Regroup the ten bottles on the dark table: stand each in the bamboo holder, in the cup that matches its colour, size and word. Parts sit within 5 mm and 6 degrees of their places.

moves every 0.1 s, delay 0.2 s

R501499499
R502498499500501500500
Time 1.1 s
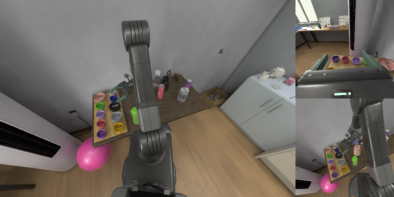C550 R434635366419528448446500584110e485534354

R504497498500503499500
R508495497500506499500
R514493497500510498500
R519491496500513497500
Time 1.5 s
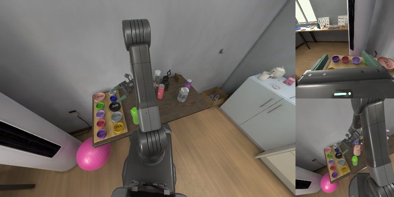C550 R435634365418528451449501586110e486533353

R523490495500516496500
R525491495500517496500
R526493495500517496500
R525494496499518496500
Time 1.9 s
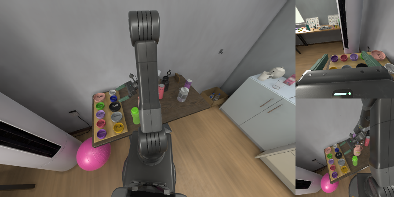C550 R442631364412531466465503593110e493526345

R526495495499518495500
R526496495500518495500
R526497496500518496500
R526498496499517496500
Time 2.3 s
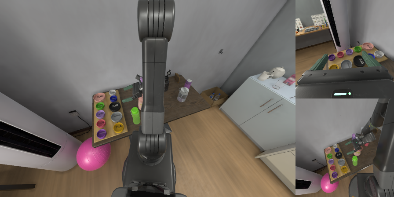C549 R455628362408538493494505600110e502519334

R527499496499517495500
R527499495500518495500
R527500495500518496500
R528501495500518496500
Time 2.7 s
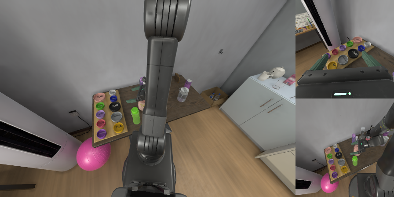C549 R466627361412544517521505598110e507513322

R528501496500517495500
R528501495499517495500
R528502495499518496500
R527503495500517496500
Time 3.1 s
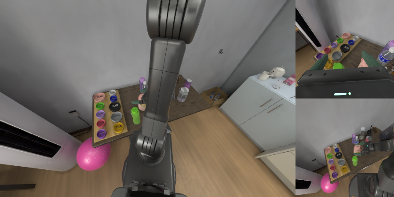C549 R477628359420548536543503590110e510510311

R524502496500515496500
R519502497499512497500
R513501498499508498500
R507501499500504498500
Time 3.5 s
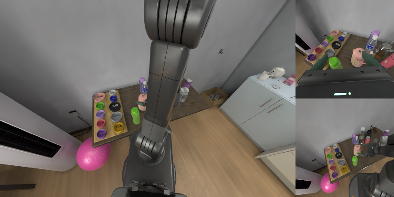C549 R489629357436553556566501575110e510508301

R502500500500502499500
hold
hold
hold
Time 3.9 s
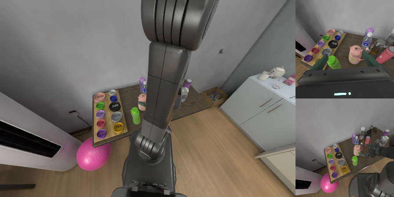C549 R492629357441555559570500571110e509507298

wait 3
R500504502
R502509505
R504519509501501500500
R504528512501502501500
R505537514502503503500
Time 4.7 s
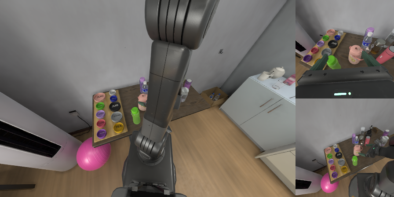C549 R492630358440555559570500571110e512508302

R506542515504503504500
R507545516505503504500
R506545516505503504500
R506545516505503504500
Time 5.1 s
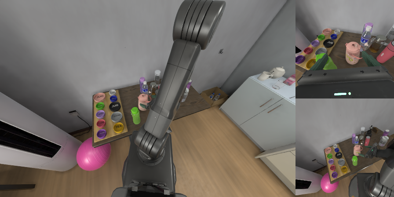C549 R494643363441551562573500569110e533522330

R506545517506504504500
R503543514505504504500
R499539509503504503500
R496528505502504501500
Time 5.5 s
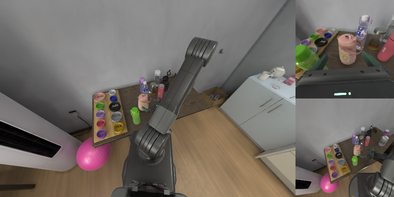C549 R497663370441543568576500565110e555552354

R494518503
R495509501500501500500
R498503500
hold
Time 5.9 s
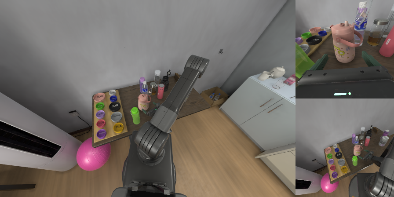C550 R496678374444537574579499561110e560573364

hold
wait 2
R499499499
R499498499
hold
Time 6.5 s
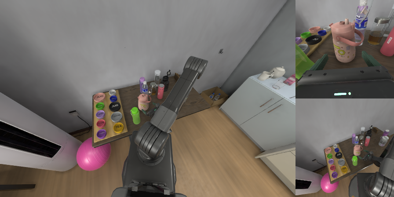C550 R496679375444537574580500561110e560575364

hold
R499500499
hold
R496502503
R492504509
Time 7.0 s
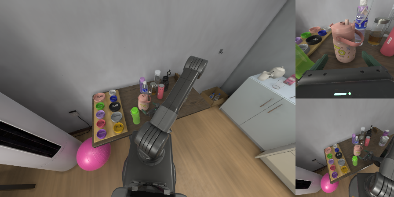C550 R496679375444537574580500561110e560574364

R486509518
R480514525
R478515526
R481512523
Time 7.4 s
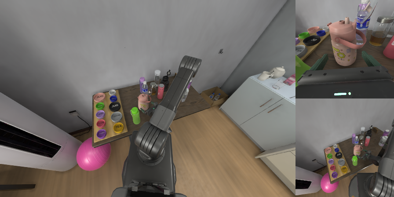C549 R492682380444537574580500561110e555576369

R487508517
R491505511
R495502505
hold
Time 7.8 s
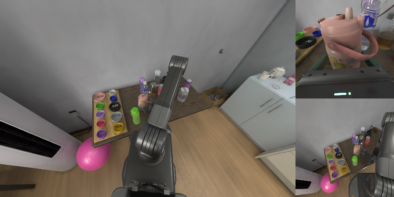C550 R485686389444537574579500561110e541579377

hold
R500500499500500500470
hold
hold
hold
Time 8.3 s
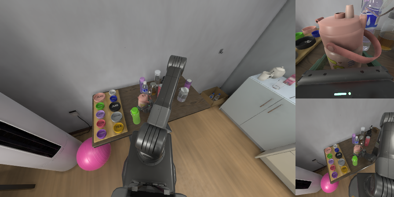C550 R484687390444537574580500561110e539579378

hold
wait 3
R499495499
R497490500
R491483502500499500500
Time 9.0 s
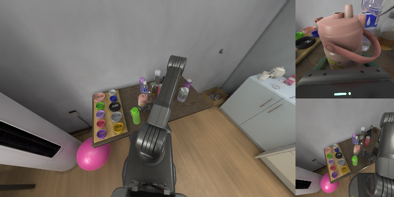C550 R484687390444537574580500561096e539579378

R483479504500498500500
R471476508501496500500
R462476511501494500500
R454478512501493500500
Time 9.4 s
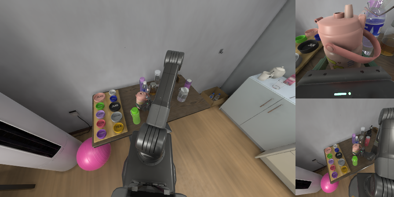C550 R479680392442538572578500562096e533572377

R450480513500493500500
R448483513500493500500
R448485513501494500500
R448488513501494501500
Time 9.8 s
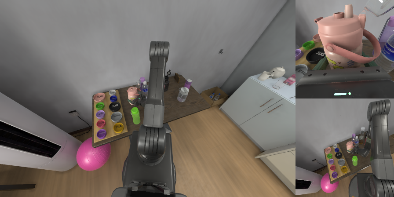C550 R459672398435538566572500570096e511559375

R447489512501494501500
R447491511500494500500
R446493510500495500500
R446494509501495500500
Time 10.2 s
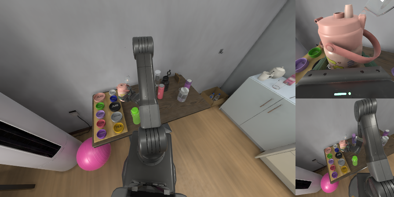C550 R436667403430537560565500576096e491552371

R447495509501496500500
R447496509501496501500
R447498508500496501500
R447499508500496500500
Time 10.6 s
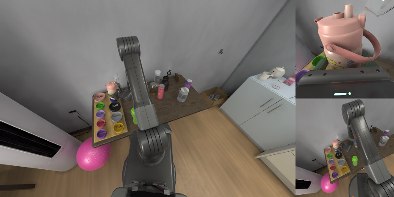C550 R412666408426538555560500580096e474551366

R447500508501496500500
R448502508501496500500
R451503508500496500500
R459504507500497501500
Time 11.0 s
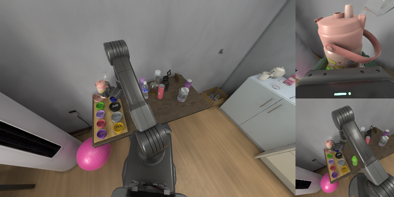C550 R391666411423538551555500583096e460554363

R469505505501498501500
R481505503
R490504502500499500500
R497502501
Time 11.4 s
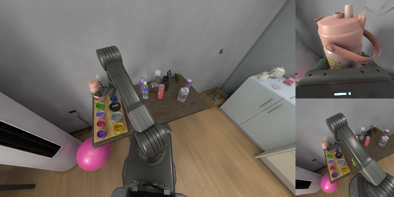C550 R372668414420537547551500586096e450560361

R500500500
hold
hold
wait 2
R503498499
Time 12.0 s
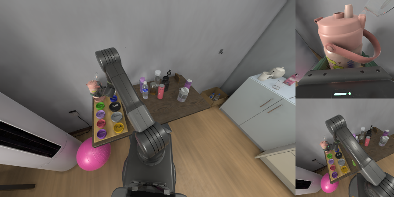C550 R370670414420538547550500586096e448562362

hold
R502497500
hold
hold
R501502499
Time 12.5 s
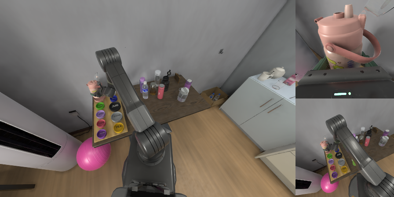C550 R370670414420538547550500586096e449562362

R501507499
R500514499
R500518499
R501520499
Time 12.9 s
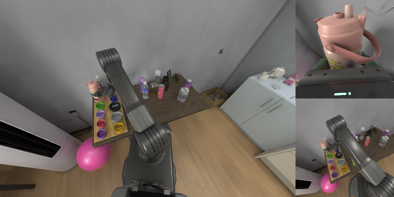C550 R370671415420538547550500586096e448564362

R501518499
R501514499
R501511499
R502508498
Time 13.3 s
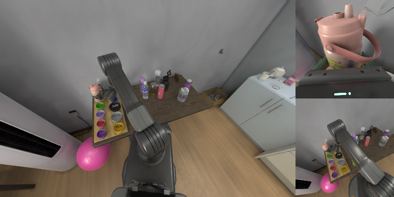C550 R370680415420538547550500586096e446571365

R502504498
hold
hold
R501498499500500500500
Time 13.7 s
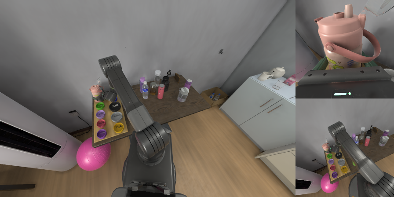C550 R370684415420537547550500586096e446575367

hold
hold
hold
R501499499500500500514
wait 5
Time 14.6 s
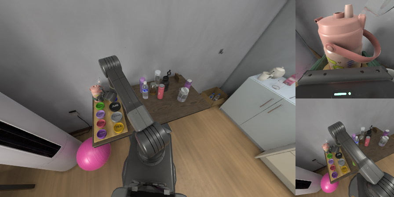C550 R370684415420537547550500586110e446575367

R505497497
R511495494
R521492491500501500500
R530489489500502500500
R539486489500504500500
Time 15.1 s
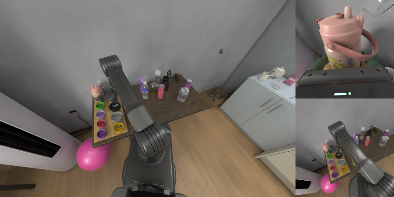C550 R372683414420537547551500586110e447573367

R547485491500505500500
R551484493500506500500
R554484494500507500473
R555485493499508499500
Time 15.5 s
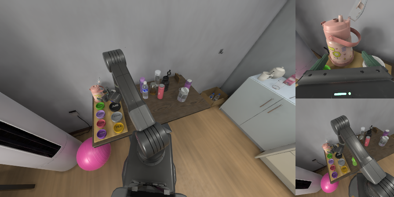C550 R385679410422538550554500584110e455565368

R555486494499508498500
R554486494499508498500
R555485494498508498500
R555485494498508498500
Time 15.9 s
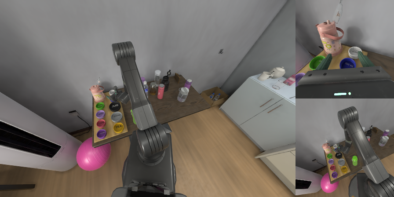C550 R408673407428539558563500578085e469557368

R555485493498508498500
R555486493497508497500
R555486494497508497500
R555486494497508497500
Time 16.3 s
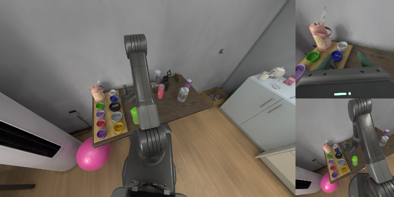C550 R435666405438543566573500569083e484548367

R555487494496508497500
R555487496496508497500
R556488498496508497500
R557489500496507497500
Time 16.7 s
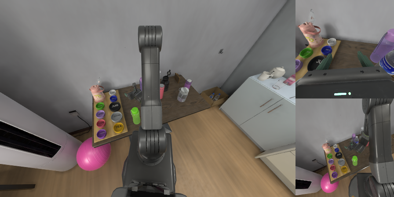C550 R458660402448549570580500560083e501538360

R556491502496507498500
R552492505497507498500
R546494507498506498500
R533497508499504499500
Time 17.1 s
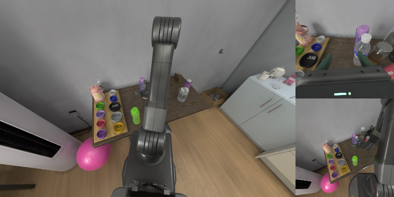C550 R479656402456554572585500552083e515530350

R519500507499503499500
R507501504
R501500501
hold
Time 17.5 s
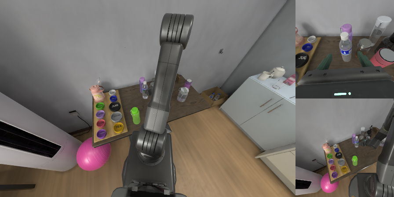C549 R496654405462557573589500546083e521528346

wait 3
R499500499
R498500499
hold
hold
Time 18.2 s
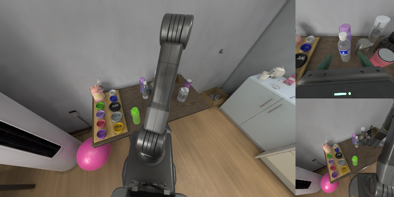C550 R497655406464557573589500545083e521528346

hold
R497504503
R495509508
R491518517
R488525524
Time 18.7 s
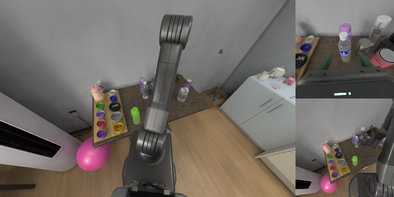C549 R496656407464558573589500545083e521529347

R486528526
R486527525
R488523521
R491517517
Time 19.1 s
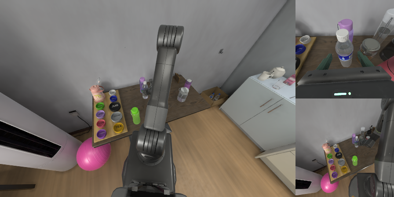C550 R491667417464558573589500545083e519539358

R494511511
R496507506
hold
hold
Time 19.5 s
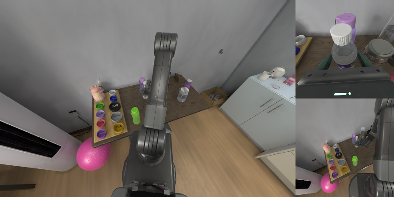C550 R488674423464558573589500545083e517547366

R500499499501500501469
hold
R500499500500500500500
R500499500
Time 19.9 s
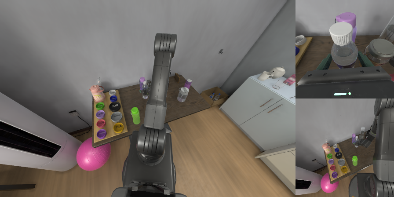C550 R487675424463557574589500545082e517548367

R500499499
hold
hold
R499499499500500500495
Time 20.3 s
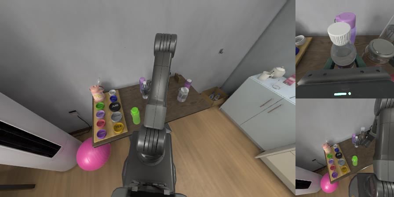C550 R487674424463557574589500545055e517548367

hold
hold
hold
hold
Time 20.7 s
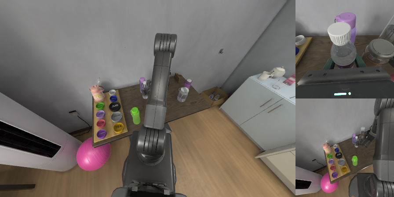C550 R487674424464557574589500545055e516548367

R500499499
hold
hold
R499494499
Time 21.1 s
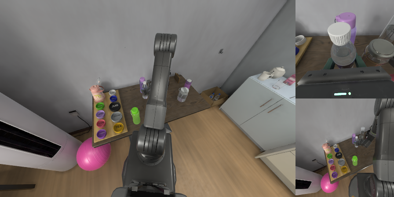C550 R487674424463557574589500545054e517548367

R496488498500499500500
R487479496500498500500
R476473494500497500500
R462473493501496500500
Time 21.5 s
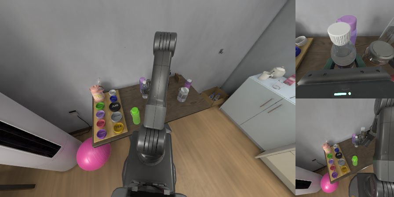C550 R486672424463557573589500545054e516546366

R452477491501495500500
R446482491500494500500
R444485491500493501500
R443487491500493501500
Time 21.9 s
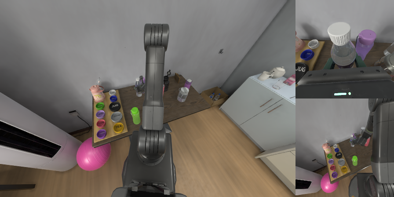C550 R472663421459557571587500550054e505537359

R444487491500493500500
R444488491501493500500
R444488491501493500500
R444490491500494501500
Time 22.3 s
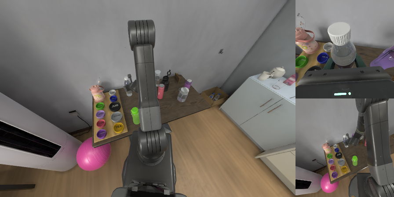C550 R445657417451558566580500559054e490534355

R444492491500494501500
R447498491500493500500
R451501492501494500500
R463504493501496501500
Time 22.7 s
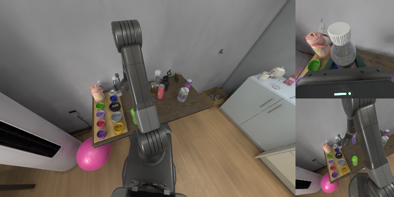C550 R420654414445557561575500567054e477533351

R476506495500497501500
R490504497
hold
hold
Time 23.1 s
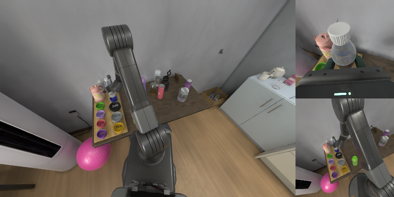C550 R406656412442557558571500571054e468537351

hold
hold
hold
R502497499
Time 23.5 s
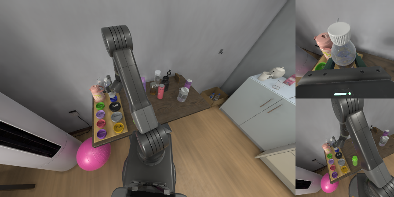C550 R405657412441557558570500571054e467538351

hold
hold
hold
R501502499
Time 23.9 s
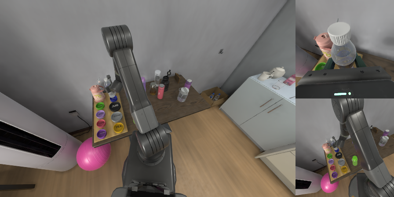C550 R406657412441557558570500571054e467537351

R502506499
R502513500
R501517499
R501520499
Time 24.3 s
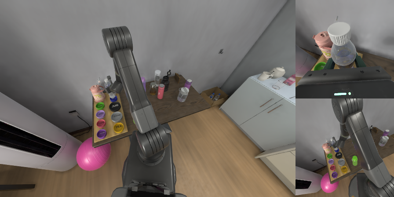C550 R406659412441557558570500571054e467539352

R501518499
R501514498
R501510498
R501506498
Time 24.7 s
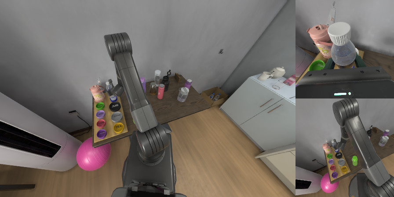C550 R406667412441557558570500571054e465545358

R501503499
hold
hold
R501500499500500499521
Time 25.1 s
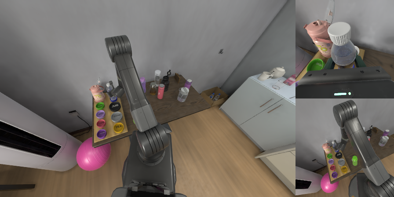C550 R406671412441557558570500571054e464549360

hold
R501499499500500500500
hold
hold
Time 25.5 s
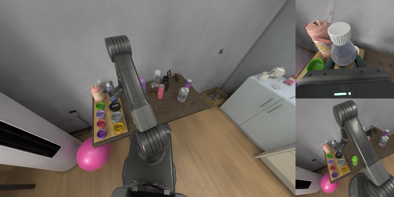C550 R406671412442557558570500571062e464549361

hold
hold
hold
R504496496
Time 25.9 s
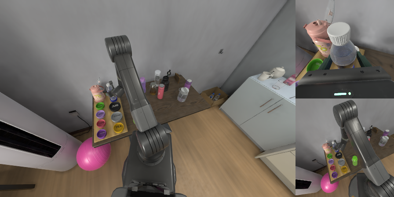C550 R406671412442557558570500571075e464549360

R507492493
R512488489
R516487485
R520488485500501500500
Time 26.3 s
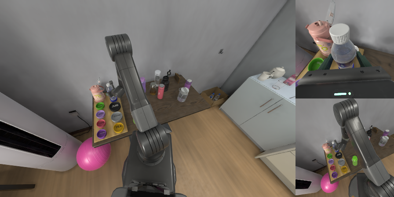C550 R408669410442557558570500571075e465547360

R524491486
R531492486500502500500
R540493487500504500500
R548493491500505500500
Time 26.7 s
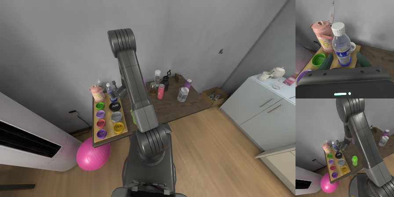C550 R417665404442557558571500570075e470541357

R554494495500506500507
R556494499500506500500
R556494501500506500500
R556494502500507500500
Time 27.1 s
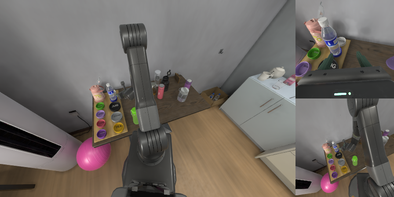C550 R438662401447557563576500564075e482537356

R556494502500507499500
R556494501500507499500
R556494500500507499500
R556495500499507500500
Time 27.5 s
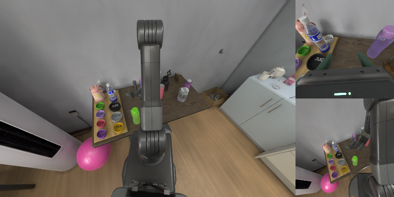C550 R459660402453558567582500558082e498534355

R556495500499507500500
R556494500500507499500
R556494500500507499500
R556495501499507499500
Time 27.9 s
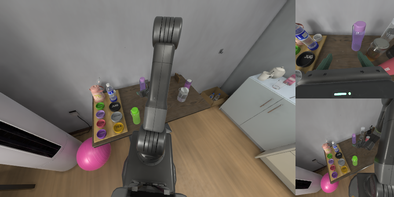C550 R486658403460558571588501548082e514531351

R555496501499507499500
R555495502500507499500
R555495502500507500500
R552495502500506500500
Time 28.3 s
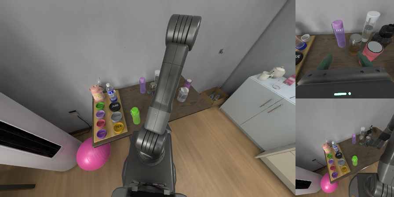C550 R510656403468559574592500539082e526528344

R546496501499506499500
R532498502499504499500
R518500503500502500500
R507501502
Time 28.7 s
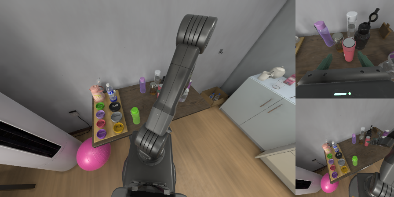C549 R529655404474559576595500532082e535528339

hold
hold
hold
hold
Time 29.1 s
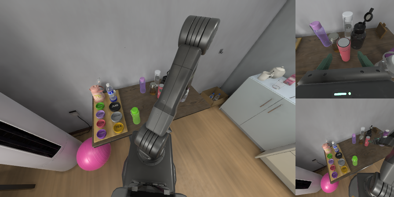C550 R534655405475559577595500530082e537529338

R498500499
R497500499
hold
hold
hold
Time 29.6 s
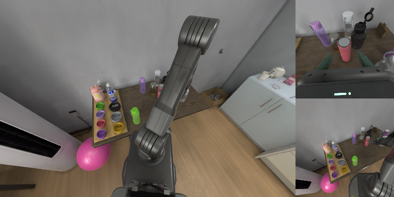C549 R533655405475559577595500530082e537529338

R498503504
R496509509
R493518518
R491526524
R490529528
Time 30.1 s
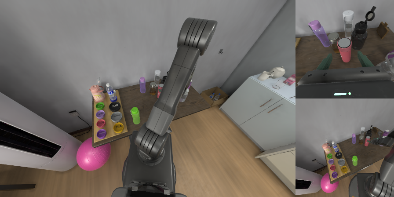C549 R532658408475559577595500530082e538530341

R491528527500501499500
R492523522
R493517517
R496511511
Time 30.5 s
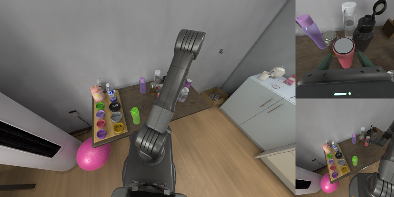C550 R529670420476560576595500530082e539541353

R498507506
R498503502
hold
hold
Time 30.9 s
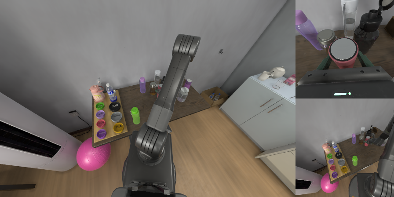C550 R527675424476560577595500530082e538547359

R500499499501500500460
R500499499501500500460
R500499499500500500460
hold
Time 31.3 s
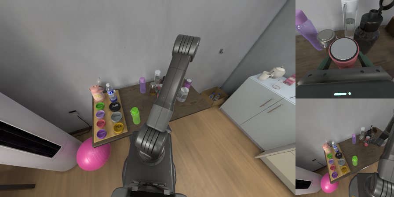C550 R527675424476559577595499530082e539548360

R499499500500500500476
hold
hold
hold
hold
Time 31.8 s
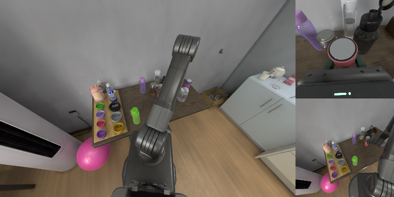C550 R527675424476560577595500530057e539548360

hold
R498494499
R496488497500499500500
R489480491500497500500
R480473484501495500500
R468472477501493500500
R459475472500491500500
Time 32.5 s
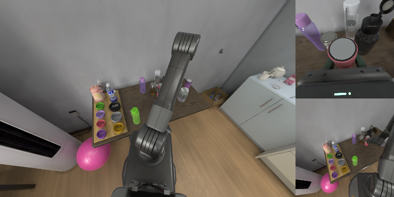C550 R526672423475560576595500531057e536544357

R452481470500490500500
R450485470500489500500
R449489470500488500500
R449491470500488500500
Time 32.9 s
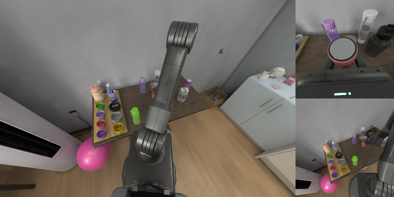C550 R509661412466560573590500543057e527533350

R448493470500489501500
R448494471500489501500
R448494471500489500500
R448494470500488500500
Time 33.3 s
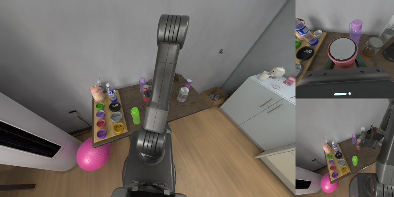C550 R487657399454560566582500557057e517529348

R448495469501488501500
R449495469501488501500
R449495468500489500500
R449495468500489500500
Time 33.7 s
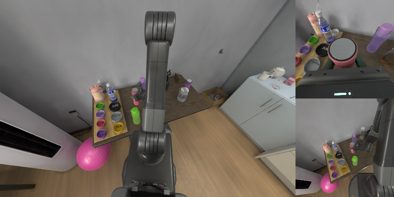C550 R468656389445560558573500569057e505527347

R449496467500488500500
R450496468500488501500
R450497467500489501500
R451498467500489500500
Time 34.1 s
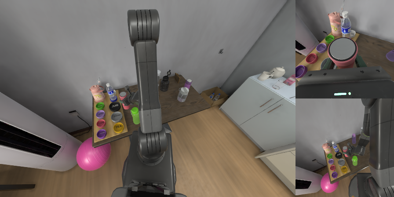C550 R443654374435560547559499581057e491525344

R451499467500488500500
R451499467500488501500
R451500466500489501500
R451501467500489500500
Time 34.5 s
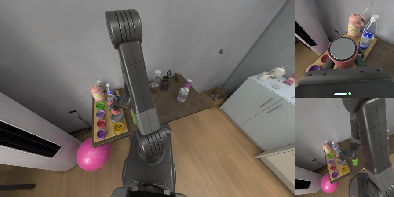C550 R425654362429560538547500588057e476525339

R455503470500490500500
R462505474500491501500
R474505482500493501500
R485505490
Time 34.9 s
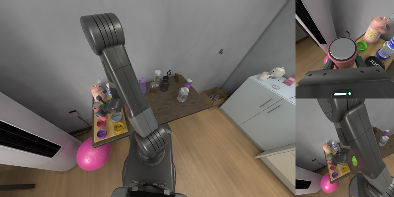C549 R404654348424560525532500595057e461527332

R494503496500499500500
R498500498
hold
hold
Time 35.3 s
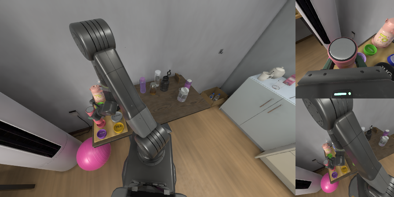C549 R394657341422560519524500597057e455529331

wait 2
R502499500
R503499500
R503498500
hold
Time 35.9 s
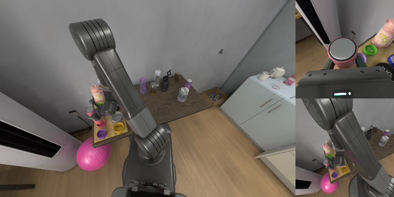C549 R394657341422560519524500597057e454529331

hold
hold
R501502500
R501507500
R501514499
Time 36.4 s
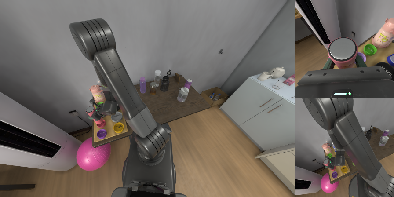C549 R394657341422560519524500597057e455529332

R501519499
R501520499
R501518500
R501515499
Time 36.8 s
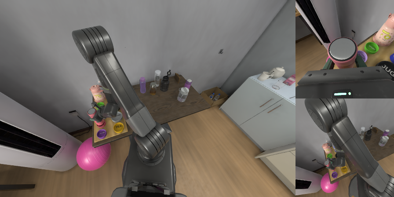C549 R394664341422560519524500597057e450535337

R501511499
R502507499
R502503499
R501500499
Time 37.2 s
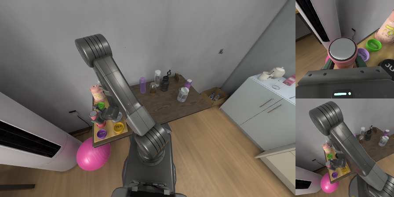C549 R394671341422560519524500597057e446543342

R501499499
hold
hold
R501500499500500500517
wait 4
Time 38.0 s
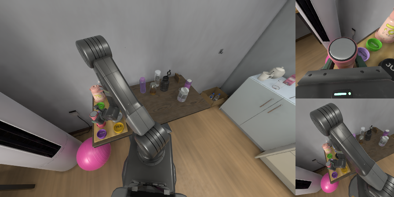C549 R394672341422559519524500597057e445544343

hold
R501499500
hold
hold
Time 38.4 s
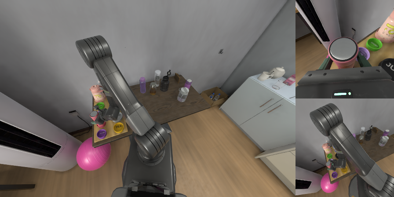C549 R394672341422560519524500597074e445544343

hold
R504496499
R509492498
R517486496
R525482496
R533480496500501500500
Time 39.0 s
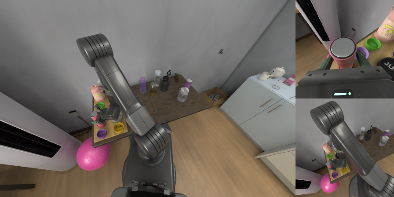C549 R396670341422560519524500597074e447543343

R538480497
R544480498500502500500
R549481499500502500513
R551482501500503500500
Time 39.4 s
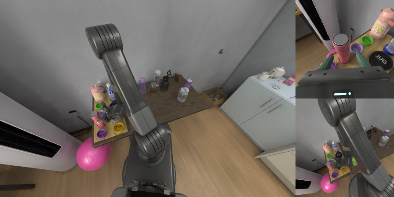C549 R411661340422560520525500597074e458535343

R551482502500503500500
R551482503500503500500
R552483504500503500500
R552484504500503499500
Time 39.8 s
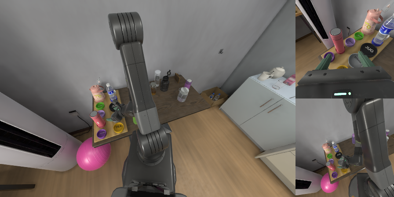C549 R432654340423559523529500596087e478527343

R552484504500503499500
R552486504500503499500
R553490504500503499500
R553499503500503499500
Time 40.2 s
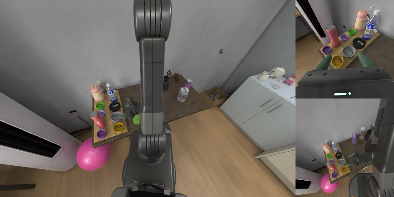C549 R454646342424560527533500594087e499518333

R552507503500504499500
R548514502499503499500
R540517500499502499500
R526516501
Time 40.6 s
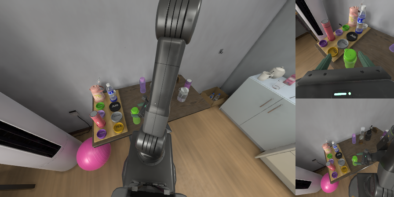C549 R477647343426560530538500592087e516516327

R513512501500501499500
R504507501
hold
hold
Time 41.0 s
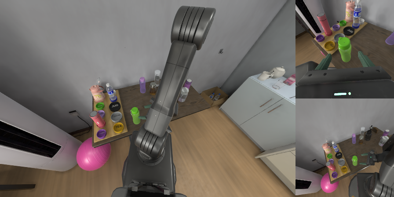C549 R486652343427561531539500592087e529522333

hold
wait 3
R499500500
hold
hold
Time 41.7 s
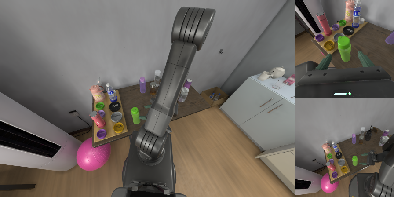C549 R486653343427561531540500592087e530523334

hold
R496504501
R491510503
R482519507
R475527510
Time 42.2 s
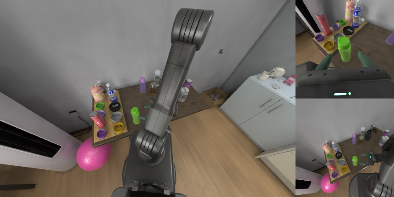C549 R485654344427561531540500592087e530524336

R473530511
R474529511
R477525509
R482520507
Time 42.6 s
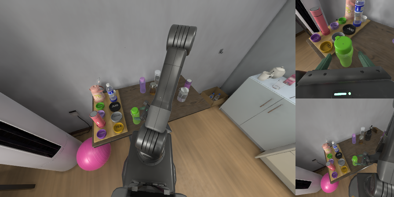C550 R475665348427561531540500592087e529537354

R488512504
R493507502
R497503500
hold
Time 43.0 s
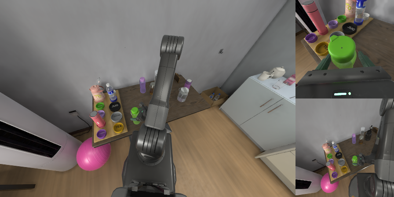C550 R469673350427561531540500592087e525550367

hold
R500499499500500500460
R500499500500500500460
R499500500500500500460
R499500499
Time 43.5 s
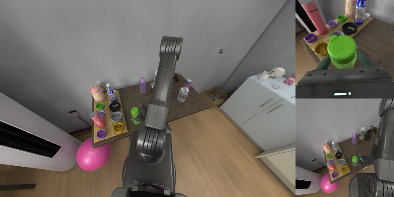C550 R468674351427561531540500592087e524551368

hold
R500499499501500500474
hold
R500499499500500500500
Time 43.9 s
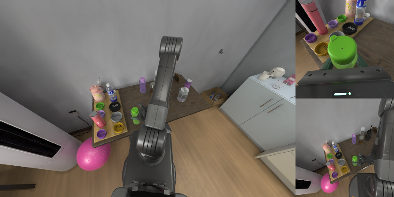C550 R468674351427561531540500592062e524551368

hold
hold
hold
hold
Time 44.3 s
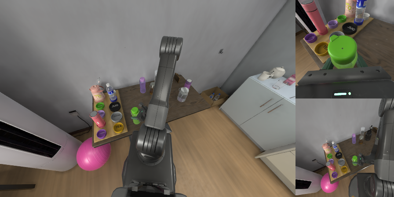C550 R468674351427561531540500592060e524551368

hold
hold
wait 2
R500494499
R497488500
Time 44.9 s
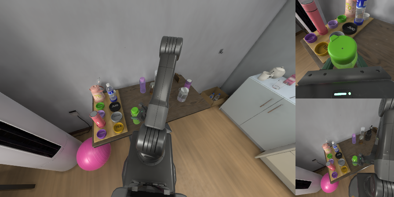C550 R468674351427561531540500592060e524551368

R490481504
R481475509
R470472515
R462472519501501500500
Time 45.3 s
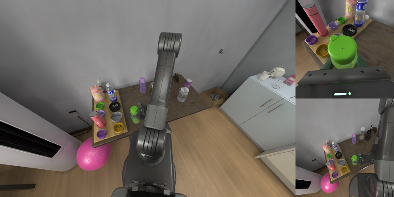C550 R466669352427561531540500592060e519545364

R457474521
R455476521500501501500
R452480520
R451485520
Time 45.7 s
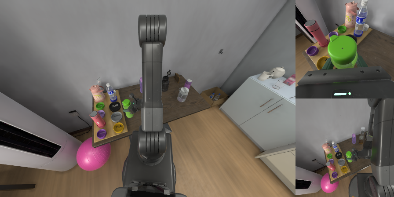C549 R451658360428561532540500592060e498528348

R450491520
R449495520501501500500
R449499519
R449500518500501500500
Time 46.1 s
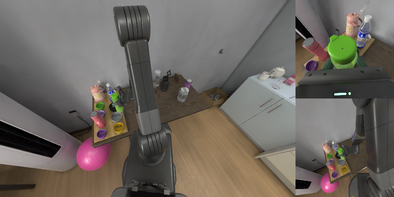C549 R432652368428561532541500591060e483523338

R449501518
R449501518
R450502519
R451503518500501500500
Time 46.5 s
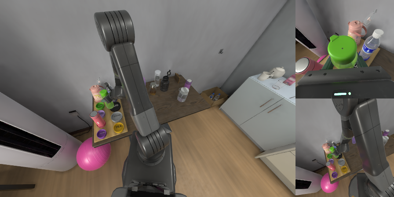C549 R407652377428561533542500591060e469526337

R455504516
R461505514
R474506510
R486506505
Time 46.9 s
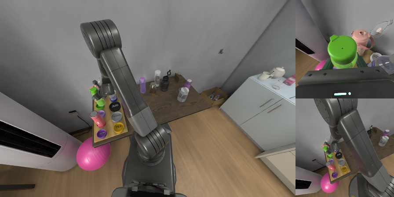C550 R386653385429561534543500590060e457532337

R495502502
hold
hold
hold
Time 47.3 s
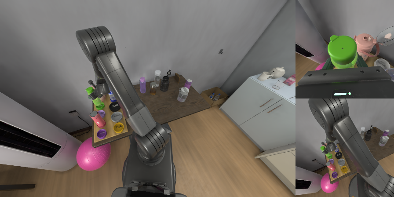C550 R377656388429561534543500590060e452536339

hold
hold
R502499499
hold
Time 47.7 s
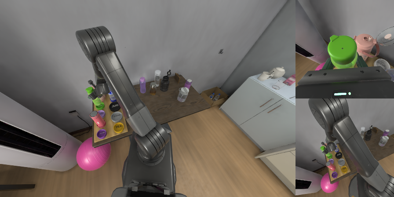C550 R377656388429561534543500590060e452536339

hold
hold
hold
hold
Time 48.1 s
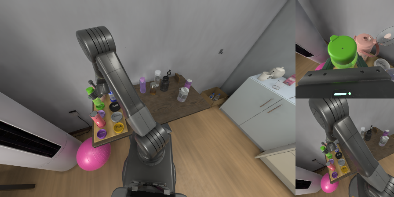C550 R378656388429561534543500590060e452536339

R501502499
R501507499
R501514499
R501519500
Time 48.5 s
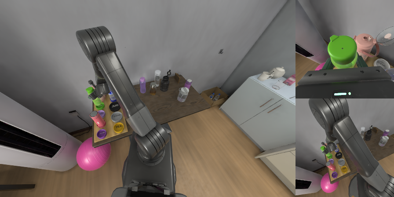C549 R378656388429561534543500590060e452536339

R501520500
R501518499
R501515498
R501512499
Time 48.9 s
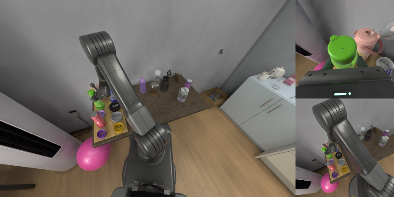C550 R378664388429561534543500590060e450542344

R501507499
R501504499
hold
hold
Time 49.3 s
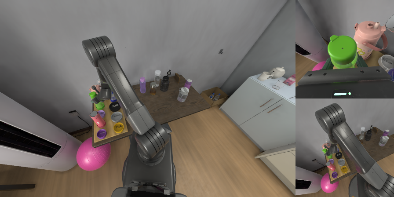C550 R378670388429561534543500590060e448546348

hold
hold
hold
R501499499500501500519
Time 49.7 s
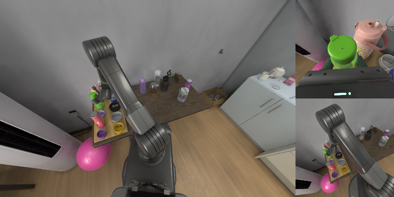C550 R378670388428561534543500590060e448546348

hold
hold
hold
hold
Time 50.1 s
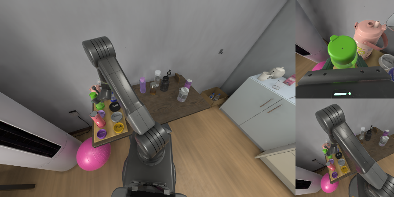C550 R378670388429561534544500590060e448546348

hold
hold
hold
R504495497
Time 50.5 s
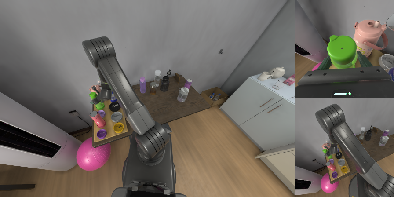C550 R378670388429561534544500590079e448546348

R508491495
R515487493
R521486491500501500500
R525487490500503500500
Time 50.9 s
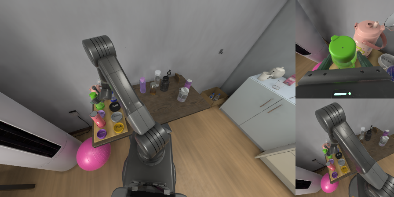C550 R379669387429561534544500590079e449545347

R528490491500504500500
R534491495501506501500
R541492500501508501500
R548493508500510500500
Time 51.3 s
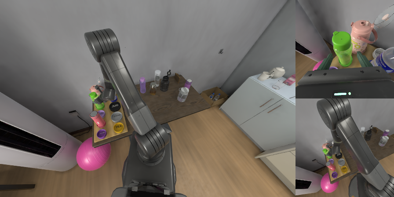C549 R389664383430561537547500588079e455538345

R551493515500511500497
R552493520500512501500
R552494522501513501500
R552494524501513500500
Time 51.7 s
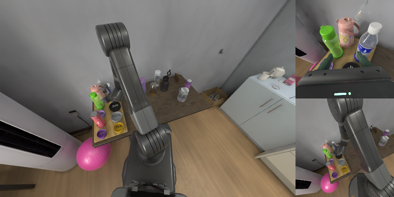C549 R408661387436561547559500581079e466534347

R551494524501513500500
R551494524501512501500
R551494524501512501500
R551494524501513500500
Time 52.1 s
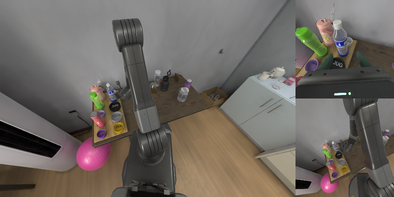C550 R428659396444560557571500570076e480532350

R551495524501513500500
R551495524501513500500
R551495525501512500500
R551494524501512500500
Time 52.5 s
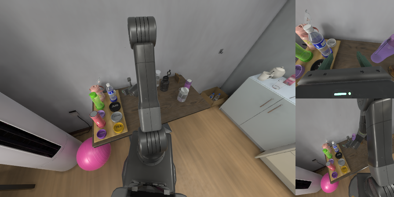C550 R449657406454558567583500556076e493531351

R551494524501513500500
R548494522501512500500
R542495519501510500500
R530497514501508500500
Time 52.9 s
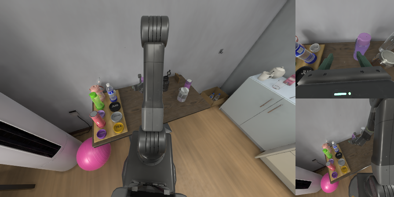C550 R474654418469557576592500538076e504530351

R517500509500505500500
R506501504
R501500501
hold
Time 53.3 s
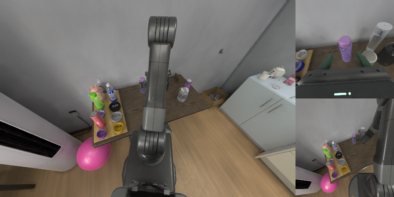C550 R487653425477557579596500527076e509531351

hold
R500499499
R500500500
R499503504
R497509509
R494517518
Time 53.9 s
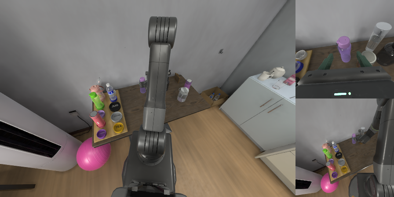C550 R488654425478557579596500527076e510531352

R492525525
R491528529
R492527528
R493522523
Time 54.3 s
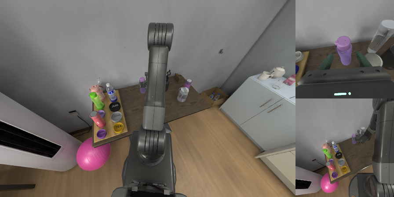C549 R486659432478557579596500527076e509538360

R494517518
R497511512
R498507507
hold
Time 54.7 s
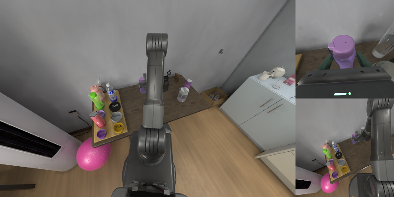C550 R482671444478557579596500527076e507549369

hold
hold
R501499499500500500470
hold
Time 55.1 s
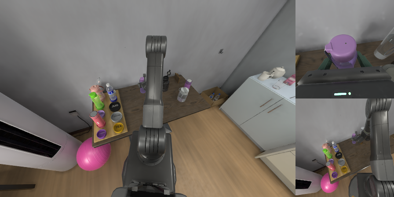C550 R482673446478557579596500527076e506551371

hold
hold
hold
hold
hold
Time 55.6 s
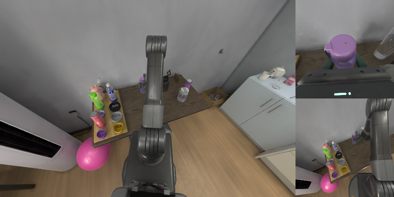C550 R482673446478557579596500527059e506551371

hold
hold
hold
R499499499
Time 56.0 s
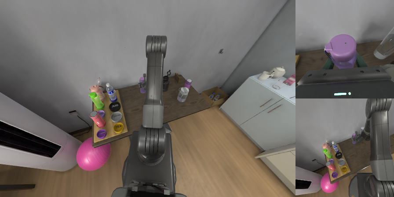C550 R482673446478557579596500527059e506551371

hold
R499499499
hold
hold
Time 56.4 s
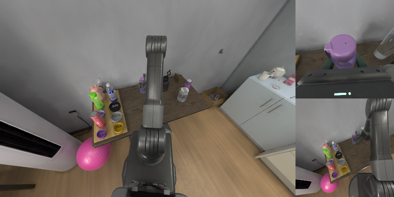C550 R482673446478557579596500527059e506551371

hold
R499495499
R497490498500499500500
R493484493500497500500
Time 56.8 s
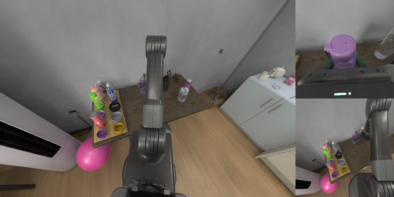C550 R482673446478557579596500527059e506551371

R487480488500495500500
R476477480500490500500
R467477473500486500500
R461479467500484500500
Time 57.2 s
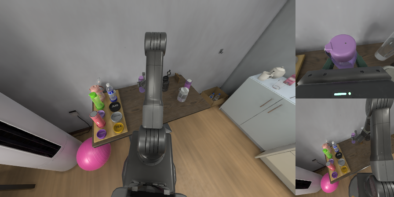C550 R479669444476557578596500530059e505546367

R457482465500482500500
R455486463500481500500
R455489462500481500500
R455491461500481500500
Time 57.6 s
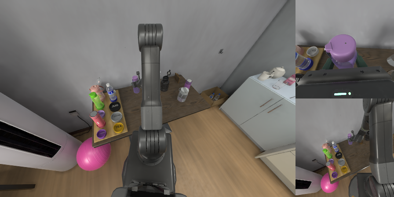C550 R465660432460557572587500549059e498537358

R455492461500480500500
R455492461500480501500
R455492461500481501500
R456493460500481500500
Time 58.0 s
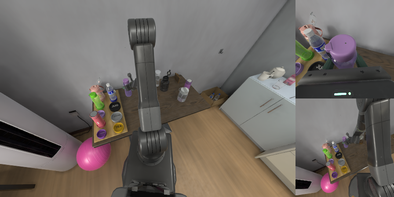C550 R443655414440557556568499574059e489532352

R456494460500481500500
R456495460500481500500
R456496460500480500500
R457498460500480501500
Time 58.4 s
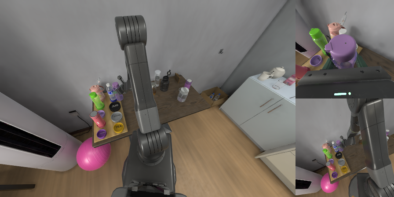C550 R426652400428557539548500588059e480529347

R458500460500481501500
R458501459500481500500
R459502460500481500500
R463504463500483500500
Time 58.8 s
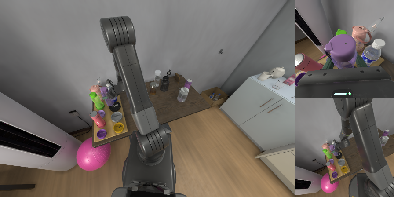C550 R407652383420557517521500598059e470530343

R469506469500486500500
R478506478500490501500
R488505487500495501500
R496502494500498500500
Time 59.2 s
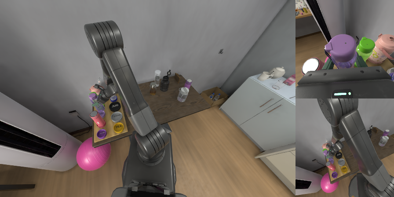C550 R390654367418557495494500600059e458533340

R500500498500499500500
R501499499
hold
hold
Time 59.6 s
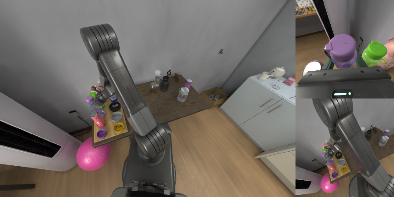C549 R385656362419557489487500599059e455534340

hold
R501499500
R502499500
hold
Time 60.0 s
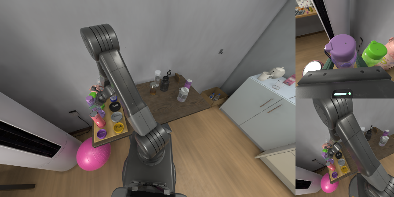C550 R385656362419557489487500599059e455534340

hold
hold
hold
R501502499
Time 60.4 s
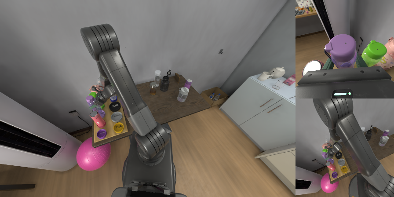C550 R386656362418557489487500599059e456534340

R501507499
R501514500
R500519500
R500520499
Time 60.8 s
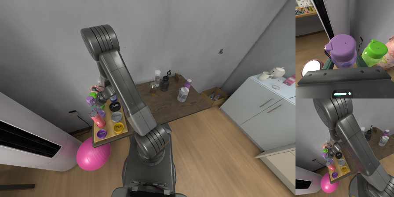C549 R386657362419557489487500599059e455536341

R501519499
R502515499
R501512499
R501507499
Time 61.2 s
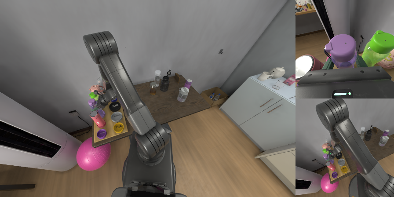C550 R386666362418557489487500599059e452542346

R501504499
hold
hold
hold
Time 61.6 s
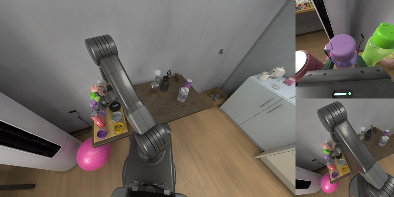C550 R386670362418557489487500599059e450545349

hold
hold
R501500499500500500519
hold
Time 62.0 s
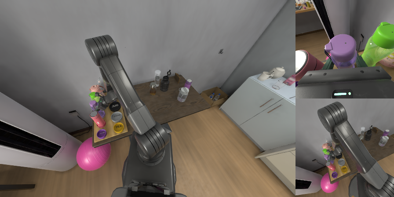C550 R386670362418557489487500599059e450545349

hold
hold
hold
hold
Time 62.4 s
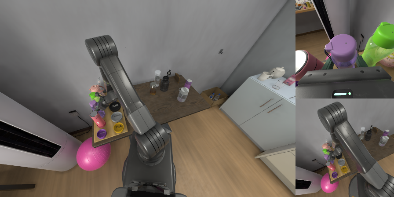C549 R386670362418557489487500599069e450545349

hold
hold
hold
hold
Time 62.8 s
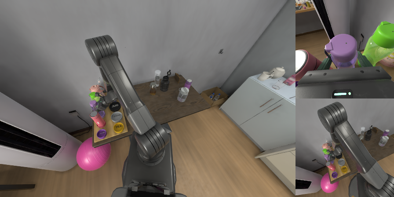C550 R386670362419557489487500599078e450545349

hold
hold
hold
hold
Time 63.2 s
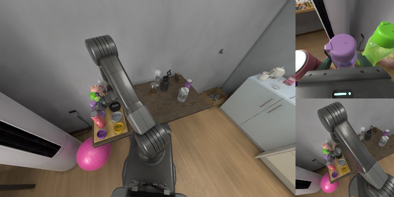C550 R386670362419557489487500599078e450545349

hold
hold
hold
hold
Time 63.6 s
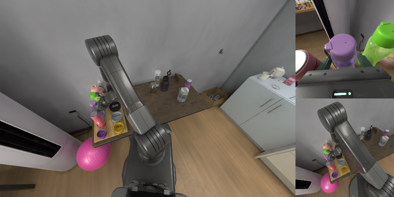C550 R386670362419557489487500599078e450545349

hold
R505495500
R510492501
R517490502500502500500
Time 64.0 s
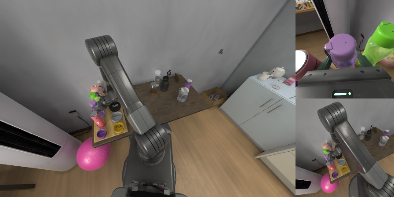C550 R386670362419557489487500599078e450545349

R523490503500503500500
R529490506501504500500
R535493508500506500500
R543495512500509500500
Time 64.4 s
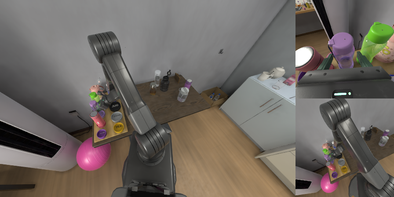C550 R392667363418557491489500599078e455542349

R550498516500511500532
R553499519500512500500
R554499520500512500500
R553499522500512500500
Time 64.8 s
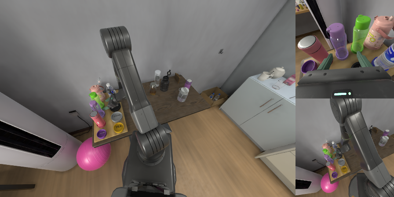C549 R410665369418557501502500600078e467538352

R552499523500512500500
R552498523500513500500
R553498524500513500500
R553498524500513500500
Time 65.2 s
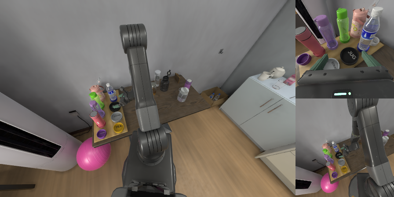C550 R432664378419557516519500598110e484537357

R552499524500513500500
R552499523501513500500
R552499523501513500500
R553498523500513500500
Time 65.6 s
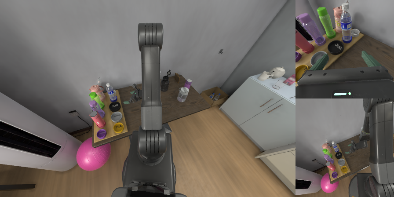C550 R452664387423557529536500593110e501537359

R553499523500513499500
R553499523500513499500
R553499523500513500500
R553500523500513500500
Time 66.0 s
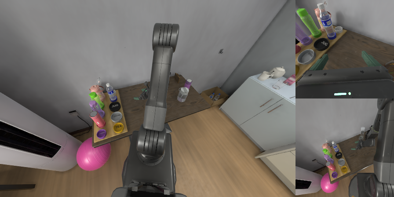C550 R478664399431557545555500584110e516537357

R552500523500513500500
R552500524500513499500
R553500524501513499500
R553499524501513500500
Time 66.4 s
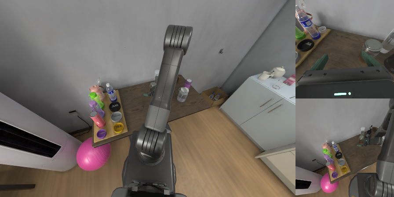C550 R500664409441556557570501572110e528538355

R553500524500513500500
R552500524500513499500
R552499523500513499500
R550498521500512500500
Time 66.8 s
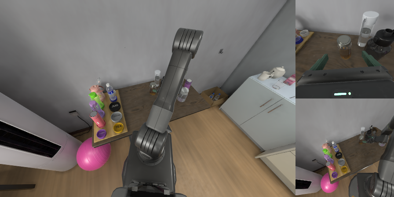C550 R523664420453556568582500557110e537541354

R545499519500511500500
R532500515501508499500
R518501510501505499500
R507501505500503500500
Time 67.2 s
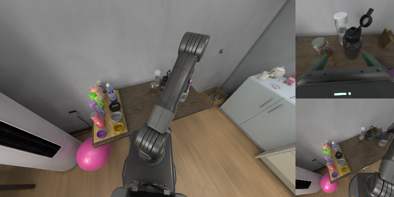C550 R543664428464557574590501544110e544544353

hold
hold
hold
hold
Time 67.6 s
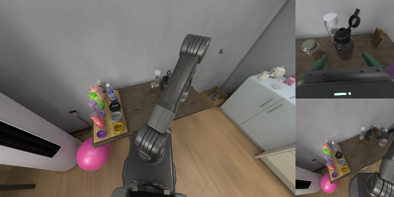C550 R550664433469556576593500537110e546546354

R498499499
R497499499
hold
hold
R499499499
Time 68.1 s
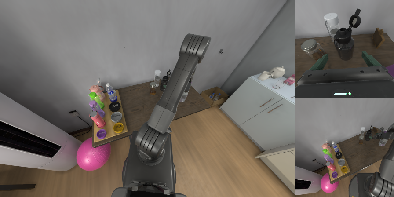C550 R549664432469556577593500537110e545546354

hold
R499500500
R497503504
R495507510
R491514519
R488520528
R486523531
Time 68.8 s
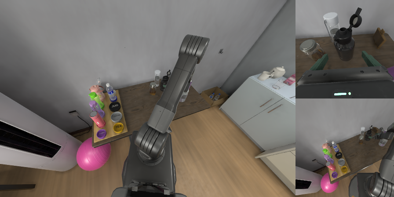C550 R549665434469556577593500537110e545547355

R486522530
R488518525
R491514520
R494509513
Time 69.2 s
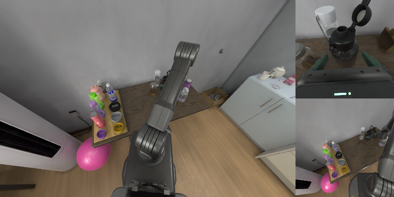C550 R543676447469557576593500538110e543557365

R496505507
R498502503
hold
hold
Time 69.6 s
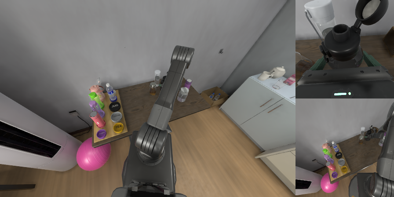C550 R541680454469557576593500538110e541563369

R499499499500500500467
hold
hold
hold
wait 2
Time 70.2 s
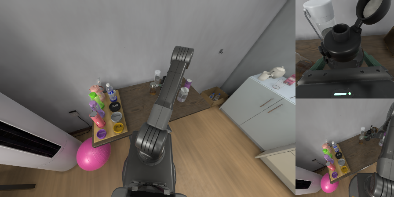C550 R541681454469557576593500537110e541563370

hold
hold
R499495498
R499490496
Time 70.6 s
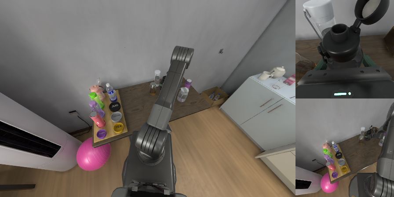C550 R541681454469557576593500537093e541563370

R498482490501499499500
R496477482501498500500
R493474470500497500500
R490476459500495500500
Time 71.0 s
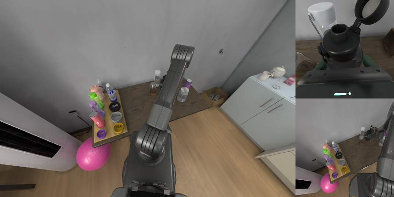C550 R540678453469557576593500538093e540560367

R487480452500495500500
R482484449500494500500
R476488449500493500500
R470492452500493500500
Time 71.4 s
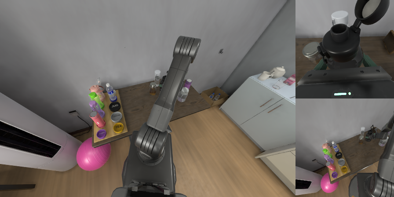C550 R536668436465557574590500543093e540548359

R463495458500493500500
R457497464500493500500
R450496471501493501500
R446496477500494501500
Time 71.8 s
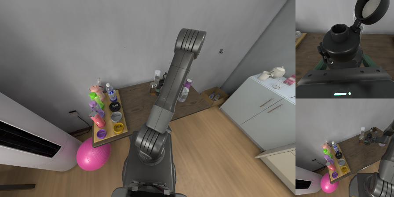C550 R524665417458557571586500551093e538540352

R445495482500494500500
R444495484500493500500
R444495486500493500500
R444495487500494500500
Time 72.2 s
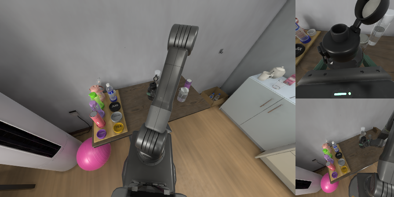C550 R503663407452557567581500559093e529537353

R443494488501494500500
R443494488501494501500
R444495487500494501500
R445495487500494500500
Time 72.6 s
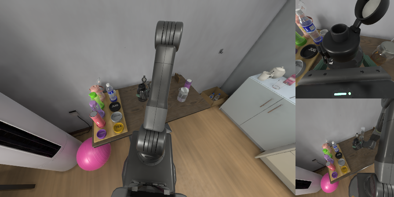C550 R479662401446557562575499566093e515534355

R444495486500494500500
R444496486500494500500
R445497486500494501500
R445497486500494501500
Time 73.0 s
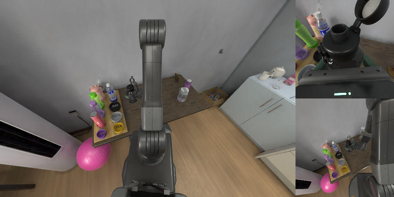C550 R455660396441557557569499572093e498533355

R446499486501494500500
R448501487501494500500
R456503489500495501500
R466504492500496501500
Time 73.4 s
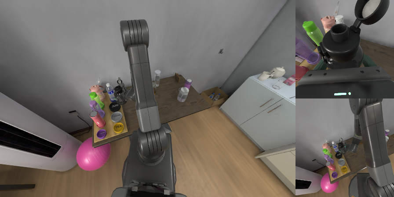C550 R431660390436557552563499578093e482534353

R478505494
R488504496
R496501497
R500499498500499500500
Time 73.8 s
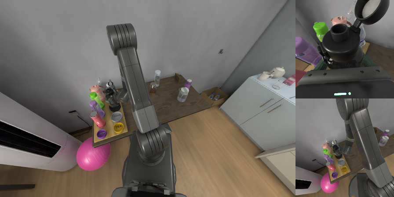C550 R416662387433557548558500581093e471537352

hold
hold
hold
hold
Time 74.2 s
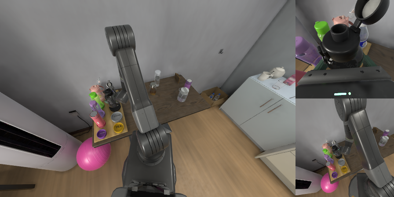C550 R414663387433557548558500582093e470537352

R502498499
R503498499
hold
hold
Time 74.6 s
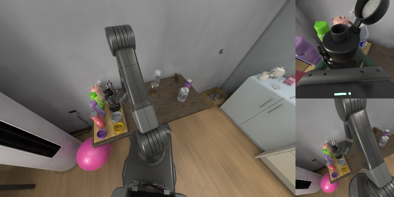C550 R414663387433557548558500582093e470537353

hold
R501502498
R501507498
R501513499
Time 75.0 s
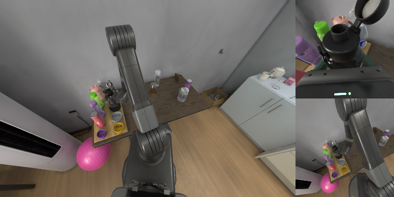C550 R415663387433557548558500582093e470537353

R501518500
R501520499
R501518498
R501514498
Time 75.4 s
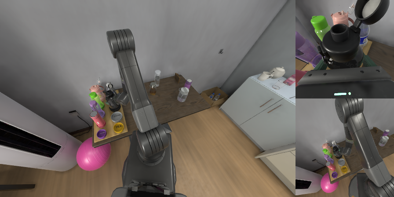C550 R415668387433557548558500582093e468543358

R502511499
R501507500
R501503499
hold
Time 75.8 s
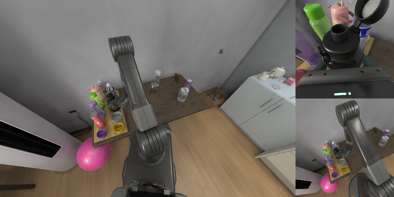C550 R415676386433557548558499582093e467550363

R501499499
R501499499
hold
R501500499500501500515
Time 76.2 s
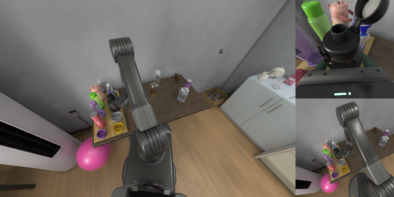C550 R415677386433557548558500582093e466551364

hold
hold
hold
hold
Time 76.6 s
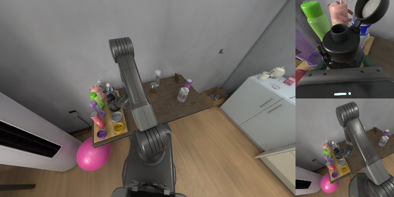C550 R415677387433556548558500581093e466552364

hold
hold
hold
R504496496
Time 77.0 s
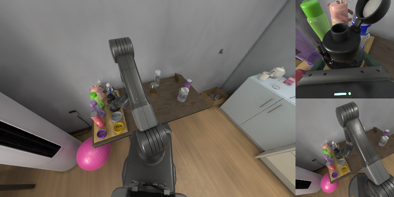C550 R415678386433557548558500581108e466552364

R509492493
R517490489501501500500
R524490485500502500500
R530491484500504500500
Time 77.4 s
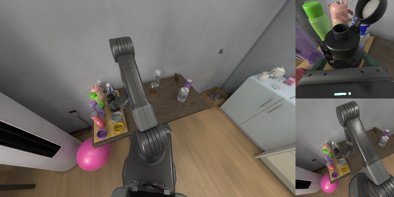C550 R416677386433557548558500581108e467550363

R536492486500506500500
R545495489500509500500
R554496493500512500500
R558497499500514500500
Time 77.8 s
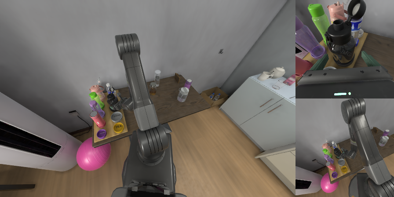C550 R429673379436557552563500578108e475547364

R559496504500515500500
R560496507500515500500
R560496508500515500500
R559496509500516500500
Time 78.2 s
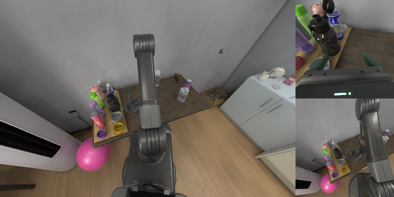C550 R449671378446557562575500566108e495549370

R559496509500516499500
R559496508500516499500
R559496507499515500500
R559496507499515500500
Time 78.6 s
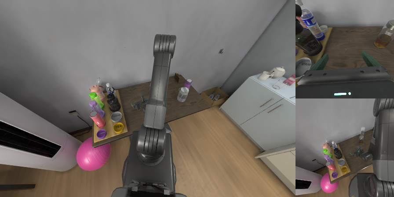C550 R475670382461557572588500547108e519549368

R560495507500516499500
R559496506500516499500
R559496506500516500500
R559497506499515500500
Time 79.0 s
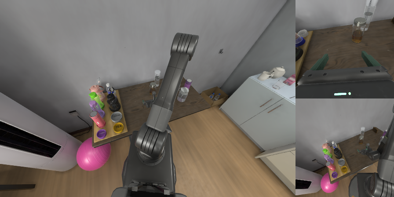C550 R504668386481558579597500523108e538545358

R560496505499515500500
R560496506499516499500
R559496506499516499500
R558496506500516500500
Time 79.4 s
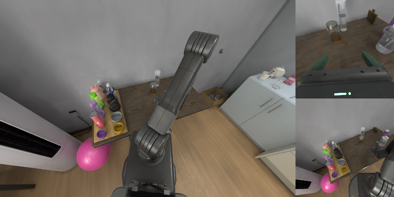C549 R529667389499558581600500501108e550541346

R558496505500516500500
R558496505499516499500
R555496505499515499500
R544498504500512500500
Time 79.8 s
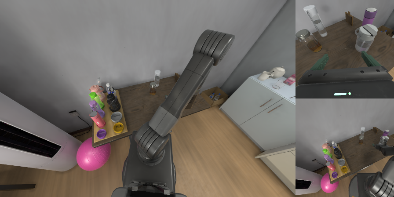C549 R552666391515559579598501480108e555538338

R531499504500508500500
R516500502500504500500
hold
hold
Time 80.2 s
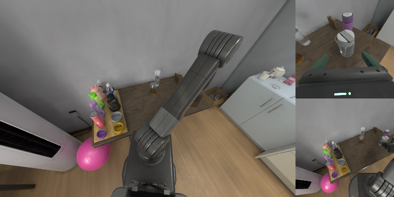C549 R573665393530559575593500462108e558538334

hold
R499499500
hold
R501503504
R503508510
R507515520
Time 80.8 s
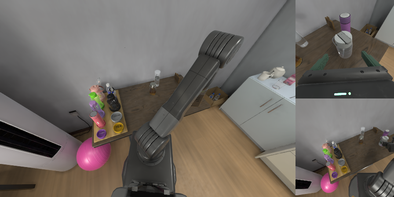C549 R576665394532559574592500460108e558538334

R510521527
R512524531
R512524530
R510519525500500499500
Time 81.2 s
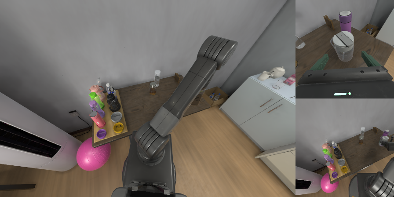C549 R579671402532559574592500460108e561545340

R508515519
R505509512
R503505507
hold
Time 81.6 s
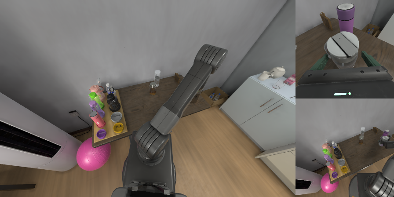C550 R584680413532559574592500460108e563554348

R499500500
R499499499500500500460
hold
hold
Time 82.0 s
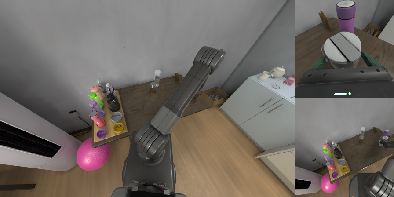C550 R585682415532559574592500460108e564556349

hold
hold
hold
hold
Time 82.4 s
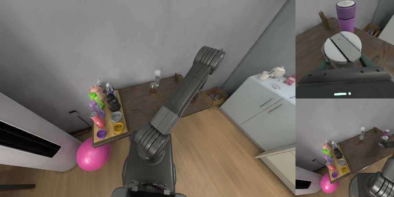C550 R585682415532559574592500460084e564556349

hold
hold
R498494499
R495488498
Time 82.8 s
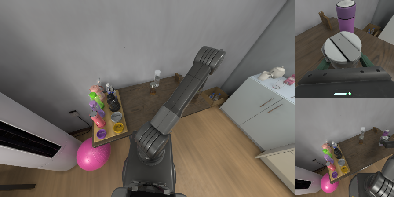C550 R585682415532559574592499460084e564556349

R487480496500497500500
R476474492501493500500
R463472488501489499500
R453476484500487499500
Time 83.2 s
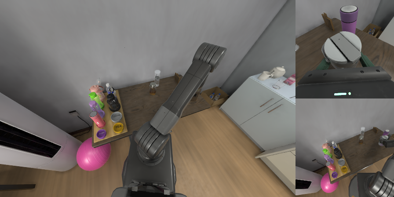C550 R581677414530560574593500463084e561552348

R447481483500486500500
R445486482501485500500
R444490481501484500500
R443492481500483500500
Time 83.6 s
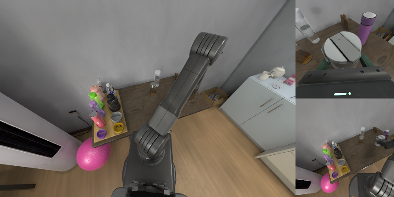C550 R564669408518560578598499479084e553541343

R442494480500483500500
R442496480501484500500
R443497480501484500500
R443497480500484500500
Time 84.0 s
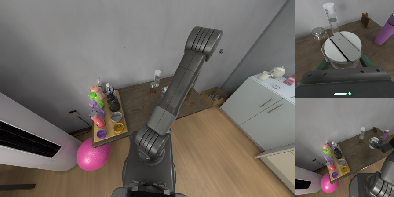C550 R538665399496560580600499505084e547537343

R442496479500484500500
R442495479500483501500
R443495478500483501500
R443495479501484500500
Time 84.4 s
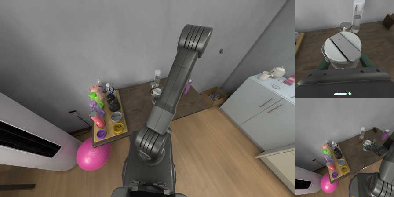C550 R517665392480560578597499525084e540536347

R443495478501484500500
R443495478500484500500
R443495478500484500500
R443495478501483500500
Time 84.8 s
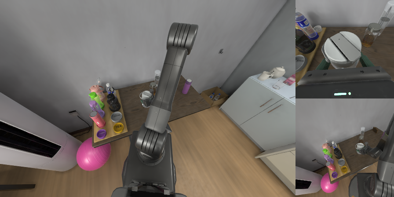C550 R490663382460560570587500550084e529536352

R444495477501483501500
R444495477500484501500
R444496477500484500500
R444497477500484500500
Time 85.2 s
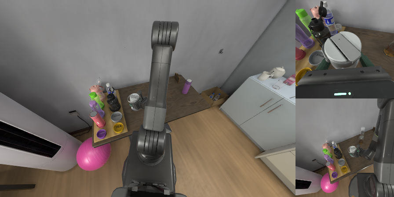C550 R466661373444559558572500569084e513535356

R445498477500484501500
R446500478500484501500
R451503480501485500500
R457505482501487500500
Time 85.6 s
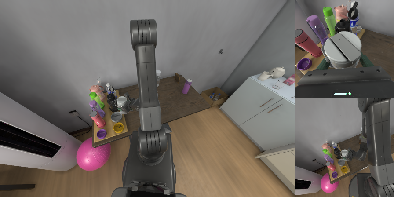C550 R442661364433560544554500584084e492533355

R470505487500491501500
R483505492500495501500
R494503496
hold
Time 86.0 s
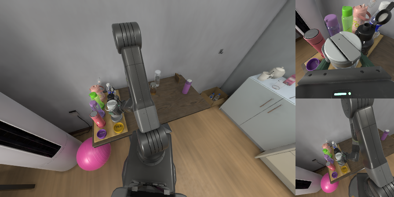C549 R427663358426560532540500592084e477535353

hold
hold
R501502499
R501507499
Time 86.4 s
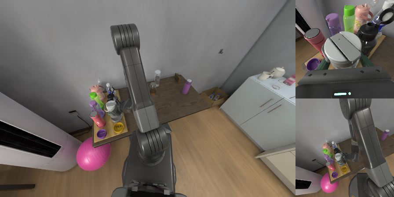C550 R426664357426559532539500592084e474537354

R501514500
R501518500
R501519499
R501518498
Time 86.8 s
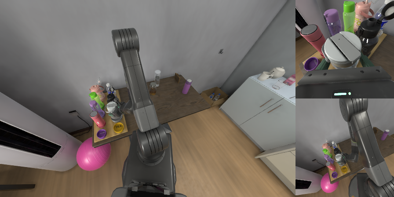C550 R425669357426559532539500592084e473541358

R501515499
R501511499
R501506499
R501503498
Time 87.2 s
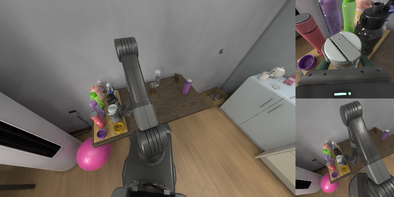C550 R425676357426559532539500592084e471552366

R501500499
hold
hold
R501500499500500500517
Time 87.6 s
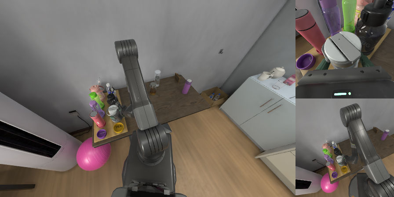C550 R425679357426559532539500592084e470555368

hold
hold
hold
hold
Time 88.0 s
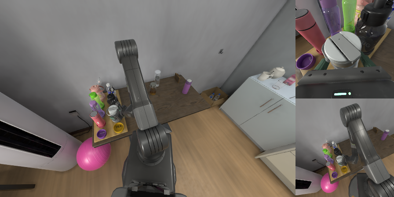C549 R425679357426559532539500592100e470555368

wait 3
R505496497
R510492496
R518489495500501500500
R525487494500502500500
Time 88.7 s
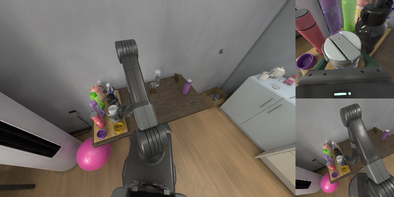C550 R426679357426559532539500592101e471555368

R531487495500503500500
R535489499500505500500
R543490505500508500500
R551491510500510500480
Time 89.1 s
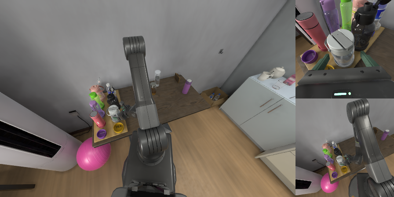C550 R436674355427559534542500591101e482551369

R555492515500512500500
R555493520500513500500
R554493523501513500500
R553494524501513500500
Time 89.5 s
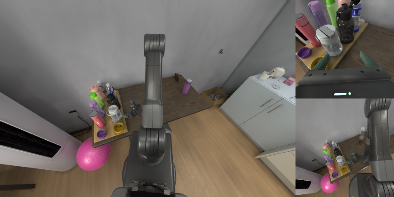C550 R456670359432559544554500584089e508548369

R553494525500513500500
R553494526500513500500
R553494526500513500500
R553494526500514500500
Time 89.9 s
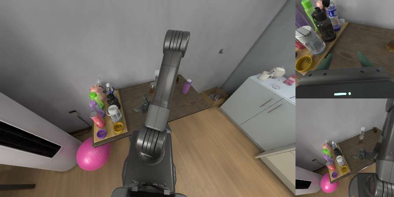C550 R479667370442559556569500572081e529542359

R553494525500514499500
R553493524500513499500
R553493524501513500500
R554494524501514500500
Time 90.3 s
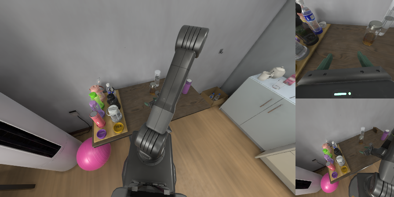C549 R500665380452558565581501559081e539537348

R554494523500514500500
R554493523500513499500
R554493523500513499500
R554493523500514500500
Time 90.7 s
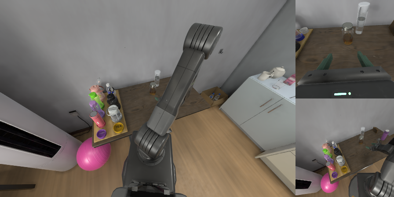C549 R523663390466558574591500542081e545534341

R553493523501514500500
R553493523501514499500
R553494524500513499500
R553493524500513500500
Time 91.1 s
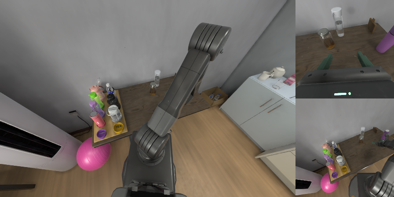C549 R547660400480558579597501524081e548533337

R553493523501514500500
R553493522501514499500
R552493521500513499500
R548493520500512499500
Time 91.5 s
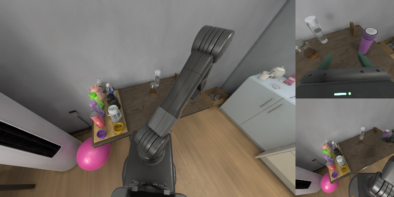C550 R570657411496558581600501504081e552535337

R536496516500510500500
R523499512500507500500
R510500506
hold
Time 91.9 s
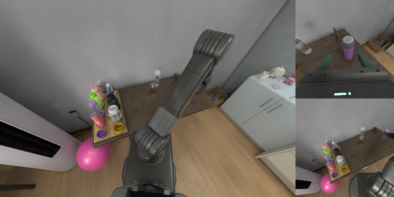C550 R593655420512558581599500484081e554539339

hold
hold
hold
hold
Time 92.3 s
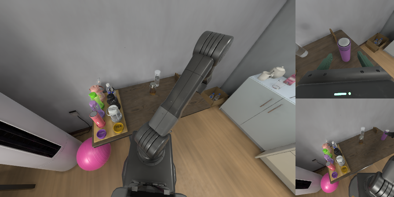C550 R596655422515558580598500482081e555540340

R497499500
hold
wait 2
R499503503
R500509509
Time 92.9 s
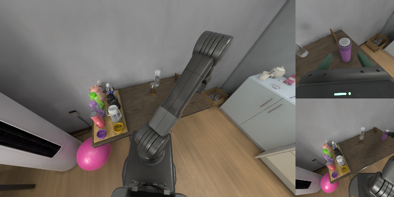C550 R596655422515558580598500482081e555540340

R502518519
R504525526
R505528530
R505527529
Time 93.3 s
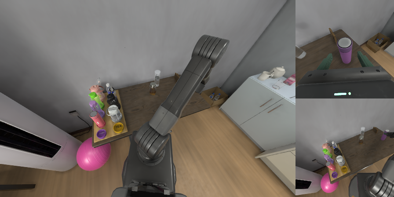C549 R597661428515558580598500482081e556544344

R504522524
R502517518
R501511511
R501506507
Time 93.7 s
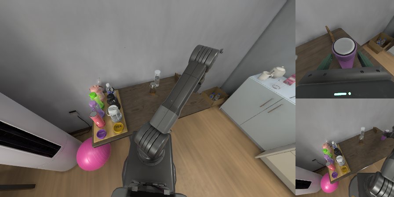C550 R598671439515558580598500482081e559556353

hold
hold
hold
R499499499500500500460
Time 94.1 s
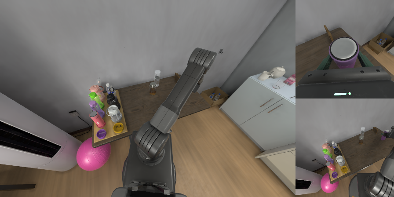C550 R599675443515558580598500482081e560561356

hold
hold
hold
hold
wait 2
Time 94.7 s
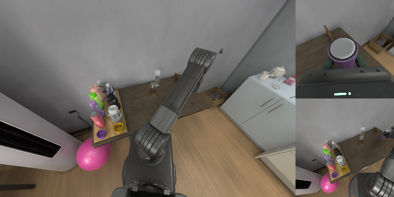C550 R599675443515558580598500482058e560561356

hold
R497494499
R495488497500499500500
R489479493500497499500
R479473487500495500500
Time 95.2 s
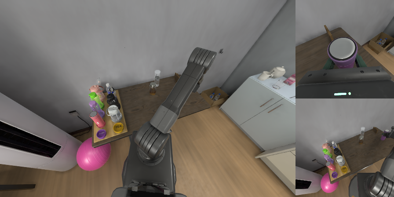C550 R599674442515558580598500482057e559560356

R466473479501492500500
R457477473501489500500
R453483470500487500500
R450487470500487500500
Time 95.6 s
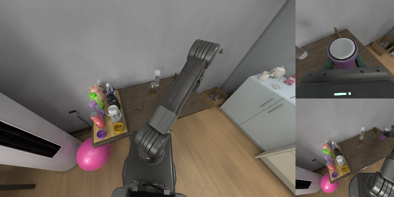C550 R590665437509558581599500489057e555550351

R449491469500487500500
R449493468500487500500
R449495468500486500500
R448497468500486500500
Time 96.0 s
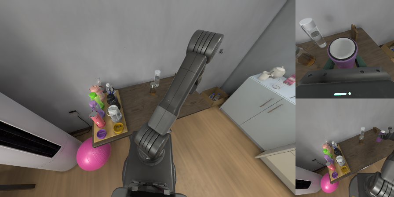C550 R567659423492558581600500510057e550540345

R448498467500486500500
R448498467500487500500
R448499467500487500500
R448499467500486500500
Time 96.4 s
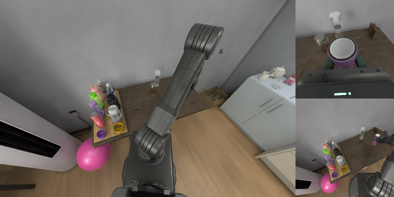C550 R546658410477558578596499529056e545534341

R449498467500486501500
R449498466500486501500
R449498466500487500500
R449498466500487500500
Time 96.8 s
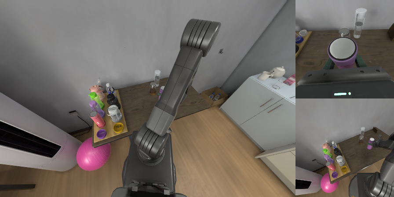C550 R524658396462558572588500547056e540531340

R449497466500486500500
R449496466500486500500
R450496466500487500500
R450497466500487501500
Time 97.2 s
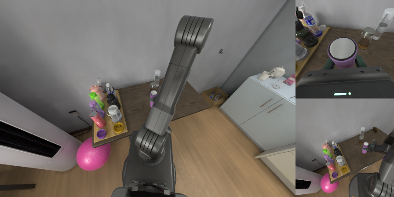C550 R503657382449558563578500563056e534529341

R450497466500486501500
R450496466500486500500
R450496465500487500500
R450496465500487500500
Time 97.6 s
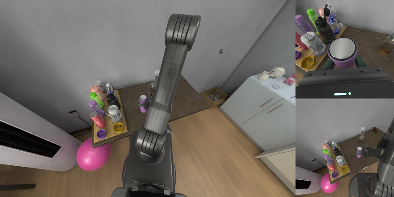C550 R481656368437558552564500577056e526528344

R450497466500486501500
R450497466500486501500
R450497466500487500500
R450497466500487500500
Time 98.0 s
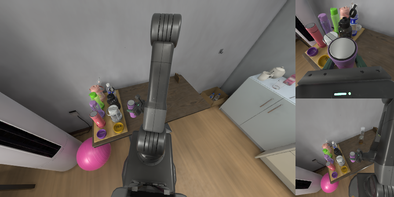C549 R463655355429558541550500587056e512528348

R450497466500486500500
R450498468500486501500
R449498468500487501500
R449499469500487500500
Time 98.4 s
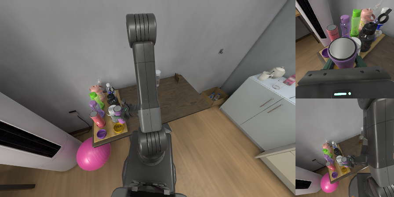C550 R442654341423558527532500595056e491528348

R449501470500487500500
R450502471500487501500
R453504475500488501500
R459505479500489500500
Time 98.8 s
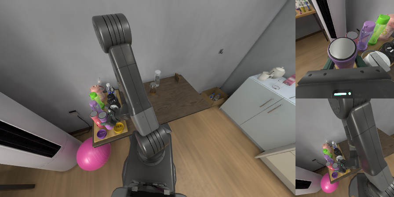C549 R417654326419558509511500599056e468527339

R471505486500492500500
R484505492500496500500
R493503497
hold
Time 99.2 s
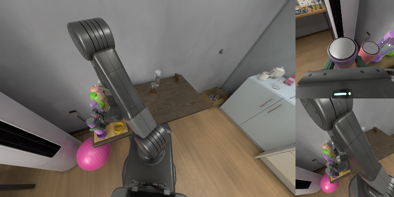C549 R402657319418558498497499600056e455529330

hold
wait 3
R503499500
hold
hold
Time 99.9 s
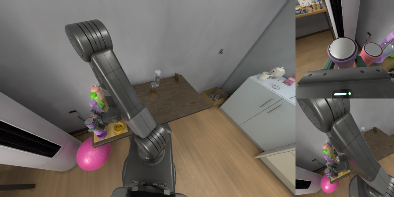C549 R401657318418558498497500600056e452530330

R501499500
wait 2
R501502500
R501506500
R502513500
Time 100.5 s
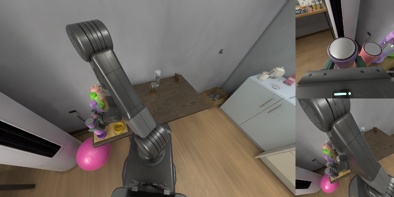C549 R401657318418558498497500600056e453530330

R502519499
R501521499
R501519499
R502515499
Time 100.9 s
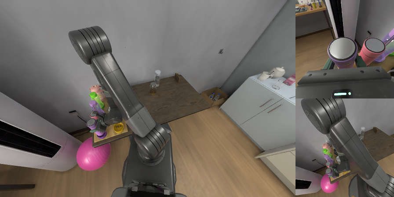C549 R401662319418558498497500600056e448536336

R502512500
R501508500
R501504500
hold
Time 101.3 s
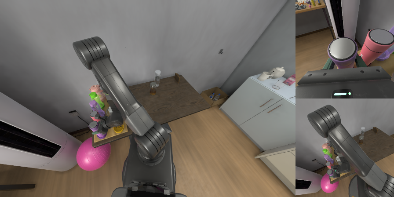C549 R402670318418558498497500600056e442546343

hold
hold
R500500499500500500517
hold
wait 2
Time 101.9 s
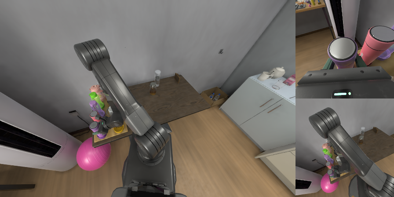C549 R401672318418558498497500600056e441547344

hold
R501499500
hold
hold
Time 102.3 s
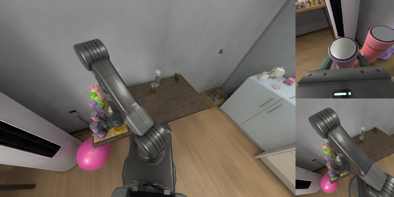C549 R401672318418558498497500600073e441547344

R505496500
R511491500
R520486501500501500500
R526483502500503500500
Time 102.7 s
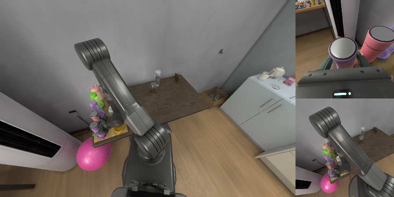C549 R402671318418558498497500600073e442547344

R532483505500505500500
R535485510500507500500
R540486518500509501500
R544487526500511501510
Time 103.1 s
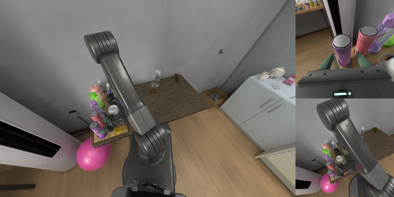C549 R412665320418558501501500600073e452541346

R545489533500513500500
R543490538500513500500
R541492542500513500500
R539494545501513500500
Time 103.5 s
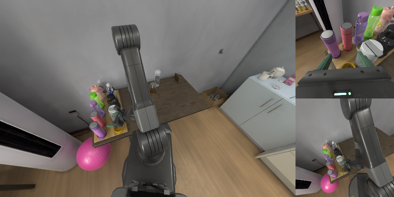C550 R432659332420557516520500598083e475538355

R538494546501513500500
R537495547500512500500
R536496547500512501500
R536496548501513501500
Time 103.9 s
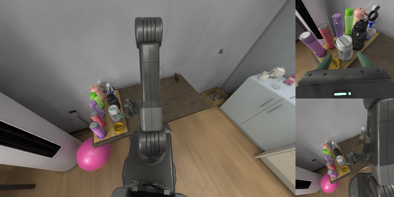C550 R447656349423557529535500594083e497531353

R537496548501513500500
R537497547501513500500
R536497547501513500500
R536497547500512500500
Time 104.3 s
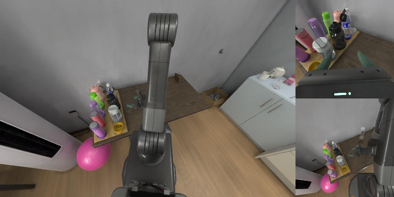C549 R465655372430555545554500584083e509528348

R536497547500512500500
R536498547501513500500
R536498547501513500500
R536498546501513500500
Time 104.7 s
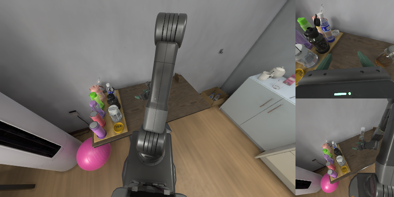C549 R480654392439555557568500573083e516528346

R537498546501513500500
R537498546501513500500
R536497546501513500500
R536497546501513500500
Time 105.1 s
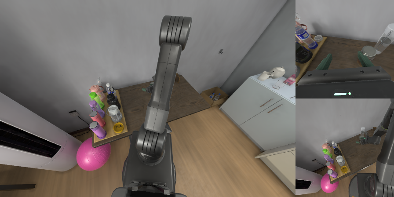C550 R496653413450554568580500559083e521530348

R537497546501513500500
R537497545501513500500
R536496544501513500500
R535496541501512500500
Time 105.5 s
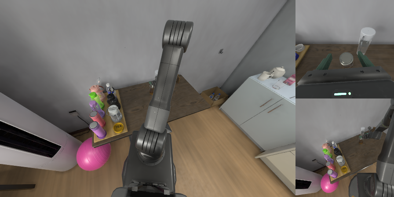C550 R512652433463553576590500543083e524534351

R527498533501510500500
R518500524500507500500
R508501512500504499500
hold
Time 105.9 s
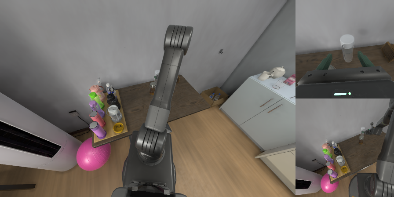C550 R526652449475552582596501529083e527538355

R499499499
hold
hold
hold
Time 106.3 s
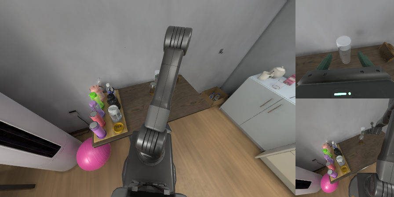C550 R527652451478553582596500526083e527539357

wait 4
R499499498
R498499498
hold
hold
hold
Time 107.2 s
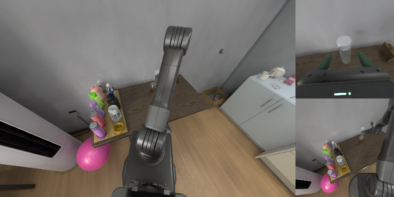C550 R527652451478553582596500526083e527539357

R499503504
R497509510
R493517519
R491523526
R491526530
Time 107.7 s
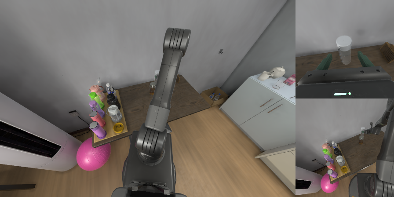C550 R526655454478553582596500526083e526541359

R491525529
R492521524
R494516519
R496510513
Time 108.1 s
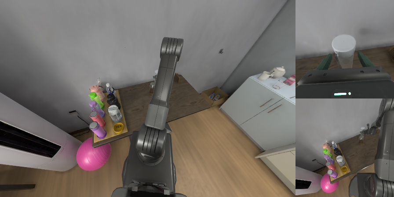C550 R522666467478553582596500527083e525553368

R498505507
R499502503
hold
hold
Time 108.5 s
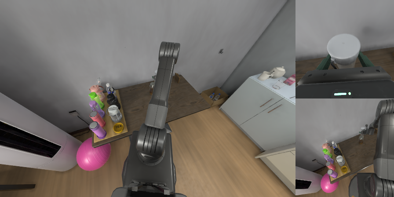C550 R521670472478553582596500526083e524559373

R500499498500500500460
hold
hold
hold
hold
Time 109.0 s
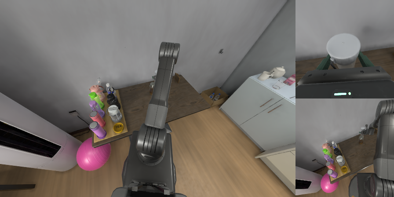C550 R521670472478553582596500526083e524560373

R499499499
hold
hold
hold
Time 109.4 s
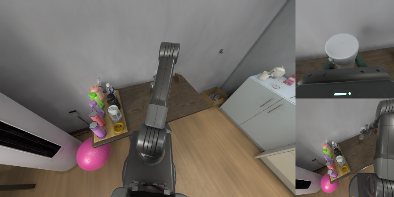C550 R521670472478553582596500526058e524560373

hold
hold
hold
hold
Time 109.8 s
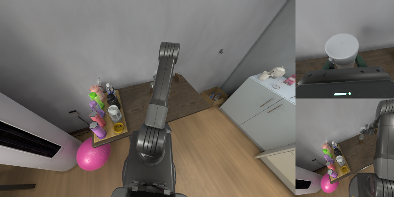C550 R521670472478553582596500526059e524559373

hold
R498494499
R495488498500499501500
R486479496500495500500
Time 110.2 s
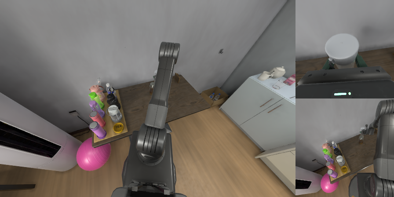C550 R521670472478553582596500526059e524559373

R476474492501492500500
R463474488501488500500
R452478484500484500500
R445482483500482500500
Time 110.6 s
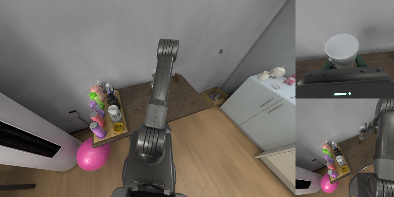C550 R515663470472553580595500533059e521554370

R444486481500482500500
R444490481500481500500
R443492481501481500500
R443494480501481500500
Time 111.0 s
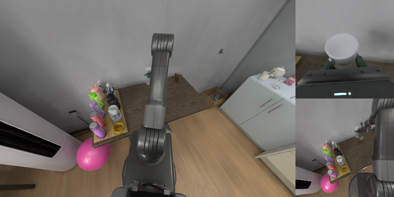C550 R493656463453553571584500555059e512548367

R444494480500481500500
R444493480500481500500
R444493480500481500500
R445493479500481500500
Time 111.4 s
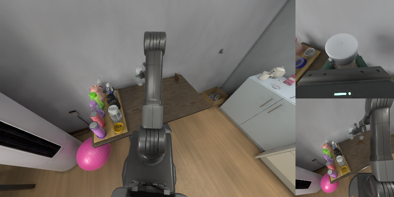C550 R469654455436553555565500576059e503546367

R446493480500481501500
R446493479501481501500
R446493479501481500500
R446494479500481500500
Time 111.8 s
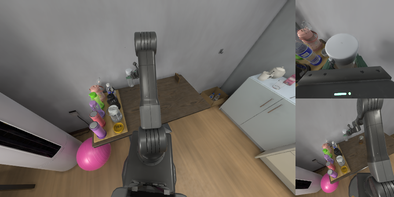C550 R448652448424553537544500590059e492547367

R446495480500481500500
R447497479500481500500
R448498479500482500500
R453501481500484501500
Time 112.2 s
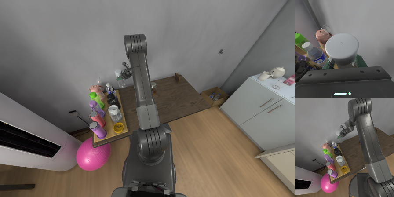C550 R424650439416553514517501599059e481550367

R460503484501486501500
R473505488501490501500
R485504492500494500500
R495501497
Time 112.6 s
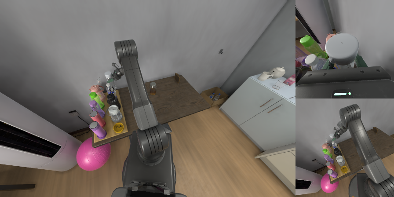C550 R401651430416553491489500599059e469556368

R499499499
hold
hold
hold
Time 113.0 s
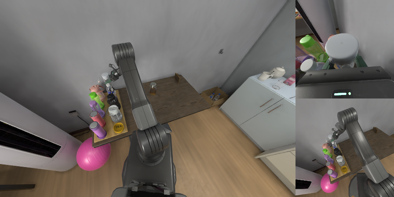C550 R396653429416553486484500599059e466559369

hold
R502498499
R503497499
hold
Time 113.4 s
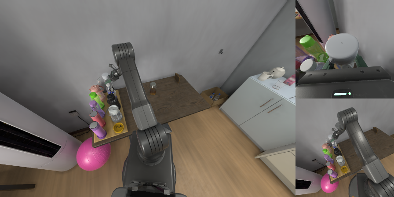C550 R396653429416553486484500599059e466559369

hold
hold
hold
hold
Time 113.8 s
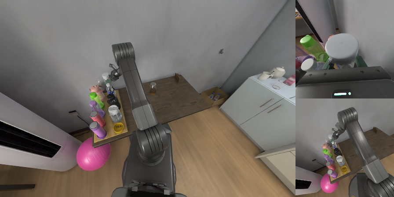C550 R397652429416553486484500599059e466559369

hold
hold
hold
R501502499
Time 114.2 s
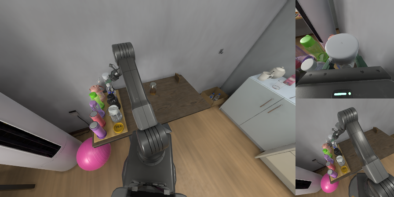C550 R397653429416553486484500599059e466559369

R501507499
R501513499
R501517499
R501519499500500501500
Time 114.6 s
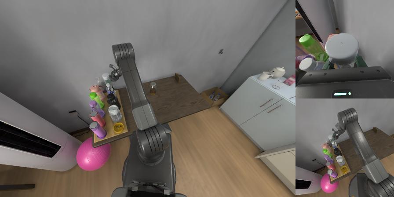C550 R397654429416553486484501599059e466560369

R501518499
R501514499
R501511499
R501506499
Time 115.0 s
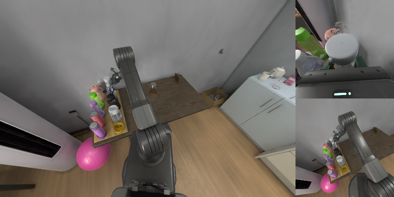C550 R397663429416552486484500599059e465565372

R501503499
hold
hold
hold
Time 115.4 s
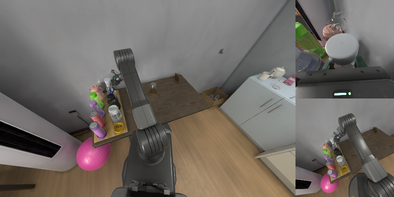C550 R397667429416552486484500599059e465568373

hold
hold
R501499499501500500513
hold
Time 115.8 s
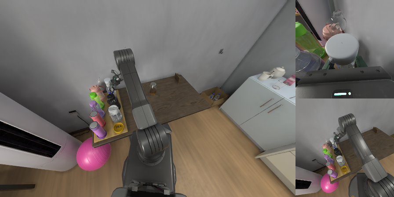C550 R397667429416552486484500599059e465568374

R501499499500500500500
hold
hold
hold
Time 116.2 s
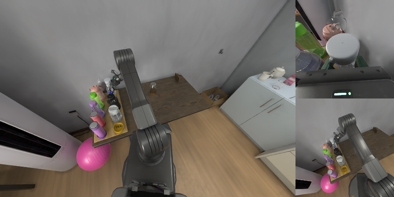C550 R396667429416553486484500599071e465568374

hold
hold
hold
R505496500
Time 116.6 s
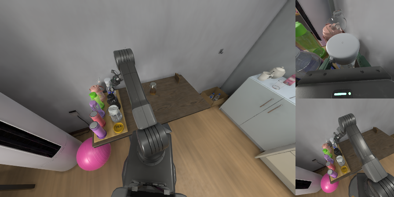C550 R397667429416553486484500599072e465568374

R511492501500501500500
R518488502500502500500
R523487502500504500500
R528488502500506500500
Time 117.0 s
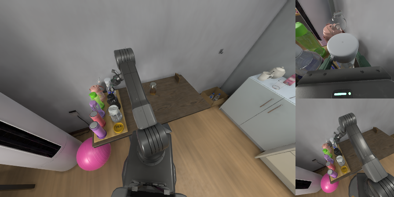C550 R399666429416553487484500599072e466567373

R533490502500509500500
R541490501500513500500
R549492499500517500523
R552493497500518499500
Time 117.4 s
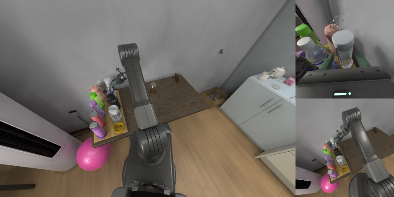C550 R410661430415553494493500600072e473560372

R553495495500519499500
R552495493500519499500
R553496492500519498500
R553496491499519498500
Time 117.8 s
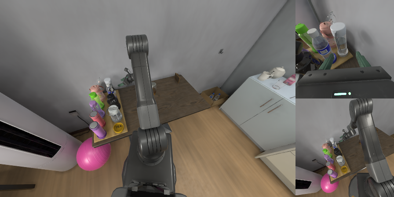C550 R431659430417553517520500598072e486548367

R552496491499519499500
R552495491499519499500
R553495491499519498500
R553496491499519498500
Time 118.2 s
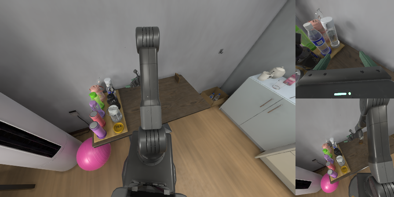C550 R454657426426555539547500588095e498540361

R552498491499519498500
R552500492499519498500
R553501492498519498500
R554503492498519499500
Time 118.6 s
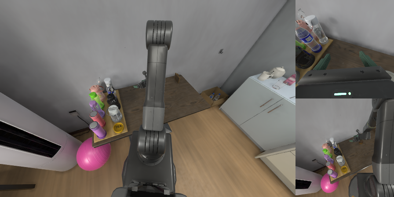C550 R476656423442557557570500571095e508534355

R554505492499518499500
R551507494499518499500
R546509495499516499500
R532510497499512499500
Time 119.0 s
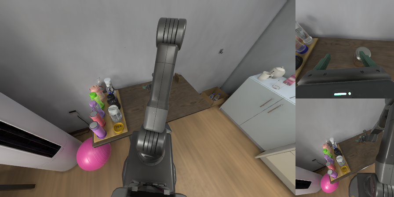C550 R500657420460560570587500549095e519532351

R518508499500507500500
R507504500500503500500
hold
hold
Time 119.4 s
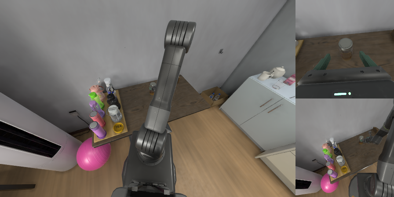C550 R514661419474561575594500533095e527534351

hold
hold
R498500500
hold
R498500499
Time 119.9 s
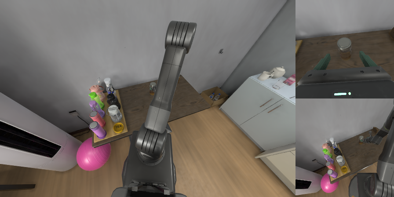C550 R515661419474561575595500532095e527534351

hold
hold
hold
R498504504
R497509509
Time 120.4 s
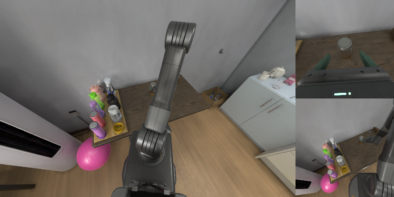C550 R514662419474561575595500532095e527534351

R494519517
R492526524
R490530527
R490528526
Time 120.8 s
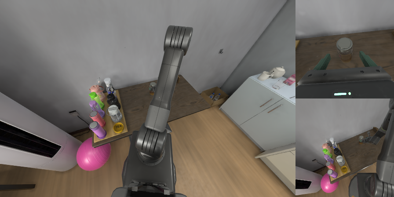C549 R512668425474561575595500532095e527539356

R492523521
R494518517
R496512511
R497507506
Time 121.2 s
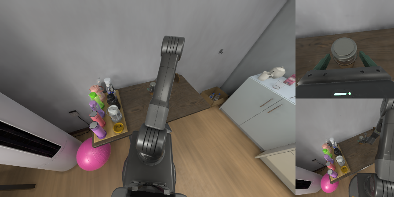C550 R509678434474561575595500532095e526551367

hold
R499500500
R500500499500500500460
R500500499500500500460
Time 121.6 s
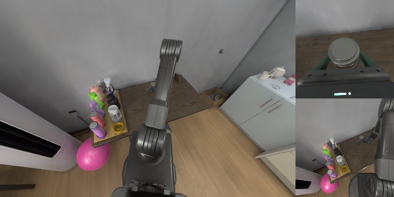C550 R508682438474561575595500532095e525555370

R500499499500500500460
hold
R499499499500500500467
hold
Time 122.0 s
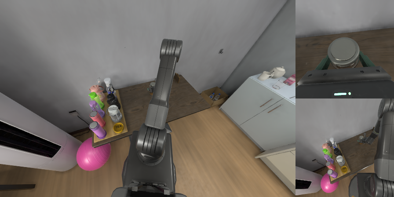C550 R508682438474561575595500532076e525555370

hold
hold
hold
hold
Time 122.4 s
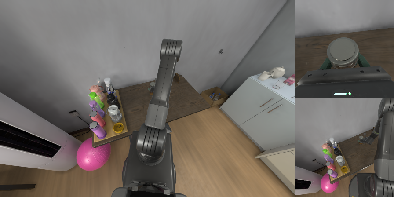C550 R508682438474561575595500532070e525555370

R499494498
R498488496500499500500
R492480489501495500500
R486475479501492500500
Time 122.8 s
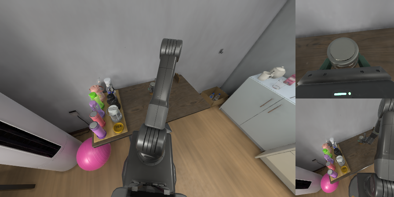C550 R507681437474561575595500532070e525554370

R478473467500488500500
R472475459500484500500
R468481454501482500500
R467487451501481500500
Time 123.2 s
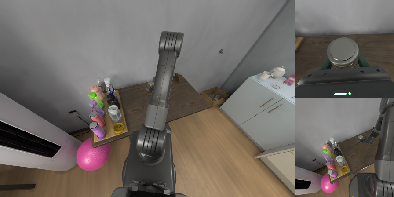C550 R502673429466561572590500543070e522545364

R467491450500481500500
R467492449500481500500
R466493449500481500500
R467494448500480500500
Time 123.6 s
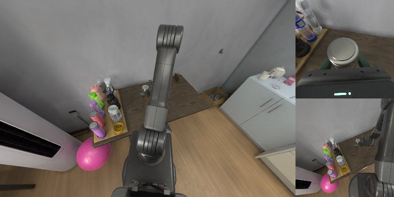C550 R488667409448561560576500565070e519538358

R467494448500480500500
R468493448500481501500
R467493448500481501500
R468493448500480500500
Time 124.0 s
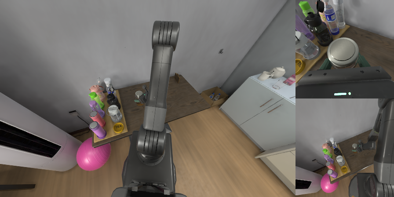C550 R472665385432561541552500586070e514535355

R468493448500480500500
R468494448500481500500
R468495448500481500500
R467495448500480500500
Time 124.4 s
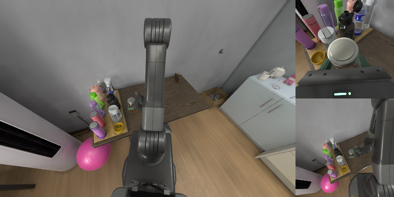C550 R459662363423561520526500597070e505532354

R466496450500480501500
R466499453500481501500
R467502460500482500500
R469504467500484500500
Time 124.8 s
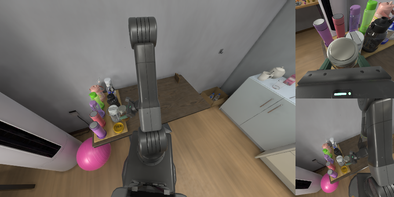C549 R446661345421561501501500600070e492531352

R477506478500489500500
R486506488500494501500
R494503495
hold
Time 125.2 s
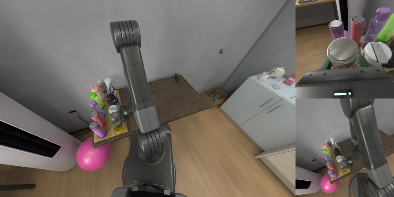C549 R433664331423561483478500598070e476533351

hold
hold
R501498499
hold
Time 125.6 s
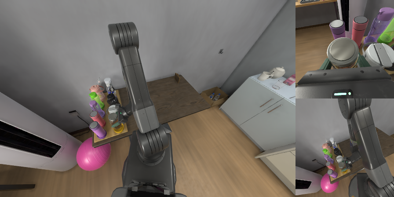C550 R432665330423561482477500597070e473535352

R502498499
hold
hold
hold
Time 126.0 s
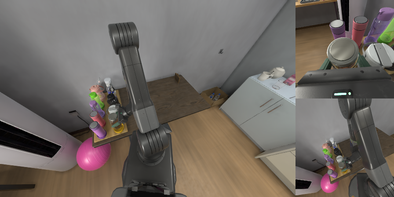C550 R432665330423561482477500597070e474535352

R501502500
R501507500
R501513499
R501518499
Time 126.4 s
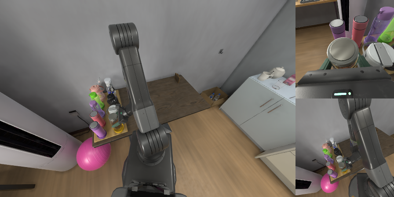C549 R432666330423561482477500597070e473536353

R502520499500500499500
R502518499
R501514499
R501511500
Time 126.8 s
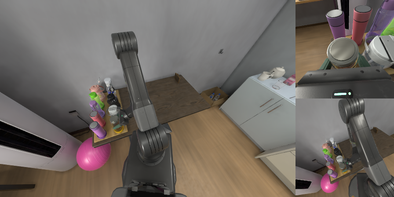C550 R432674330423561482477500597070e471545361

R501507499
R502503499
R501500499
hold
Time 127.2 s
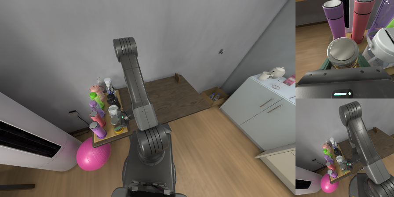C550 R432679330423561482477500597070e470552366

hold
R501498499
hold
hold
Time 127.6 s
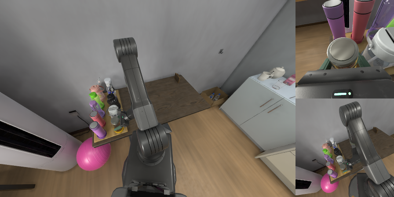C550 R432679330423561482477500597070e470552366

hold
R501499499500500500517
hold
hold
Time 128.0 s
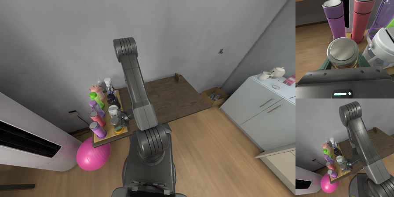C550 R432679330423561482477500597070e470552366

hold
hold
hold
hold
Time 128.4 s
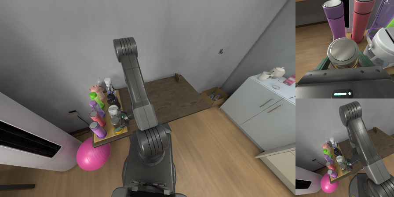C550 R432679330423561482477500597087e470552366

hold
R504496500
R509490501
R517479503
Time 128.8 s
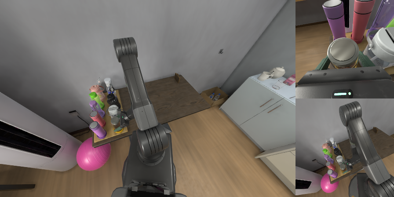C550 R432679330423561482477500597087e470552366

R524468505
R526459506
R525455505
R520457503
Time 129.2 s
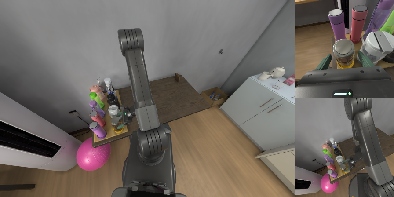C550 R440668332423561482477500597087e478542360

R515463502500500500523
R509474501
R506484501
R503493501
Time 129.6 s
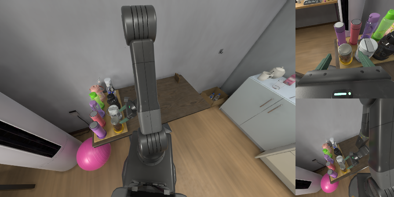C549 R448651334423561482477500597087e489522340

hold
hold
hold
hold
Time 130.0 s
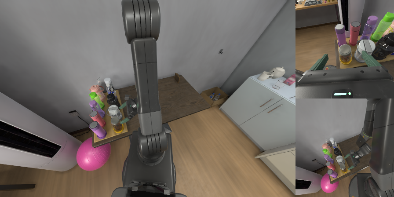C549 R449649334423561482477500597110e491519334

hold
hold
hold
hold
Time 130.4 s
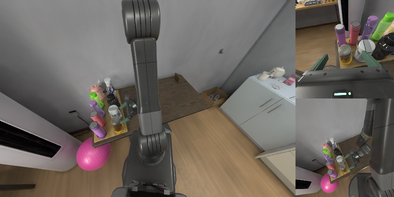C549 R449649334423561482477500597110e491519334

hold
hold
hold
hold
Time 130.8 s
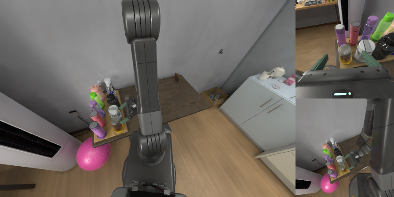C549 R449649334423561482477500597110e491519334

done
